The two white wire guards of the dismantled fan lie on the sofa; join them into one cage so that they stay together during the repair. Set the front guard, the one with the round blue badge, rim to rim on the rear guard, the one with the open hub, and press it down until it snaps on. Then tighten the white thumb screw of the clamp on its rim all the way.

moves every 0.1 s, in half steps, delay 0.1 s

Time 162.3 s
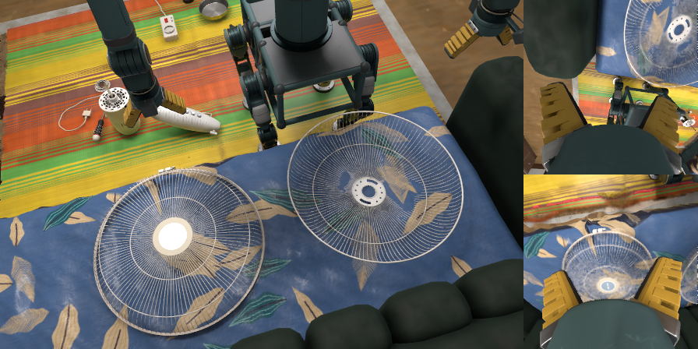C561 R420701398500600500596500527087e422571420 L607685426500600500404500473087e601556452

hold
R500502500 L500502500
R500508500e500508500 L500508500e500508500
R500510500e500510500 L500510500e500510500
R500506500 L500506500
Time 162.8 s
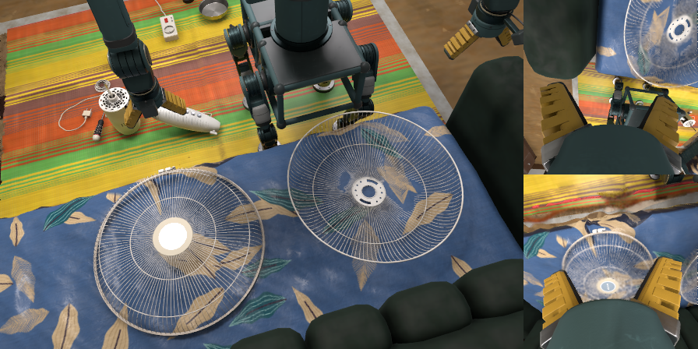C561 R420703398500600500596500527087e422572420 L607686426500600500404500473087e601557452

hold
hold
hold
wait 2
R501506493498494501460 L478510498497508499500
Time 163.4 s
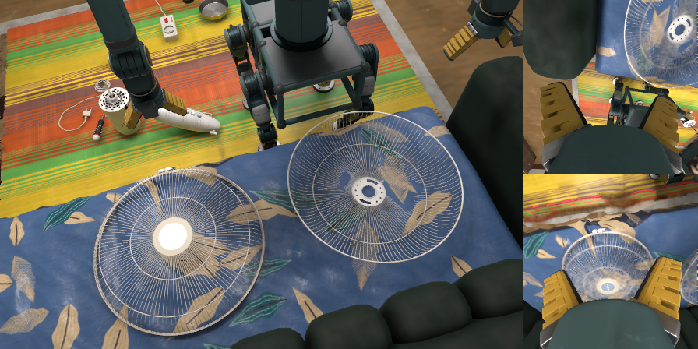C561 R420703398500600500596500527087e422572420 L607686426500600500404500473087e601557452

R499514482497488502460 L453522494496518500500
R498522471496480505460 L428534490495526498500
R499528466496474505500 L412542490495532498500
R499530462494470506500 L404544488492536498500
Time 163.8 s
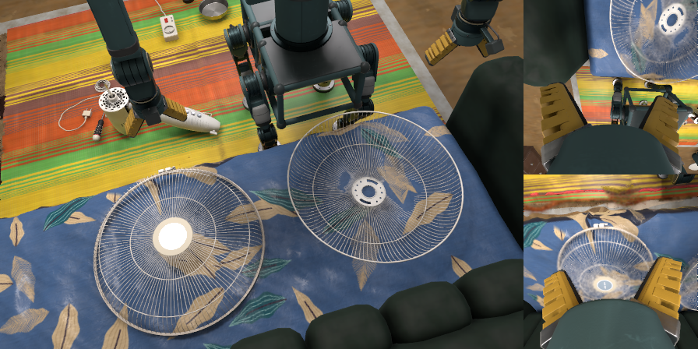C561 R420707393498600497591503540074e424577417 L593693424500600496400500491087e590561442

R499530462493470504460 L404544488492536498500
R501530461493470504460 L402546489493536499500
R498532460494472506460 L403546490493534499500
R500532459492470507460 L402546489490536499500
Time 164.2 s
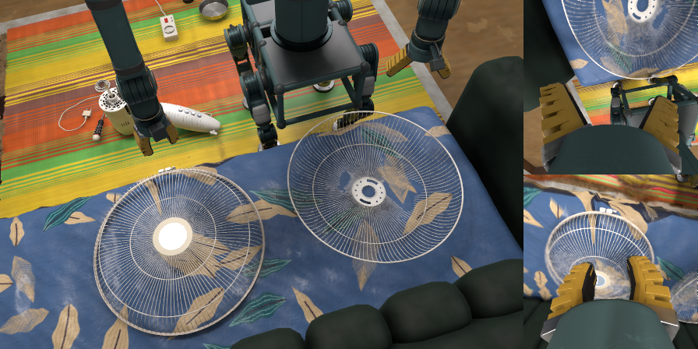C561 R420715383495599491578509561010e426584412 L569704421499599490402501521087e566570431

R499530462492470507477 L404544488490536499500
R499530462494470506500 L404544488491536500500
R500530459494470506500 L402546489493536499500
R498530460493472504500 L405544489492534498500
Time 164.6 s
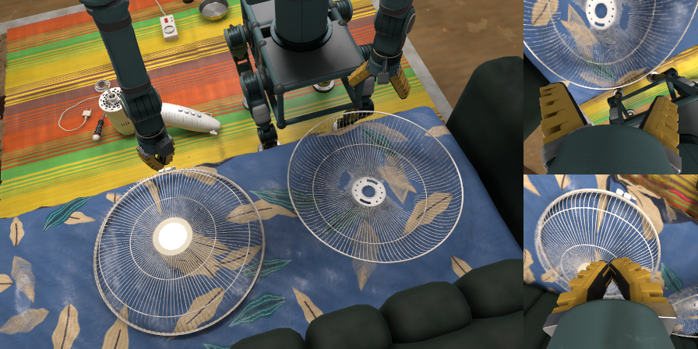C561 R420721375494599486564515575000e428592409 L551713419497599485410504543087e541581427

R500530459493472504500 L404544488490536499500
R498532460494470506500 L402546489491536500500
R498532460492470507500 L402546489493536499500e405552526
R499530462491472505500 L406544488492534498500e412550531
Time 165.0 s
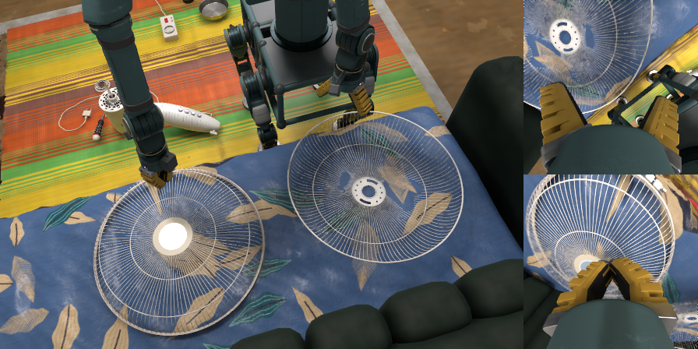C561 R419727367494598480546521587000e427602408 L530723416493598480425508565087e520592431

R501530461493470504500 L402546489492536498500e418548534
R498530460494470506500 L402544489493536499500
R498530460494470506500 L404544488491536500500
R499530462493472504500 L406544488491534500500
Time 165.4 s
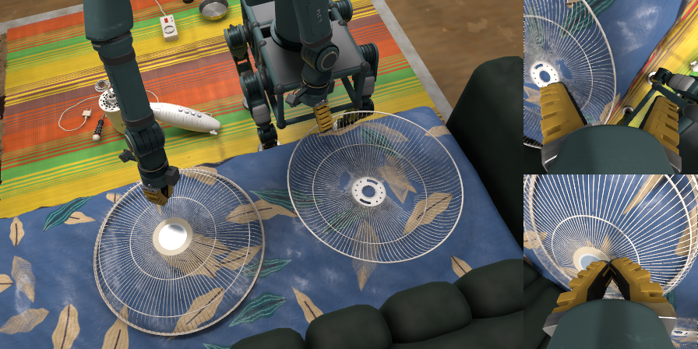C561 R419734358496596474524526594000e422613411 L508733414488596477445513583087e504603438

R498528464493474504500 L409542489493532499500
R499522470493478504500 L423534493493528499500
R500516479495486503500 L446526494495520498500
R500508491498494501500 L473512497497510499500
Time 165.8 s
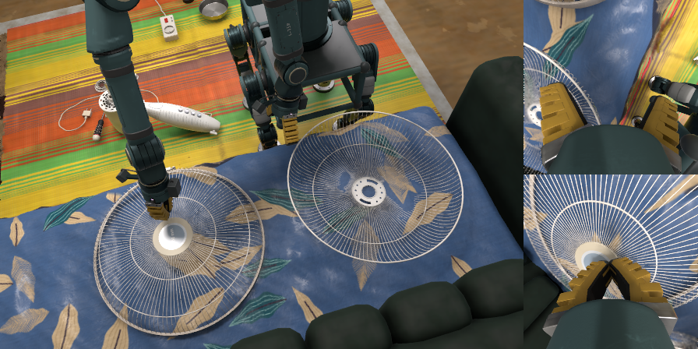C561 R419739351498595469508531595000e419622413 L491741412484595475464518592087e497612444

R500502496
hold
hold
R500516500
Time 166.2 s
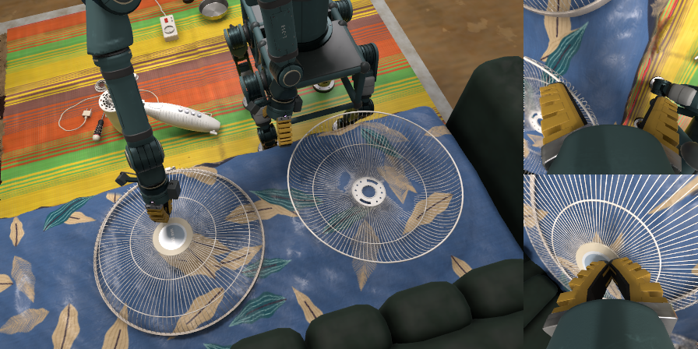C561 R419739351498595469508531595000e419623414 L491741412483595475465518592087e496612444

R501530502
R502538503
R501532506
R506522527
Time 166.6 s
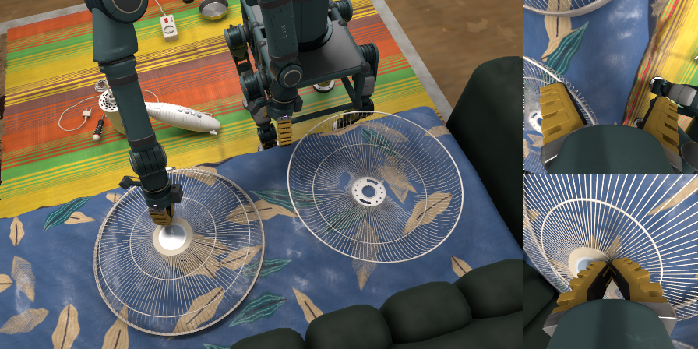C561 R419745352498595469508531595000e420629414 L491741412483595475465518592087e496612444

R512520546500498500500
R515520560
R510520563e591474449
R506520561
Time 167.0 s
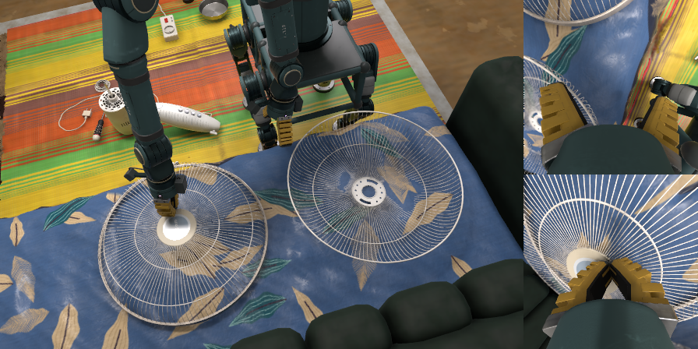C561 R422745362498595468506532595000e432621406 L491741412483595475465518592087e496612444

R505520566
R507520574
R508520571
R505518557
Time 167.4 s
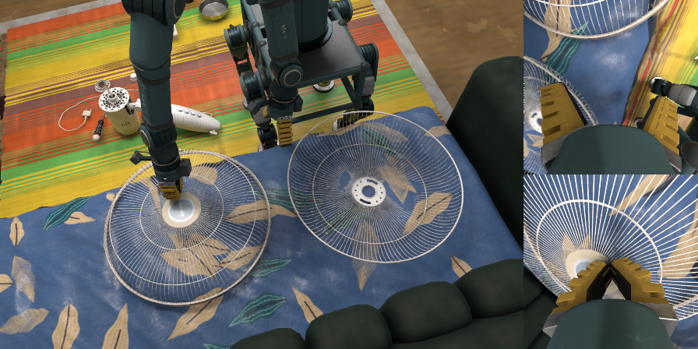C561 R423746372498595468507532595000e445619401 L491741412483595475465518592087e497612444

R503518537
R502516520
hold
hold
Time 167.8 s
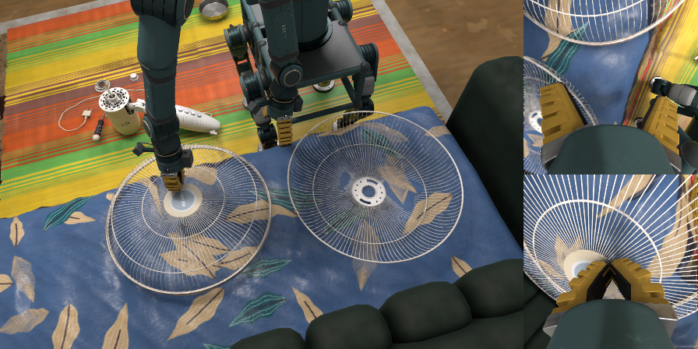C561 R423746376498595469507531595000e447619400 L491741412483595475465518592087e497612444

R502498508
R504480503
R509474475
R513480449
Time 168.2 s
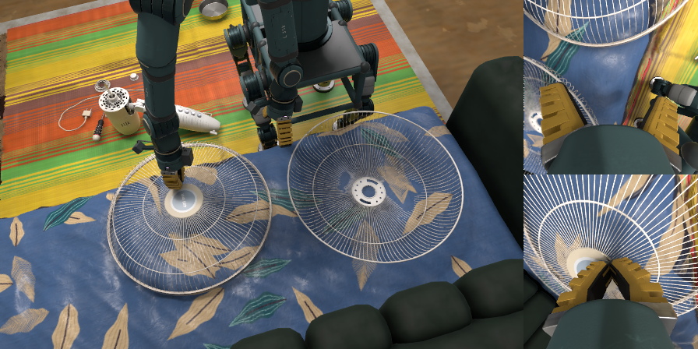C561 R424743375498595469507531595000e447615400 L491741412483595475465518592087e497612444

R514498447
R510510453
R505522476
R501528497
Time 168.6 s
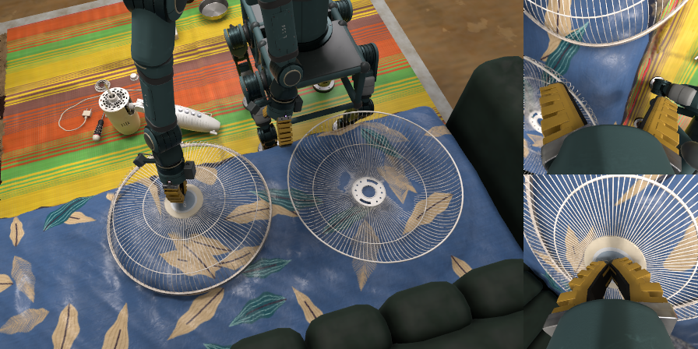C561 R426744365498595469507531595000e444618401 L491741412483595475465518592087e497612444

R498522522
R495518544
R492518564
R489518566
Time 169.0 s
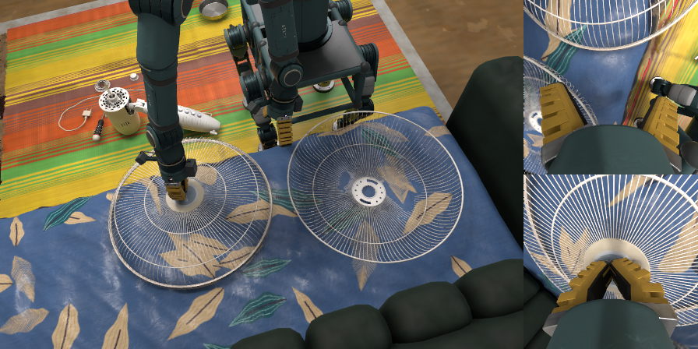C561 R426746372498595469506531595000e447618400 L491741412483595475465518592087e497612444

R494520570500502500500
R497522568
R508524567
R517524559
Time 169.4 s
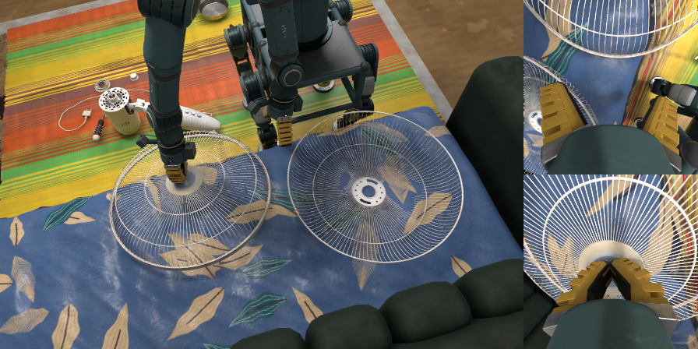C561 R425747386498595469507531595000e451620400 L491741412483595475465518592087e497612444

R527522552
R530520545
R532518541
R526516534
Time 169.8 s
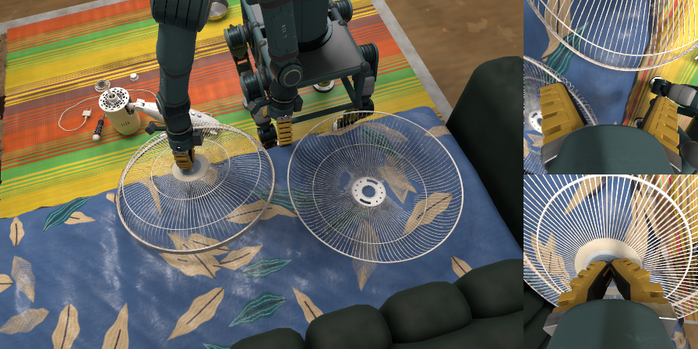C561 R430748395498595470507531595000e456622399 L491741412483595475465518592087e497612444

R519516521
hold
hold
R504514503
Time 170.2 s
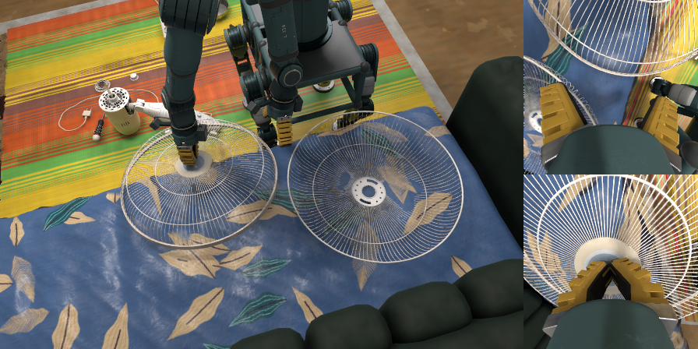C561 R431748397498595469507531595000e458623399 L491741412483595475465518592087e497612444

R496514500
R490512499
R485512494
R484512495
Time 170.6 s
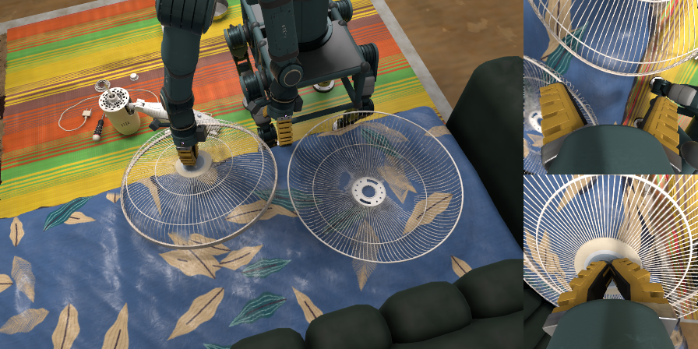C561 R430748397500595470507530595000e456622399 L491741412483595475465518592087e497612444

hold
hold
hold
hold
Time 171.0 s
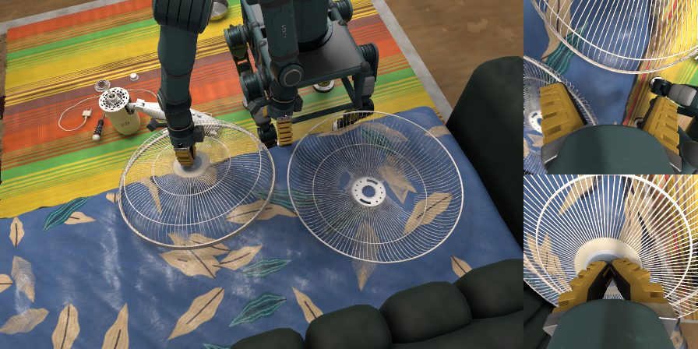C561 R429748397499595470508530595000e455623399 L491741412483595475465518592087e497612444

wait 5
R494492497 L500506500500500500477
R488476495 L500512500
R465476495495498503500 L500518500
R440486495492496502500 L500522500500502500500
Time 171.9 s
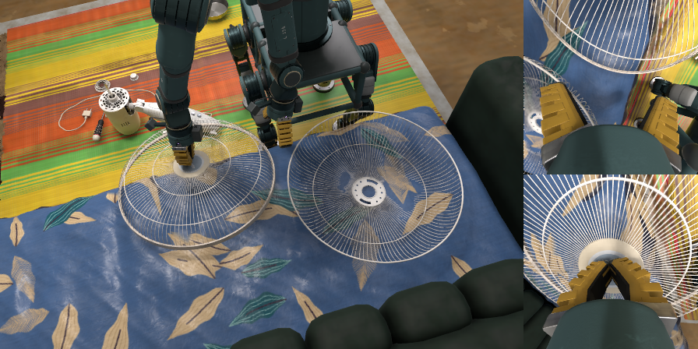C561 R427745396498595469507531595000e453620399 L491743412483595475465518592073e497614444

R417498491489494501500 L501528502
R405502489489492501500e437518519 L501532502
R400504490489492501500 L501536502498500501500
R402506489488494502500 L501540502
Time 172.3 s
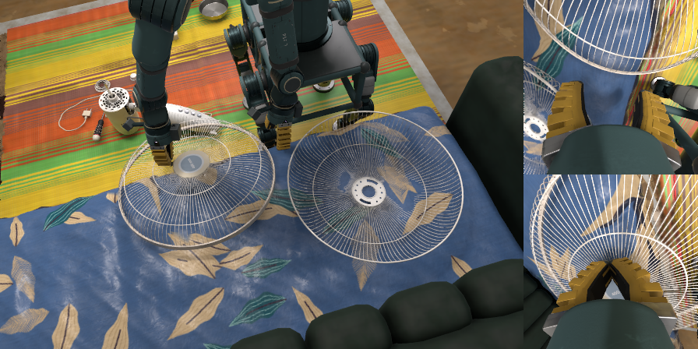C561 R408745394499593462502538593000e440623403 L491749412483595475465518592065e497621444

R400506490488494502500 L500542504500502500500
R400504490489494501500 L501538502
R400506490489494501500 L501536502
R402512489489494501500 L501534502
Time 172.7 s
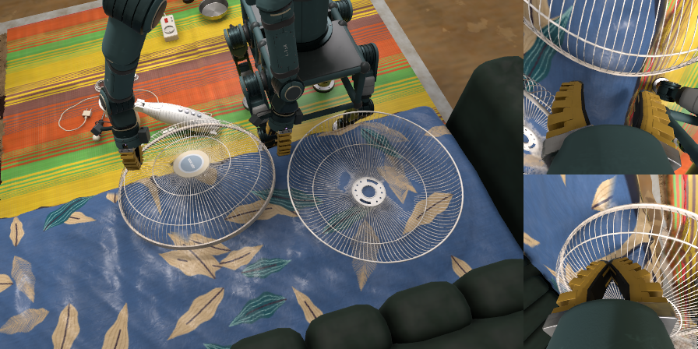C561 R387746392500589455497545589000e426629411 L491757413482595475466518592065e499630445

R410530486490494503500 L501530502
R425548485492496502500 L501522502498502501500
R451550486 L501516502
R474542490498500501500 L498512501
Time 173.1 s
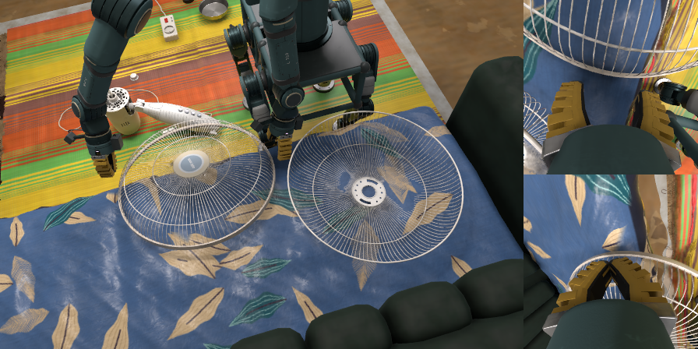C561 R369754389501586449493551586000e417645423 L491763413482595474467519593065e499635446

R491524491 L500506500
R498510497498500501500
hold
hold
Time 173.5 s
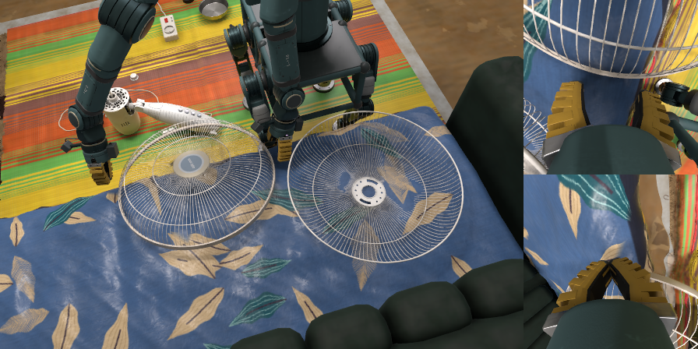C561 R366758388501586449493551586000e416649426 L491764413482595474467519593065e500636446

hold
R500500500
R499506498 L501496493500502500500
R501516497 L504490482501508497500
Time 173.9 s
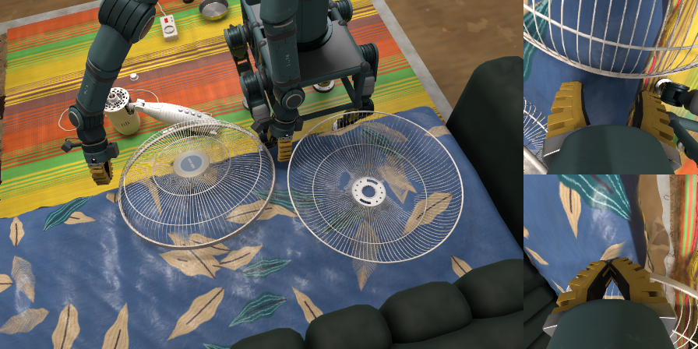C561 R366758388501586448493551585000e416650426 L491764413482595474467519593065e500636446

R504524495 L504496479501510497500
R503528494 L504514482
R502526495 L503524489500502500500
R501520497 L502522495e523522492
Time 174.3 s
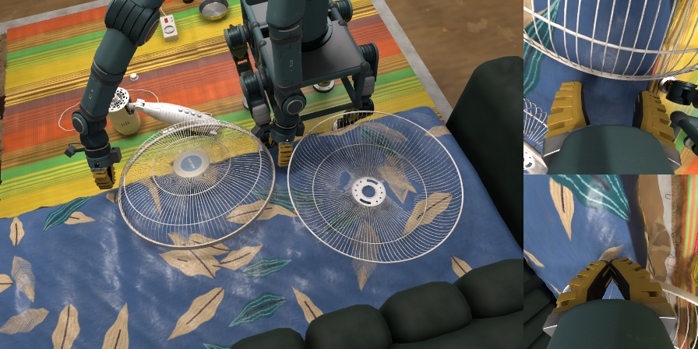C561 R367764387501586449493551586000e417656431 L492766409482595476472519594065e505638443

R501514497 L502518495e534518483
R501512497 L501518497e545518477
R509510500 L496512497e539514480
R517502502 L489504497e524508489
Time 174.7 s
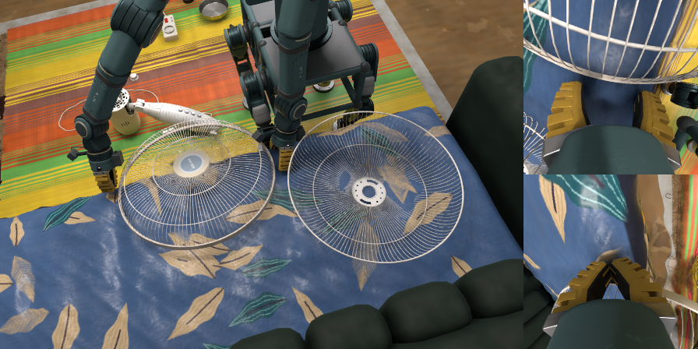C561 R368767386501586449493551586000e417660433 L492769408482595475472519594065e512641439

R524498502 L485504497500504500500e515510494
R526496506 L482504496e512506498
R524498505 L488502500503506501500e510506497
Le506504499
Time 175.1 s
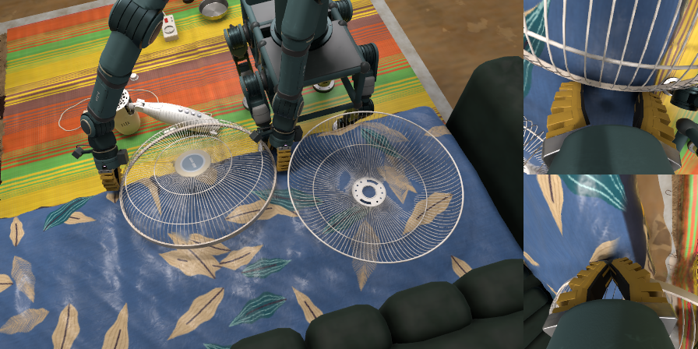C561 R371765387499586448493551585000e418655428 L491769408482595476473519594066e514641438

hold
hold
R504498495 L475496493
R495488491 L463488491
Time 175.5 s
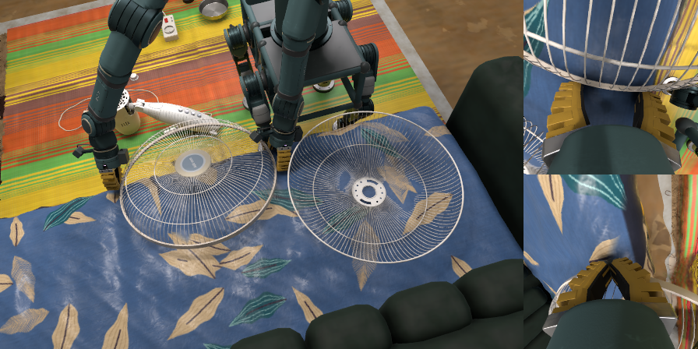C561 R371765387499586448492551585000e418655428 L490769408483596476473519594066e514641438

R496476489503496498500 L463474496501502502500
R509464483505492497500 L471460505502498503500
R514448476508490498500 L474446510506494506500
R517438472511488499500 L475434512507494505500
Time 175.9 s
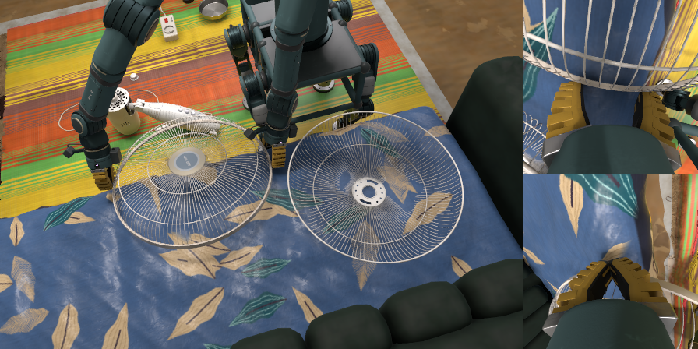C561 R368757384500587451488548587000e418648423 L487762410482596479468515594066e511634437

R517428470512490500500 L476422507509494504500
R518424471513492499500 L478416501512496505500
R520422475515494498500 L482410492512498505500
R521426477514496497500 L486410487512500505500
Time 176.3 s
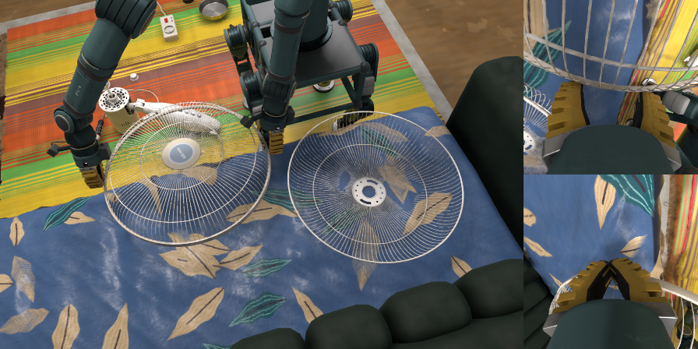C561 R369740378500591460481540590000e423633414 L485746411481597487462505592066e513617433

R521438481512498498500 L488424486509502504500
R521458488510498497500e530466476 L487444489505502504500
R518480495 L484470493501502502500
hold
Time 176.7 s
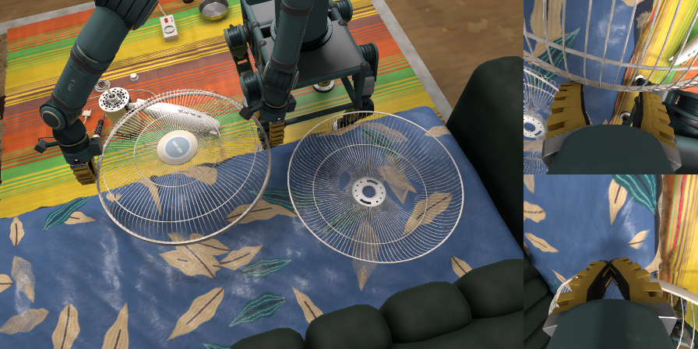C561 R370730375500594465479534592000e428625409 L486735410480598493461499592066e517607431

hold
L485494494
R520502498 L489492492
R536502487 L502492487497502502500
R555500471502498495500 L521492479497500502500
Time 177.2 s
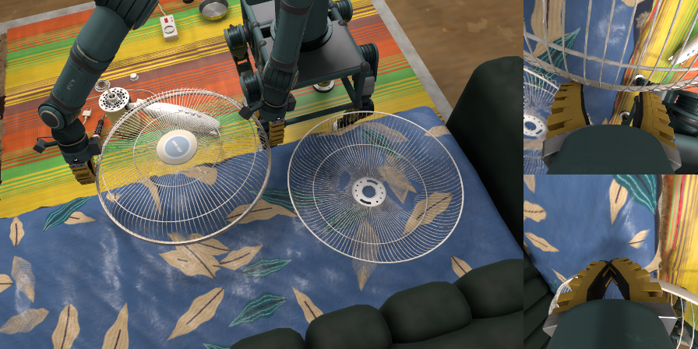C561 R370730374500594465479534592000e429624408 L486734410480598493461499592066e518606430

R578500456502494495500 L541490470497498502500
R595498444502492495500 L555488462498496501500
R603498438502492495500 L563488460498496501500
R605498439502494495500 L564488459497496502500
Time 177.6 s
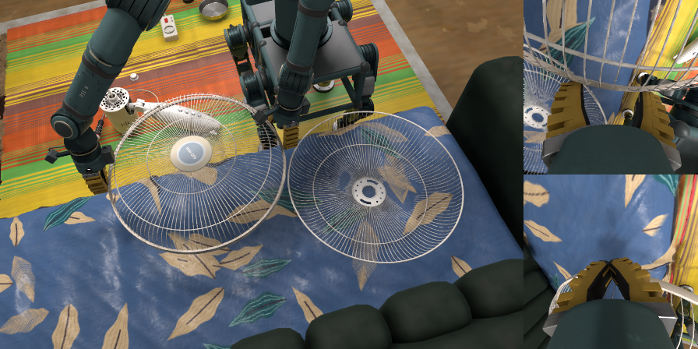C561 R386729362502594465475534591000e439622403 L501733403481598492457499590066e529605426

R608498439502494495500 L566488463497496502500
R610498443502492495500 L566488467497494502500
R613498448500490496500 L568490473496494500500
R611498456501492497500 L566494479496494500500
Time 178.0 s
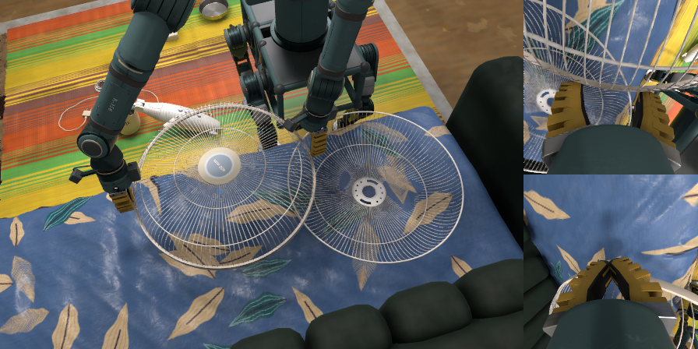C561 R404728351504594465470534589000e451620400 L516732398481598491452499588066e544604422

R615500460503492496500 L569496489498494501500
R618500468503490496500 L570496495497494502500
R623502474502488495500 L573498503497492502500
R620502481500490496500e574490497 L569500509497492502500
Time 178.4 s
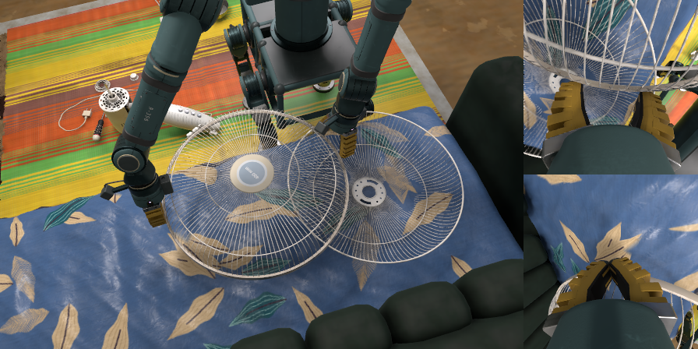C561 R428728342506594466463534586000e464618397 L536732397482598489445499584066e560603422

R624504488501490497500 L572502517497492502500
R626504496503488496500 L573504523497492502500
R626504500503488496500 L571504529497492504500
R626506503501490497500 L569506530497492504500
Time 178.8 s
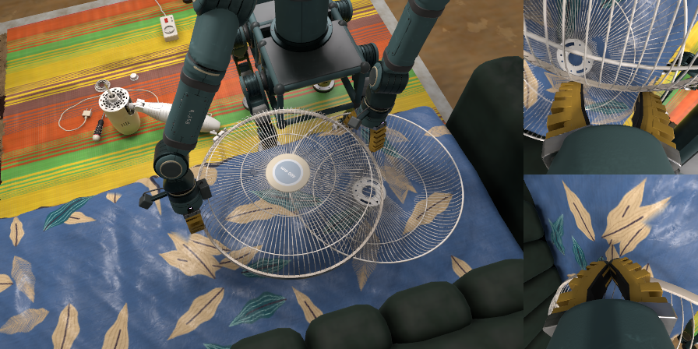C561 R448728339508594466457534583000e479617398 L552733403482597487439499580066e577604424

R626504503501490497500 L568506531497490502500
R623504507503488496500 L568506531498492501500
R623506507503488498500 L567506529498492501500e577506530
R623506507503488498500 L567506529497492502500e577510535
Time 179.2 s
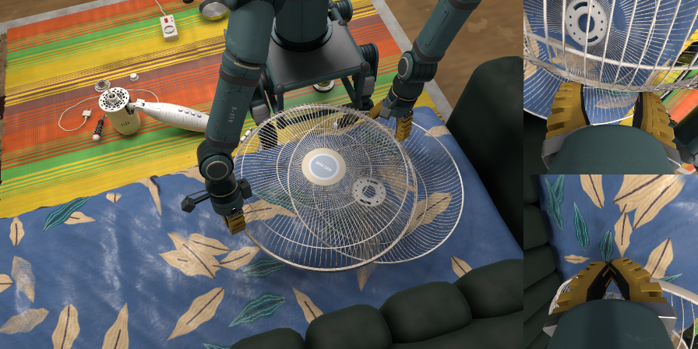C561 R471729339510594467449534579000e493615400 L569736411482597486433498574066e595606429

R624504508501488497500 L567506529497492502500e574510539
R620506510501490497500 L563506527497492504500e572510542
R615514509503490496500 L559514524497492502500
R602526509503492498500 L548524521497494502500
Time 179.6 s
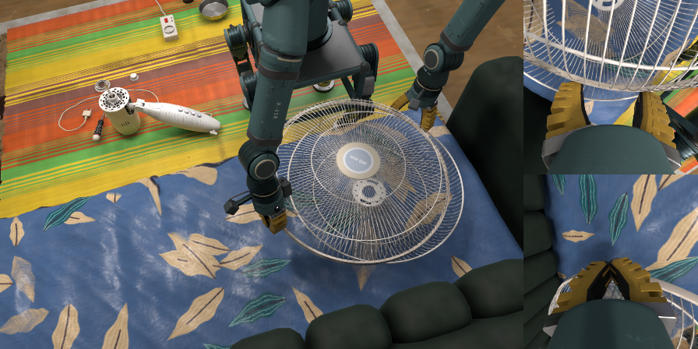C561 R495730339511594467443533575000e504617404 L586738419482597484427498568066e611609439

R578532509503494496500 L532528512498496501500
R559530511503496496500 L519528505498498501500
R531520510 L501516497
R521508509
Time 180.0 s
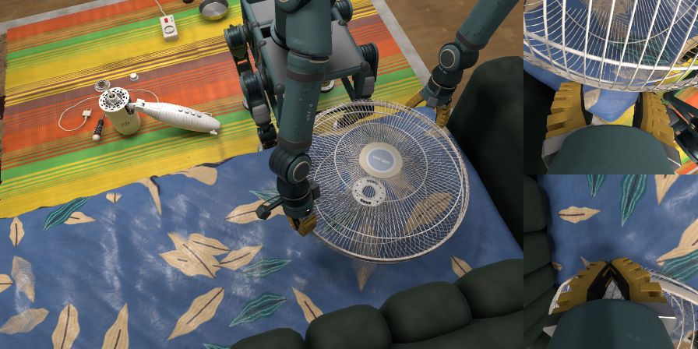C561 R507736339512594468439533572000e509624407 L594745423482597483424497565066e617615444

L489496488
R514502508
L490498490
R510510510503500496500 L487506493496502500500
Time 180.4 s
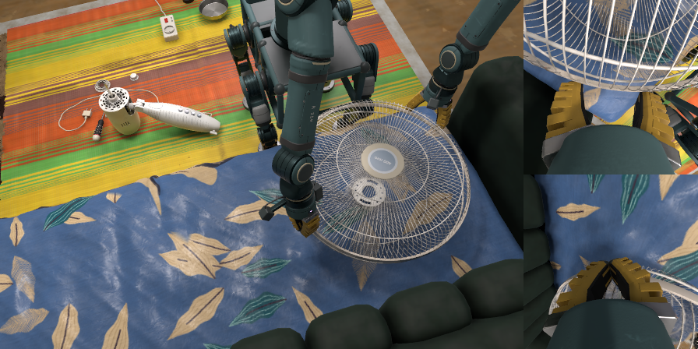C561 R507737339512594468439533572000e509625407 L595745423482597483424497565066e617615444

R509516511500500496500 L485516494
R509520511 L487518493
R511518508 L489516492
R511518508 L488514491
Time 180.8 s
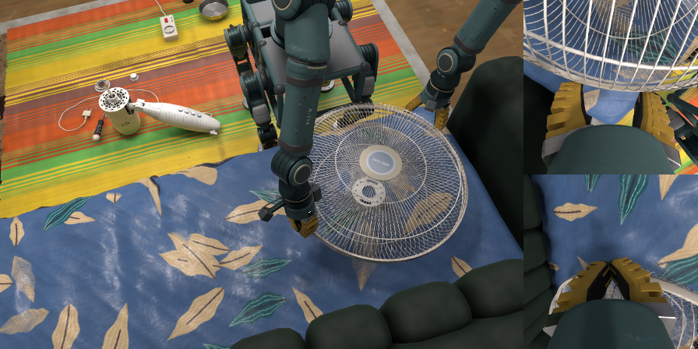C561 R507740340513593467439534572000e507627407 L594749423482597482424498565066e617619444

R511518508 L488514491
R511512508 L488508491
hold
hold
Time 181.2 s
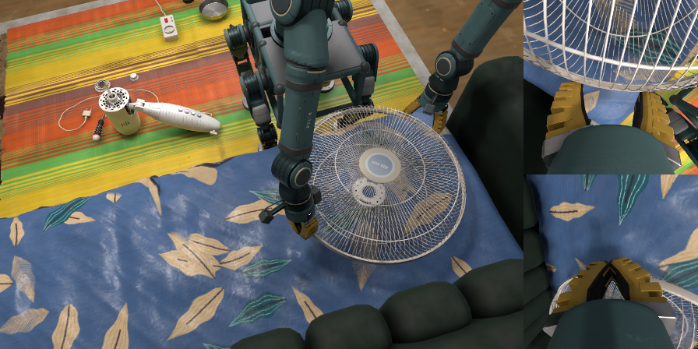C561 R507742340513593467439534572000e507630407 L594751423482597482424498565066e617621444

hold
R511508508 L488504491
R511512508 L488508491
R509512509 L488506491497504499500
hold
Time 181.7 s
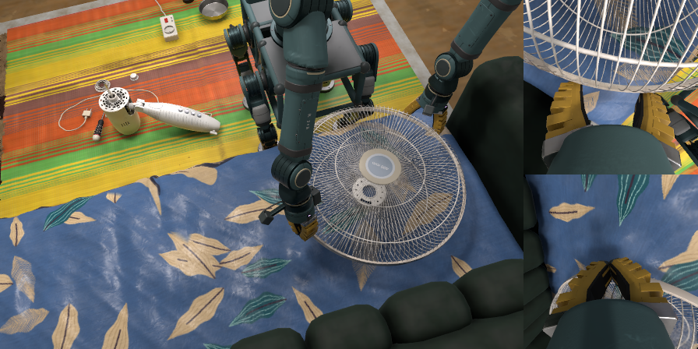C561 R507744340513593467439534572000e506631407 L594752423482597482424498565066e616623445

hold
R512498505 L489496492
R512490505 L489488492
R512482505 L489478492
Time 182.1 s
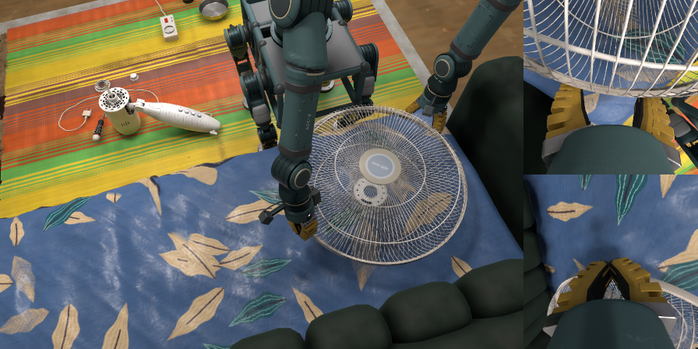C561 R507743340513593467440534572000e506631407 L594752423483597482423498564066e616622444

R513476507 L490474494
R511478508 L490474494
R510486506 L489484492
hold
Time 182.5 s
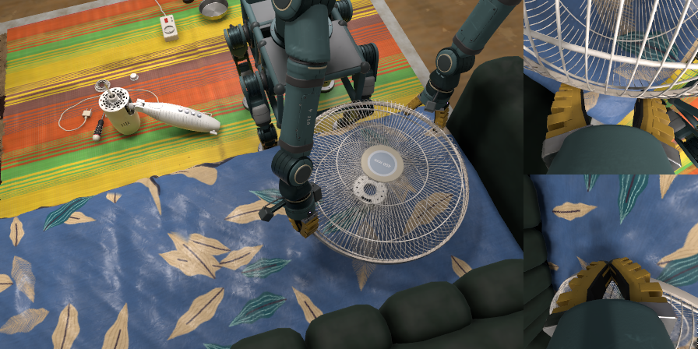C561 R507739340513593467440534572000e507626407 L594748423483597482423498564066e617618444

L491496491
hold
hold
hold
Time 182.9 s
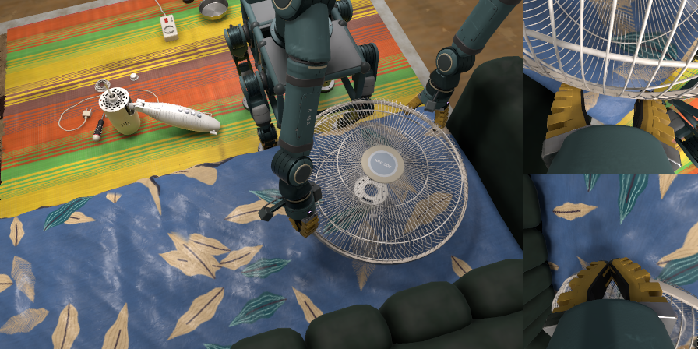C561 R507739340513593467440534572000e508626407 L594748423483597482423498564065e617618444

hold
hold
hold
hold
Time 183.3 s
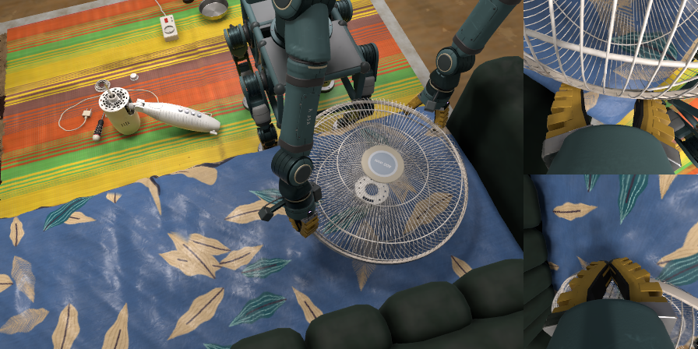C561 R507739340513593467440534572000e508626407 L594748423483597482423498564066e617618444

hold
R517498509 L496496497501506497500
R520498512 L500496500504506495500
R518500511501500497500 L499500498503504494500
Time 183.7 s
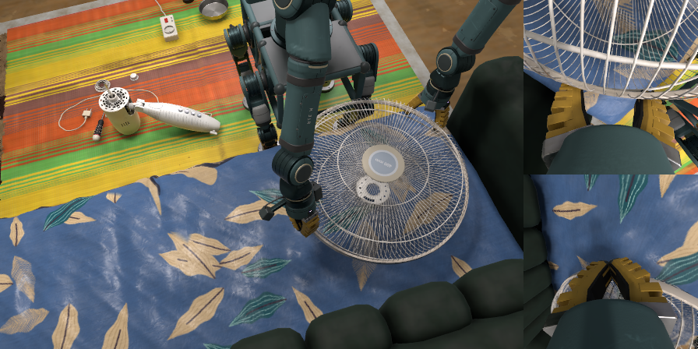C561 R508739341513594467439534572000e508626407 L595748424484597484423498564066e615617443

R512502509498500497500 L493508495501504493500
R511504508495500496500 L492514493497506495500
R510506506495500496500 L491516491494506497500
R511506508495500496500 L490518494492506498500
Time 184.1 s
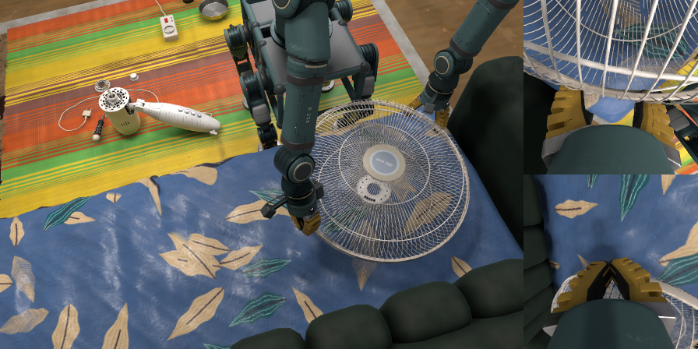C561 R508740341514592464440537571000e507625406 L595751424488598483423501564066e612620441

R508506507495500496500 L490516494492506498500
R508506507495500496500 L489516492492506498500
R508506507495500496500 L490518490
L491510491495504498500
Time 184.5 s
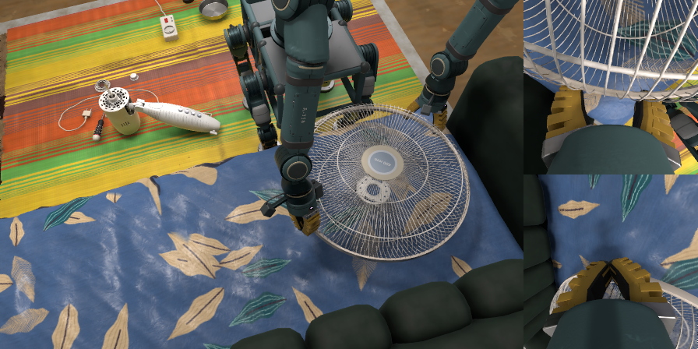C561 R508741341515590459440541569000e508626407 L595755424489597479424505564066e613624442

L489502492
R510500506
hold
hold
R512490505 L489488492
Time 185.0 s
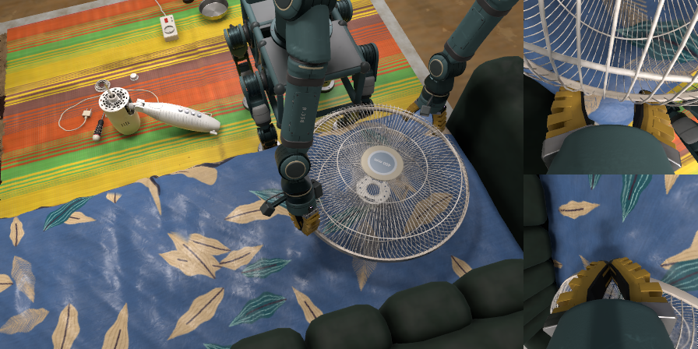C561 R508741342515590459440541569000e508626407 L595755424490597478423507564065e613625442

R513478507 L489478492
R516472507 L489472492
R515474510 L492472493
R519478510 L494476494
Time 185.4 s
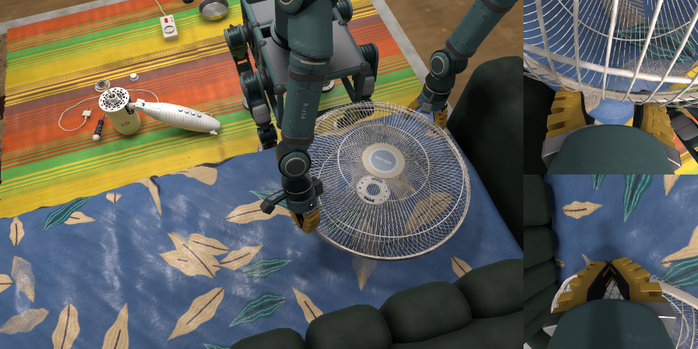C561 R508737342514590459440541569000e510621407 L595751424490597478423506564065e613620441

R524482510502498499500 L498480497499508503500
R519490510 L495486496
R516496507
hold
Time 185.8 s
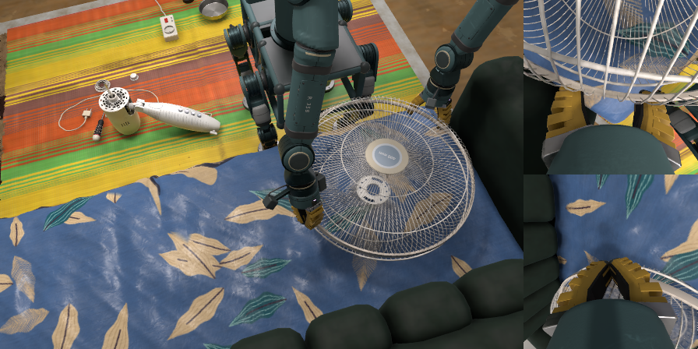C561 R510734343514590459439540568000e512619407 L597749425488597479423505564065e615618443

hold
R514508504502500495500 L490504490496506497500
R512518505 L489514488
R510522506500500496500 L487516489
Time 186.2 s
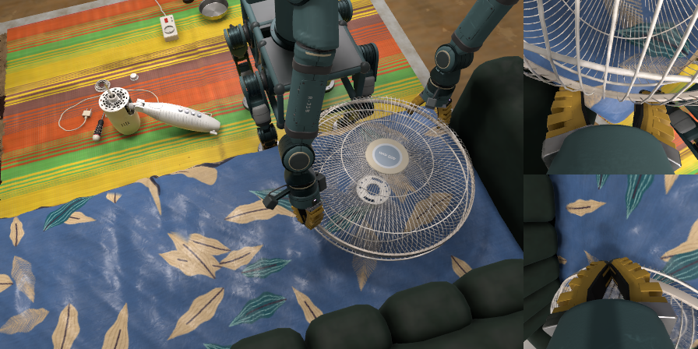C561 R510736342515590459440541568000e511621407 L597750425489597478423506564065e615620443

R512520505 L486514492
R512518505 L488514491
R510518506 L488516491
R513518507 L488514491
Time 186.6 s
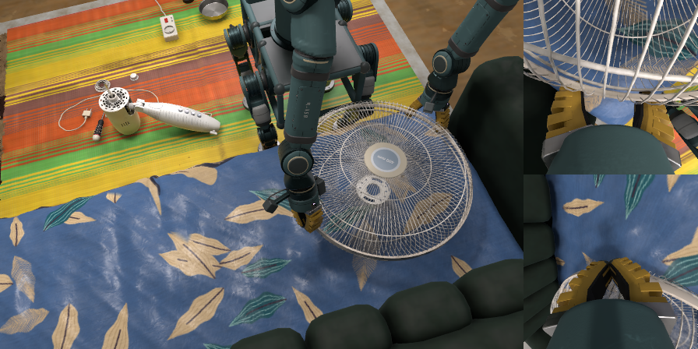C561 R509739342515590458440541568000e510625408 L597754425489597478423506564065e614624443

R513516507 L488512491
R513512507
L488500491
R513500507
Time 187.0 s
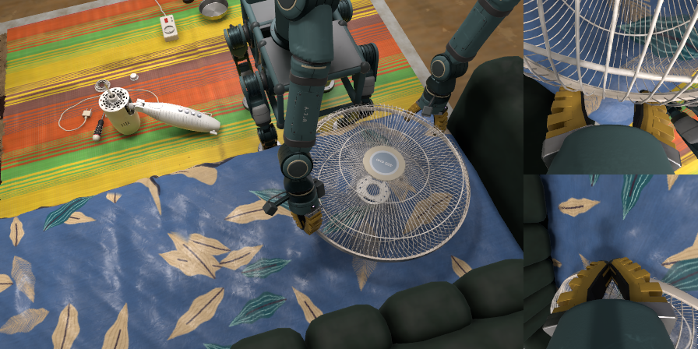C561 R509742342514590458440541568000e509627408 L597756425489597478423506564065e614626443

hold
R510500506 L489498492
R503502498 L496498500
R494498490 L504498507499504498521
R494478490 L501496511501500502500
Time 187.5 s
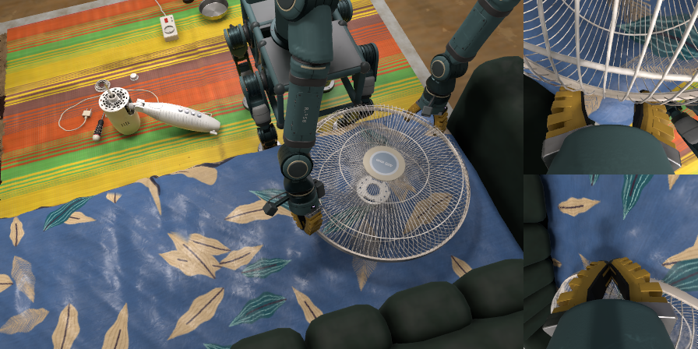C561 R509743342515590459440542568000e507627407 L597757425489597478424506565065e614626444

R500454496 L495494512503496505500
R513432507504500500500 L491492512503494505500
R525424516508500502500 L488492511503494505500
R544438530513500507500 L489492509504494507500
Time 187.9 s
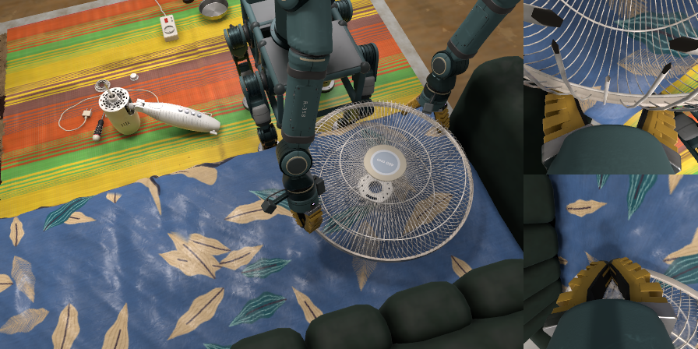C561 R510731342516590460440541569000e510613406 L596755428487597479421502562086e616625445

R560464546517500509500e545454523 L491494509504492507500
R573482556519498510500e585486549
R577494564522498511500e608510570
R579498563523500512500e600522577
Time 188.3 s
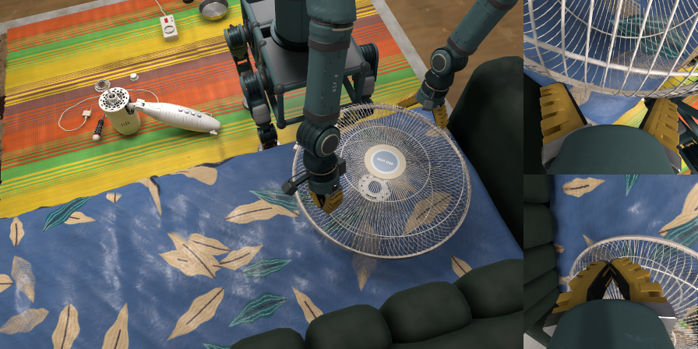C561 R524724352510596472437528573000e525608415 L594754429484597480419498559087e618624446

R578498562520502512500e587526577
R579498563520500512500e572528572
R580498565523500512500
R580500561519500510500
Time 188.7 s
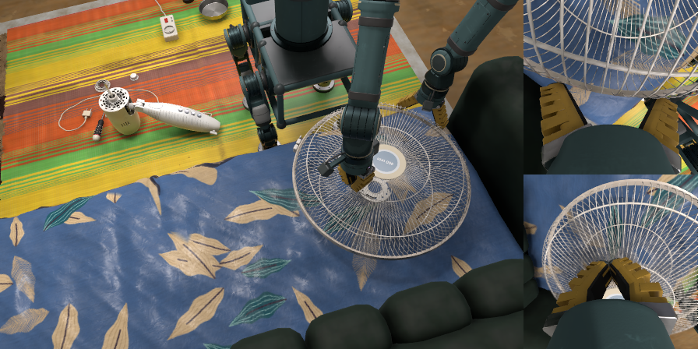C561 R541723366502599488435510575000e541614431 L594754429484597480419498559087e618624446

R575508561517500509500 L498500501
R564510549512500505500
R545514535
R524510519
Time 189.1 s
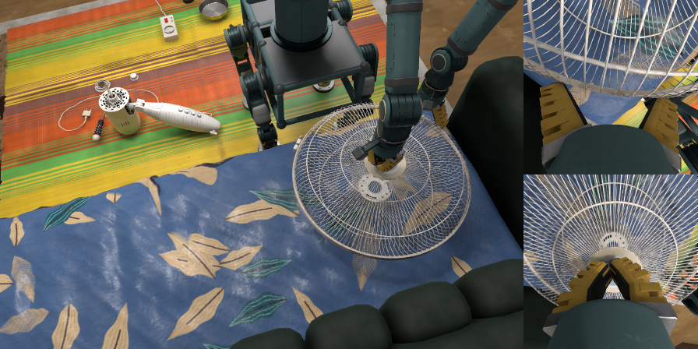C561 R556725377496600498435499576000e547619439 L594754429484597480419498559087e618624446

hold
hold
hold
hold
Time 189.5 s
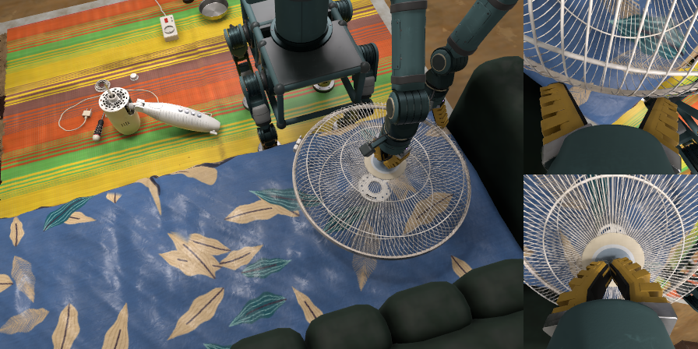C561 R559726379497600498435499576000e547619440 L594754429484597480419498559087e618624446

R504512507
R507524512502500499500
R505524509
R502516503
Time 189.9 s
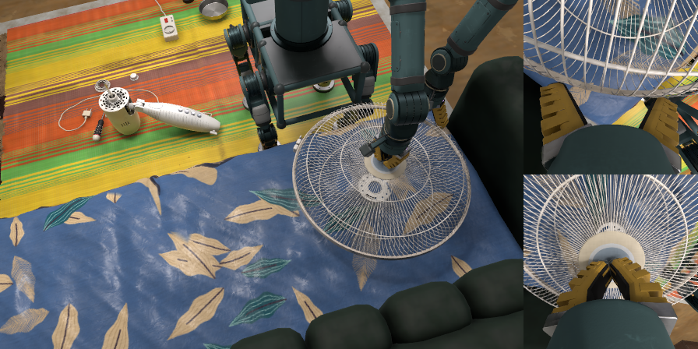C561 R559730380497600499435499576000e547622440 L594754429484597480419498559087e618624446

R498512501
R500512500
R498514501
hold
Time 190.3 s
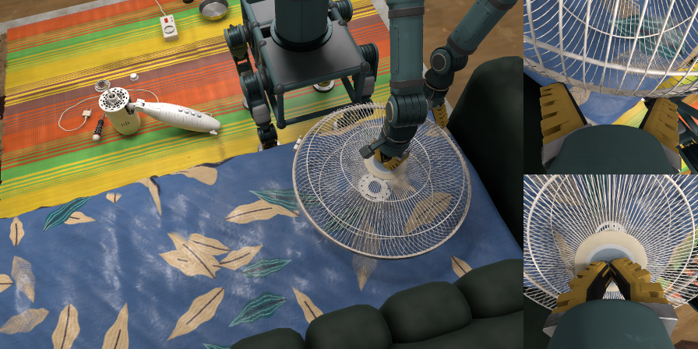C561 R559730380497600499435499576000e547623440 L594754429484597480419498559087e618624446

hold
R498516501
R498518501
R498520501
R498518501
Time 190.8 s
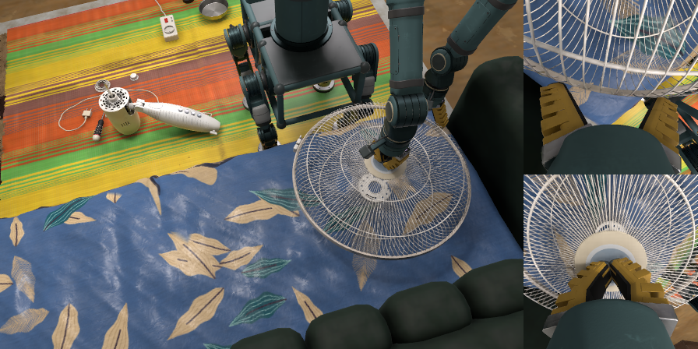C561 R559730380497600499435499576000e547623440 L594754429484597480419498559087e618624446

R500510500
R500502500
R500488500
R500478500
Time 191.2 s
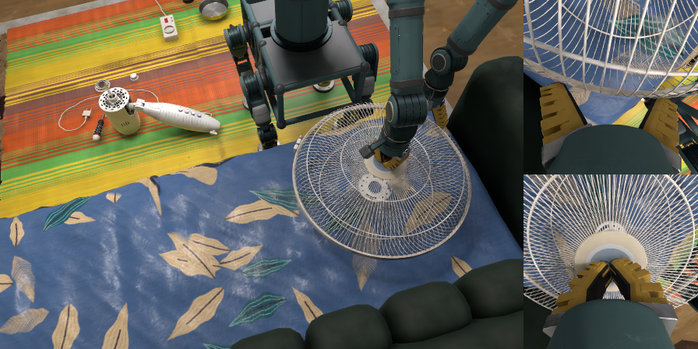C561 R559729380497600499435499576000e547622440 L594754429484597481419498559087e618624446

R501480502
hold
hold
R499500498
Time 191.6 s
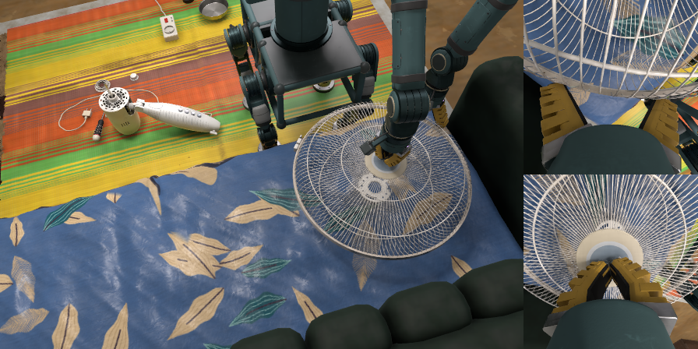C561 R559727381497600499435499576000e548619441 L594754429484597480419498559087e618624446

hold
hold
R485494485
R469488469
R451490450495498496500
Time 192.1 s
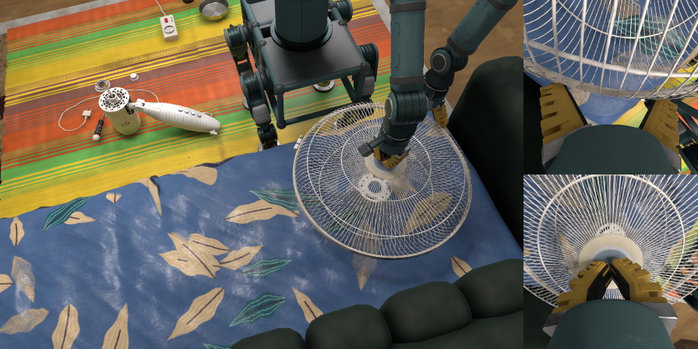C561 R555725376498600499435500576000e546619438 L594754429484597480419498559087e618624446

R439494436490496494500
R431496431489496492500
R429500427485496490500
R431502431485496490500
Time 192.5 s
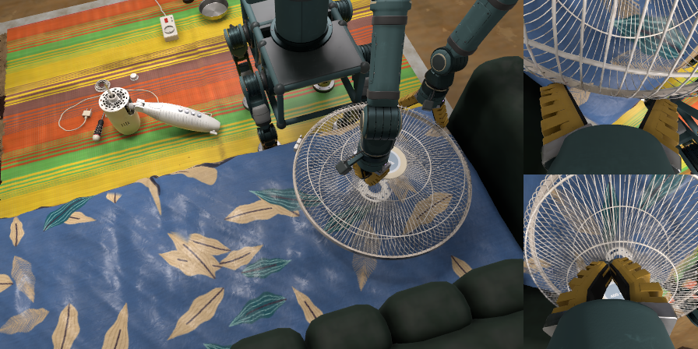C561 R542725362503599490433509574000e537616427 L594754429484597480419498559087e618624446

R431500431485496490500
R430500429485496490500
R429502430485496490500
R431506431485496490500
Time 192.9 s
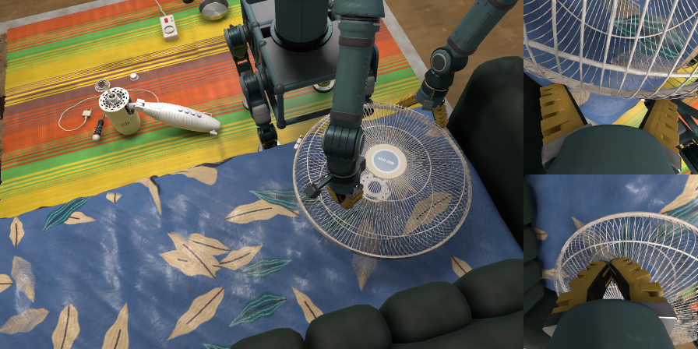C561 R526725347511597480432522570000e524615414 L594754429484597480419498559087e618624446

R435514433485496490500
R446540445489496492500
R462562462492498493500
R481570483
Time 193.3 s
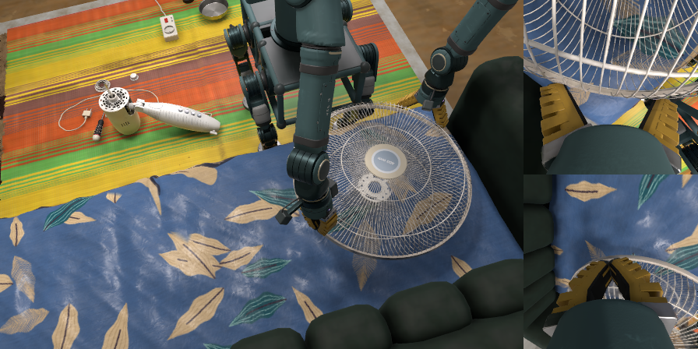C561 R515733336517595473432532566000e509625407 L594754429484597480419498559087e618624446

R493564495497500499500
R501552502
R503538501
R501522502
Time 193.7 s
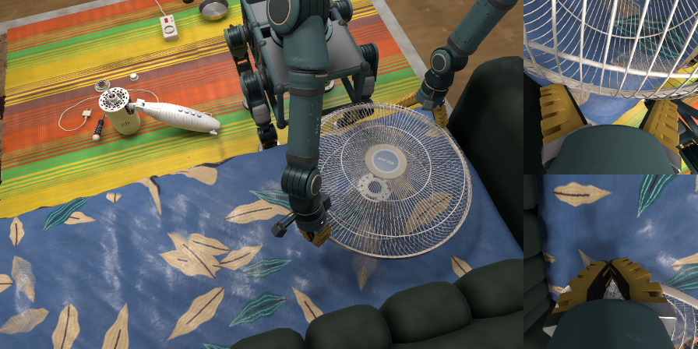C561 R514744335518594472432532565000e504639409 L594754429484597480419498559087e618624446

hold
R500500500
hold
R501502502
R507500505 L500500500502500499500
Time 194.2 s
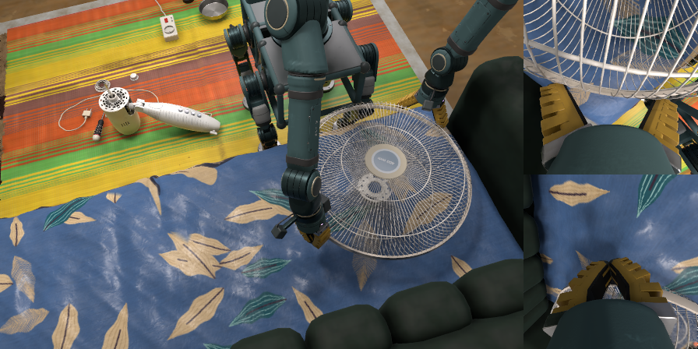C561 R514745335518594472432533565000e504640409 L594754429484597480419498559087e618624446

R512500509 L500498500
R514498513 L496498493502504499500
R513494515 L490496487500508500500
R511488512 L491490489
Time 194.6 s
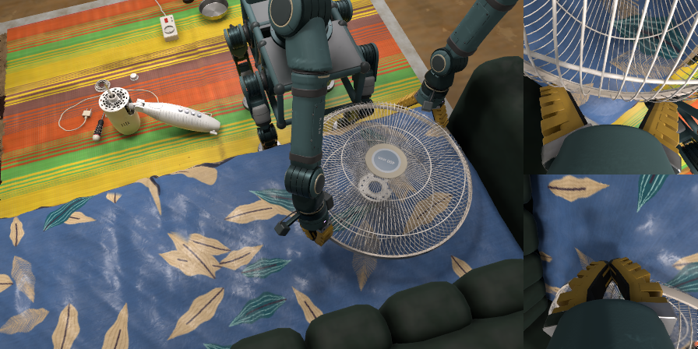C561 R515745337517594471432532565000e506637409 L594754428484597482420498560087e616624445

R514480508 L487480489
R508480502 L481480486
R500484500 L477486479
R495490496502500499500 L472492474498508501500
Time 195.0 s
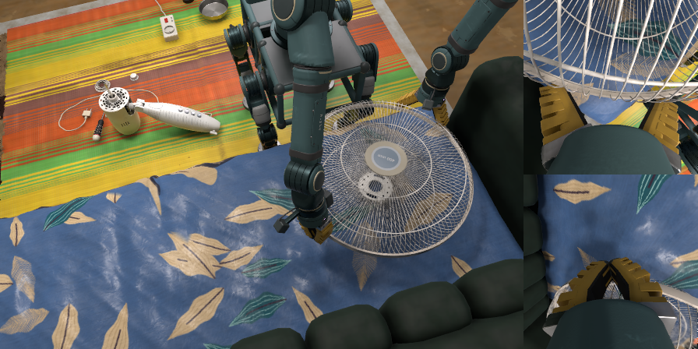C561 R514741336516594470431532565000e507633408 L593751428484597482419497559087e616621444

R495492496 L471494477
L476496481
R509498504
hold
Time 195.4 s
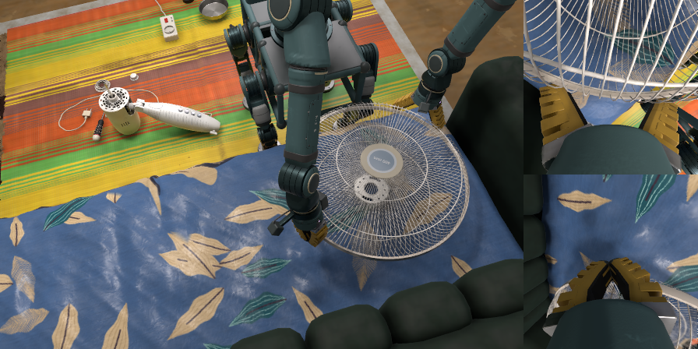C561 R511740334516594470431532565000e506633407 L590751426483597482419497559087e614621442

hold
R510506506 L486502487
R509514504503500498500 L485508485498508501500
R506520503504500500500 L482510485501508502500
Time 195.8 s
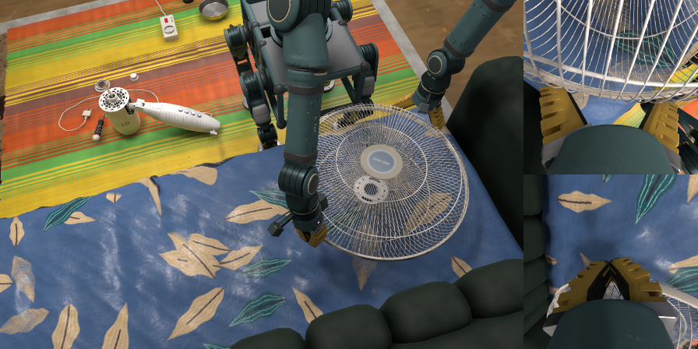C561 R511742334516594470431532565000e505636408 L590752425483597483420496559087e614622442

R508518502506500499500 L484508488
R503510496 L494502497
R496502489 L503498505
R489492485 L510490513
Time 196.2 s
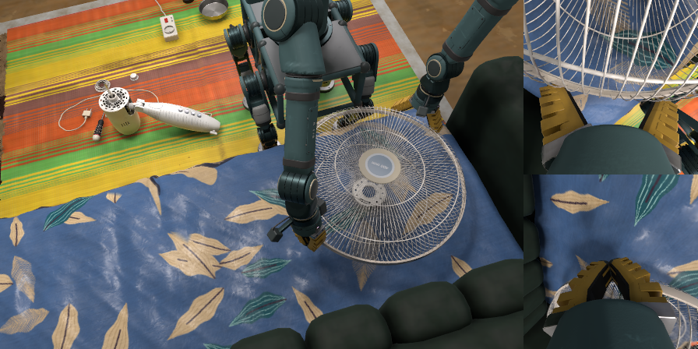C561 R510744332516595473431530566000e501642409 L589754425482597483421496561087e614624443

R487486485 L513486515
R492488491 L508490509
hold
L500500500
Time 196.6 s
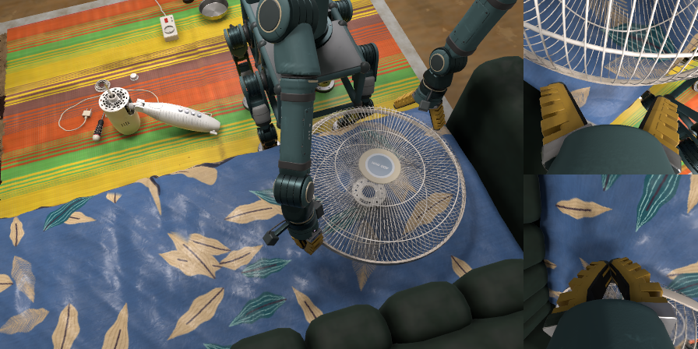C561 R509742330516595473431530566000e500641408 L591752428482597483422496562087e616622444

hold
R497500504500502500540 L500496500500500500460
R487496514500508500540 L500476500500500500460
R477492529503516501540 L500450500500500500460
R466488546507526501540e518434487 L501422497
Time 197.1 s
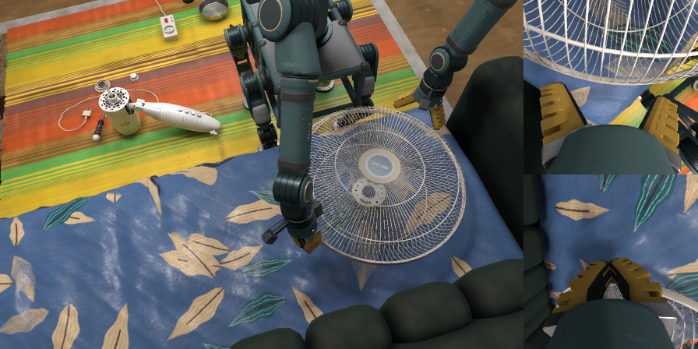C561 R506741333514595473435530570018e503636407 L591746428482597483422496562087e616616443

R458486560509532500530e515426487 L500404491
R456484568509536500500 L499404469501498497500
R457486570510536501500 L495420446500498496500
R464488571510536501500 L494446421501498493460
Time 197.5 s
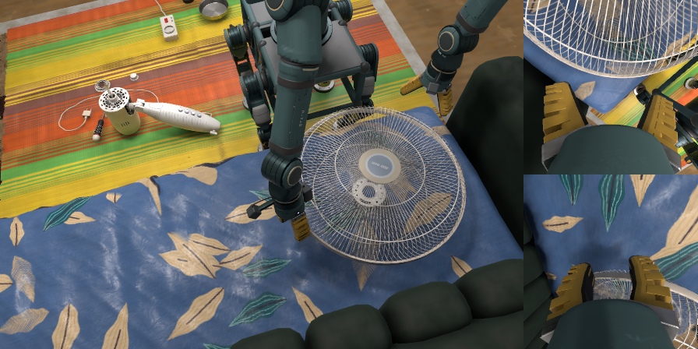C561 R498739346509597475453526584049e505621405 L591729423484597483421498561062e612596440

R468488573510536501500 L495472404500498491460
R472490577510536501500 L492490392499498489465
R480494578510536501500 L493500394499498489500
R485496580510536501500 L492502392499498489500
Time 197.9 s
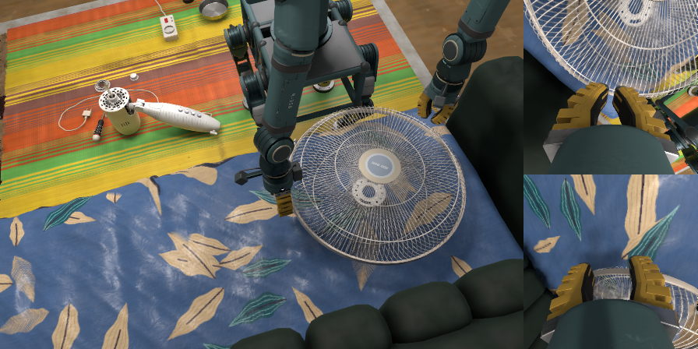C561 R491736364501598481480519596049e505611404 L589723399491598482420504560000e597594432

R489498579510536501500 L495502393499496489500
R497500577509534500500 L493502394499496489500
R505500578510534501500 L493502394499498489500
R514502577510536501500 L494502396499498489500e434550477
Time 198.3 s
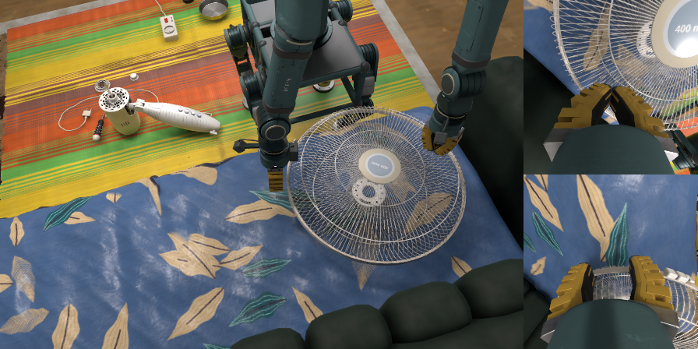C561 R490736379498599487503513599049e509607406 L588724379498598481419510558000e582602425

R519504574509536500500 L495504402499498489500e439558481
R525506573509536500500 L496516427498498492500
R528506571510534501500 L498530455497498495500
R523504558508528502500 L500536479
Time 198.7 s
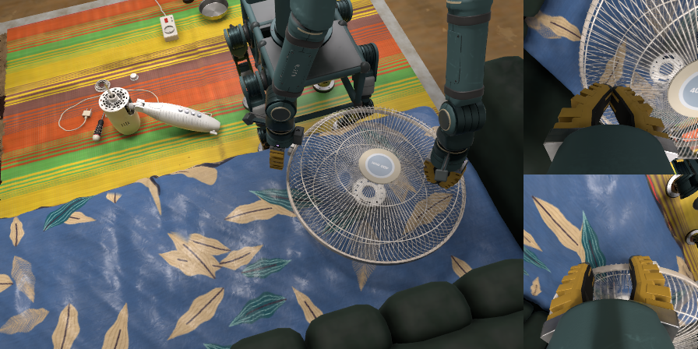C561 R495737395495600495530506595049e515606409 L587726360505598481419515557000e573615423

R515502540506520499500 L502532495499500498500
R507502521 L501522502
hold
R502502499501500502500
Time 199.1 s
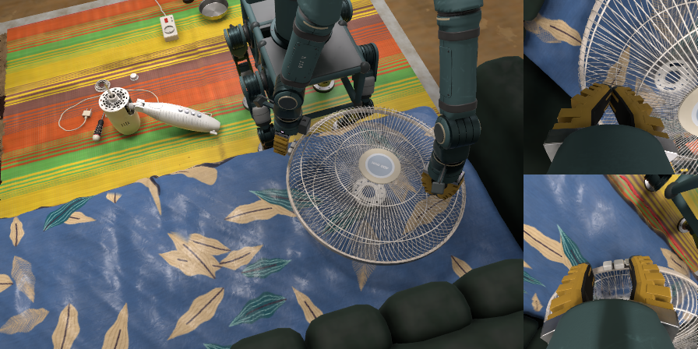C561 R498737402495600499542503591049e516606409 L587730358506598480419516557000e572620423

hold
hold
R501516497
R502532495
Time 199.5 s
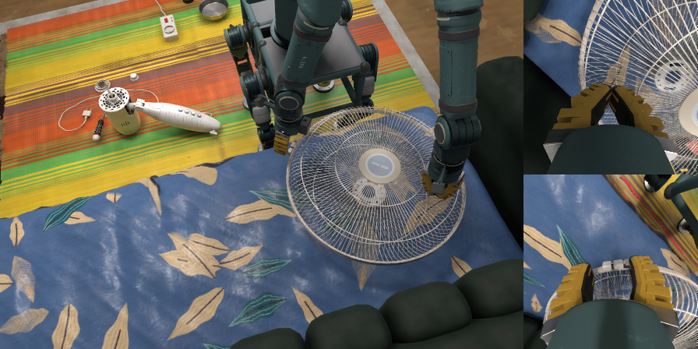C561 R498738402494600499542503591049e516607409 L587730358506598480419516557000e572620423

R500532496
R499524498
R497516502
R494516501
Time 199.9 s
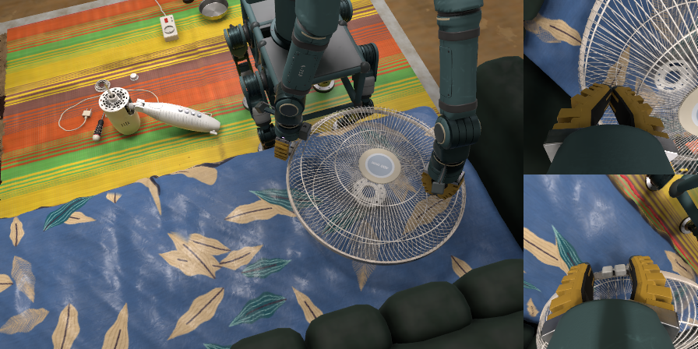C561 R498743402495600500541503591050e514611408 L587730358506598480419516557000e572620423

R491516500497500499500
R491514500
R494514501497500499500
hold
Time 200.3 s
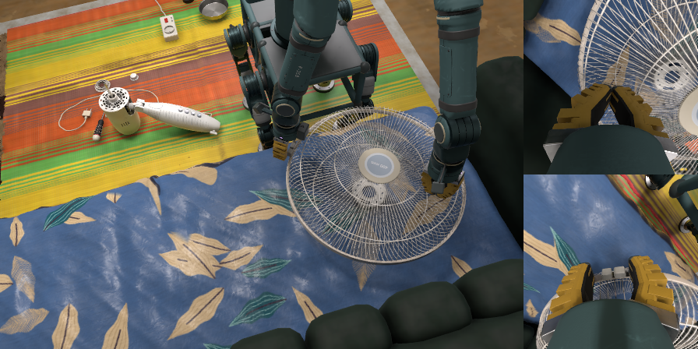C561 R497743402497600500541502591049e514612408 L586730359505598481419516557000e572620423

hold
R501512497497500504500
hold
hold
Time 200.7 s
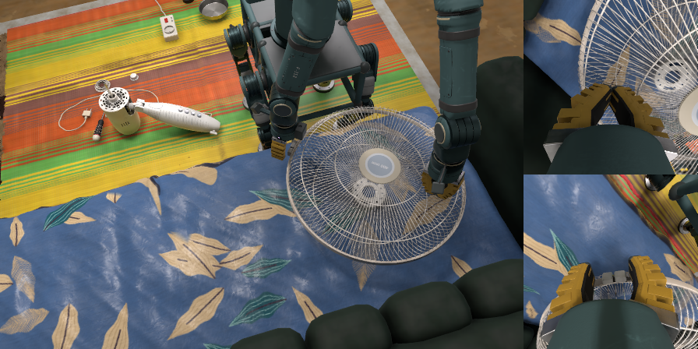C561 R496744403496600500541502591049e515613408 L587730358506598480419516557000e572620423

hold
hold
hold
R502504499
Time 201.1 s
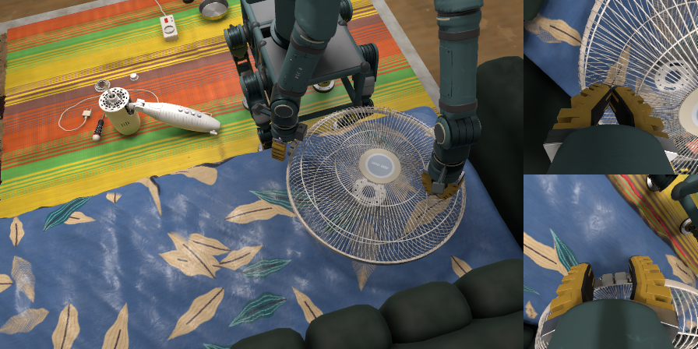C561 R496745403496600499541503591049e516614409 L587730358506598480419516557000e572620423

R502506499498500497500
R500508500
R500508500498502497500
R497508499496502497500e515514510
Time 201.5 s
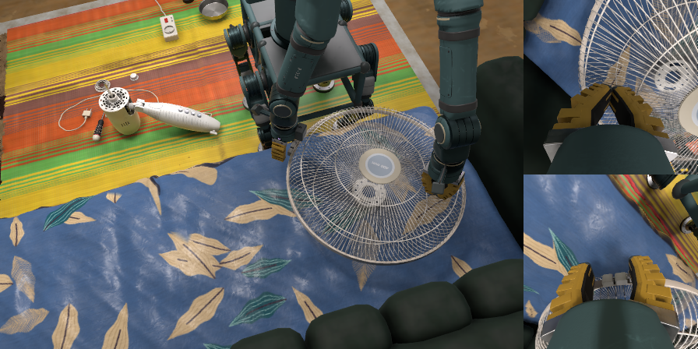C561 R496745403498600498541502591049e516615409 L587730358506598480419516557000e572620423

R497510499496500497500e519516513
R499510498e512516509
R502508499498500497500
R502506499498500497500
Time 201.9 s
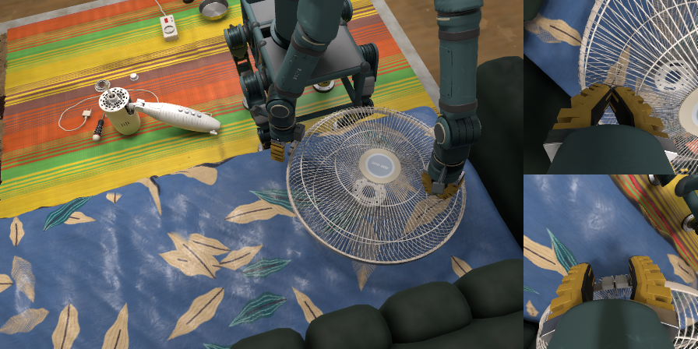C561 R496747403501600497541503591049e518617411 L587730358506598480419516557000e572620423

R502506499498500497500
R501508497
R503510498498500497500
R505510497
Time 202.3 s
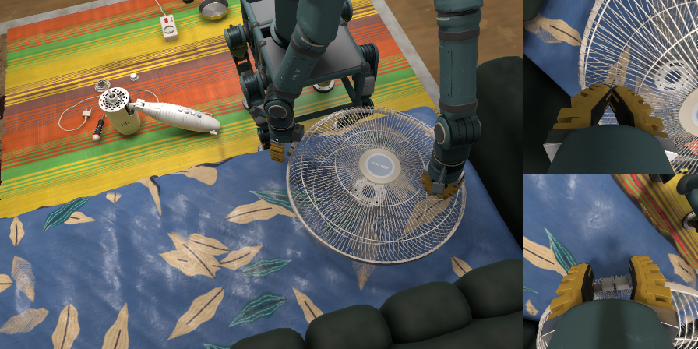C561 R496748403503600496541503591049e518619411 L587730358506598480419516557000e572620423

R507510496
R509506495
R513504495
hold
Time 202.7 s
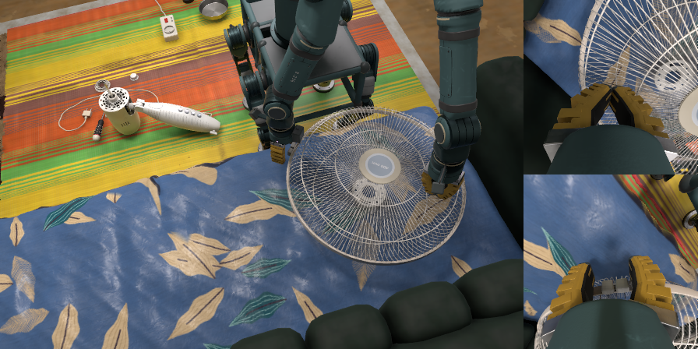C561 R496749403503600496541502591049e518619411 L587730358506598480419516557000e572620423

hold
hold
R495500498 L500494504
R484496504 L498476505500500500540
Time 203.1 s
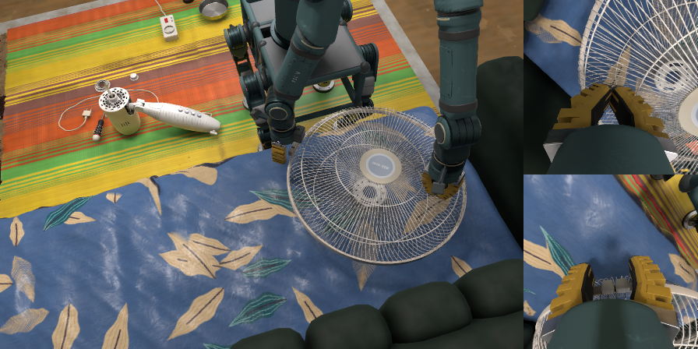C561 R496749403504600496540502591049e518619411 L587730358506598480419516557000e572619423

R480470509 L498460505498500501540
R486440508500502500538 L497450511498500501540
R489416504 L494438522500500500540
R487408505500500500500e505416504 L492432530502500499540
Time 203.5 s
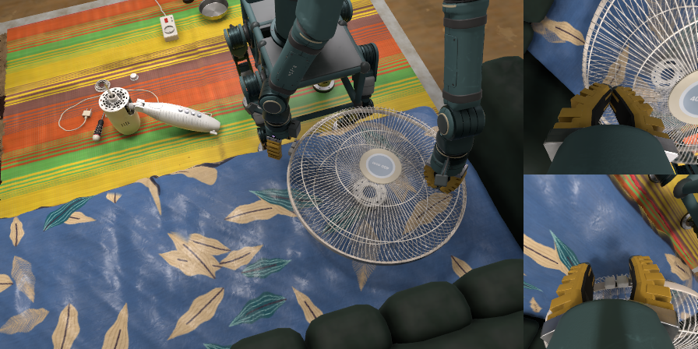C561 R493740404504600495541503591049e518609411 L586721360505598480419516557016e572605423

R487418505e504426507 L492438527500500500540
R491442505 L497456523500500500540
R497470502 L497476511500500500525
R498492501
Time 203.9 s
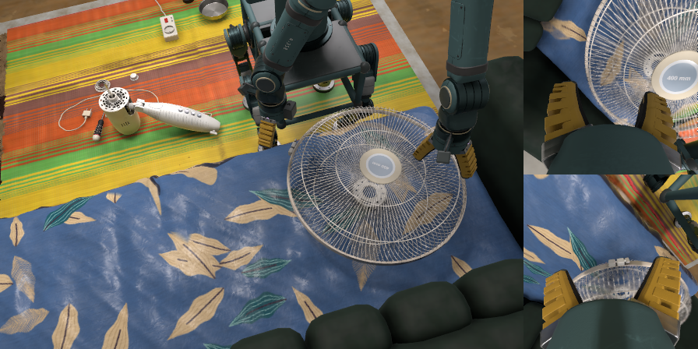C561 R491725405504600495541503591087e519597412 L585709366506598479419517557087e572592424

hold
hold
hold
hold
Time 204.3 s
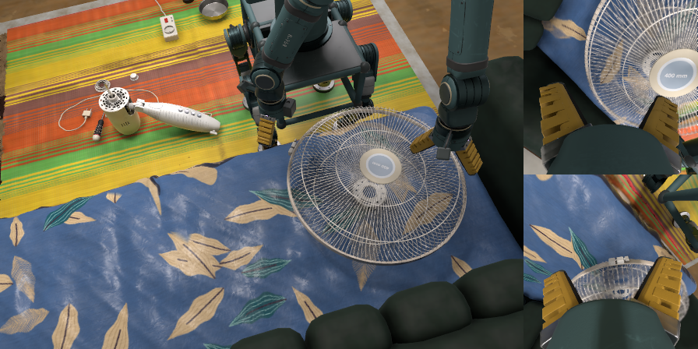C561 R491724405504600495541503591087e519597412 L585709366506598480419516557087e572592424

hold
hold
hold
hold
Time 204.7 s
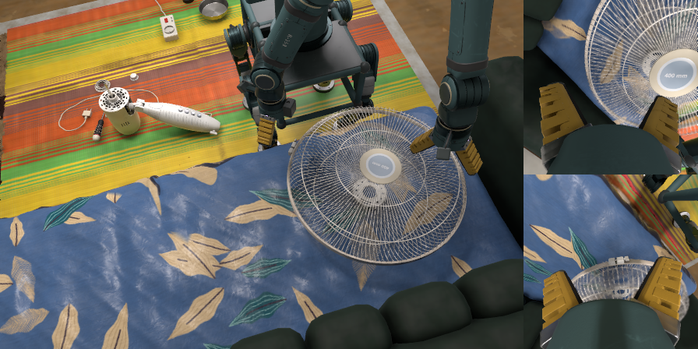C561 R491724405504600495541503591087e519597412 L585709366506598480419516557087e572593424

hold
hold
hold
hold
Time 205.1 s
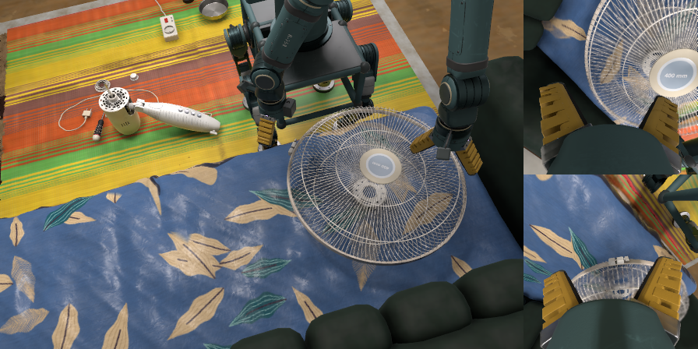C561 R491724405504600495541503591087e519597412 L585709366506598480419516557087e572593424

done
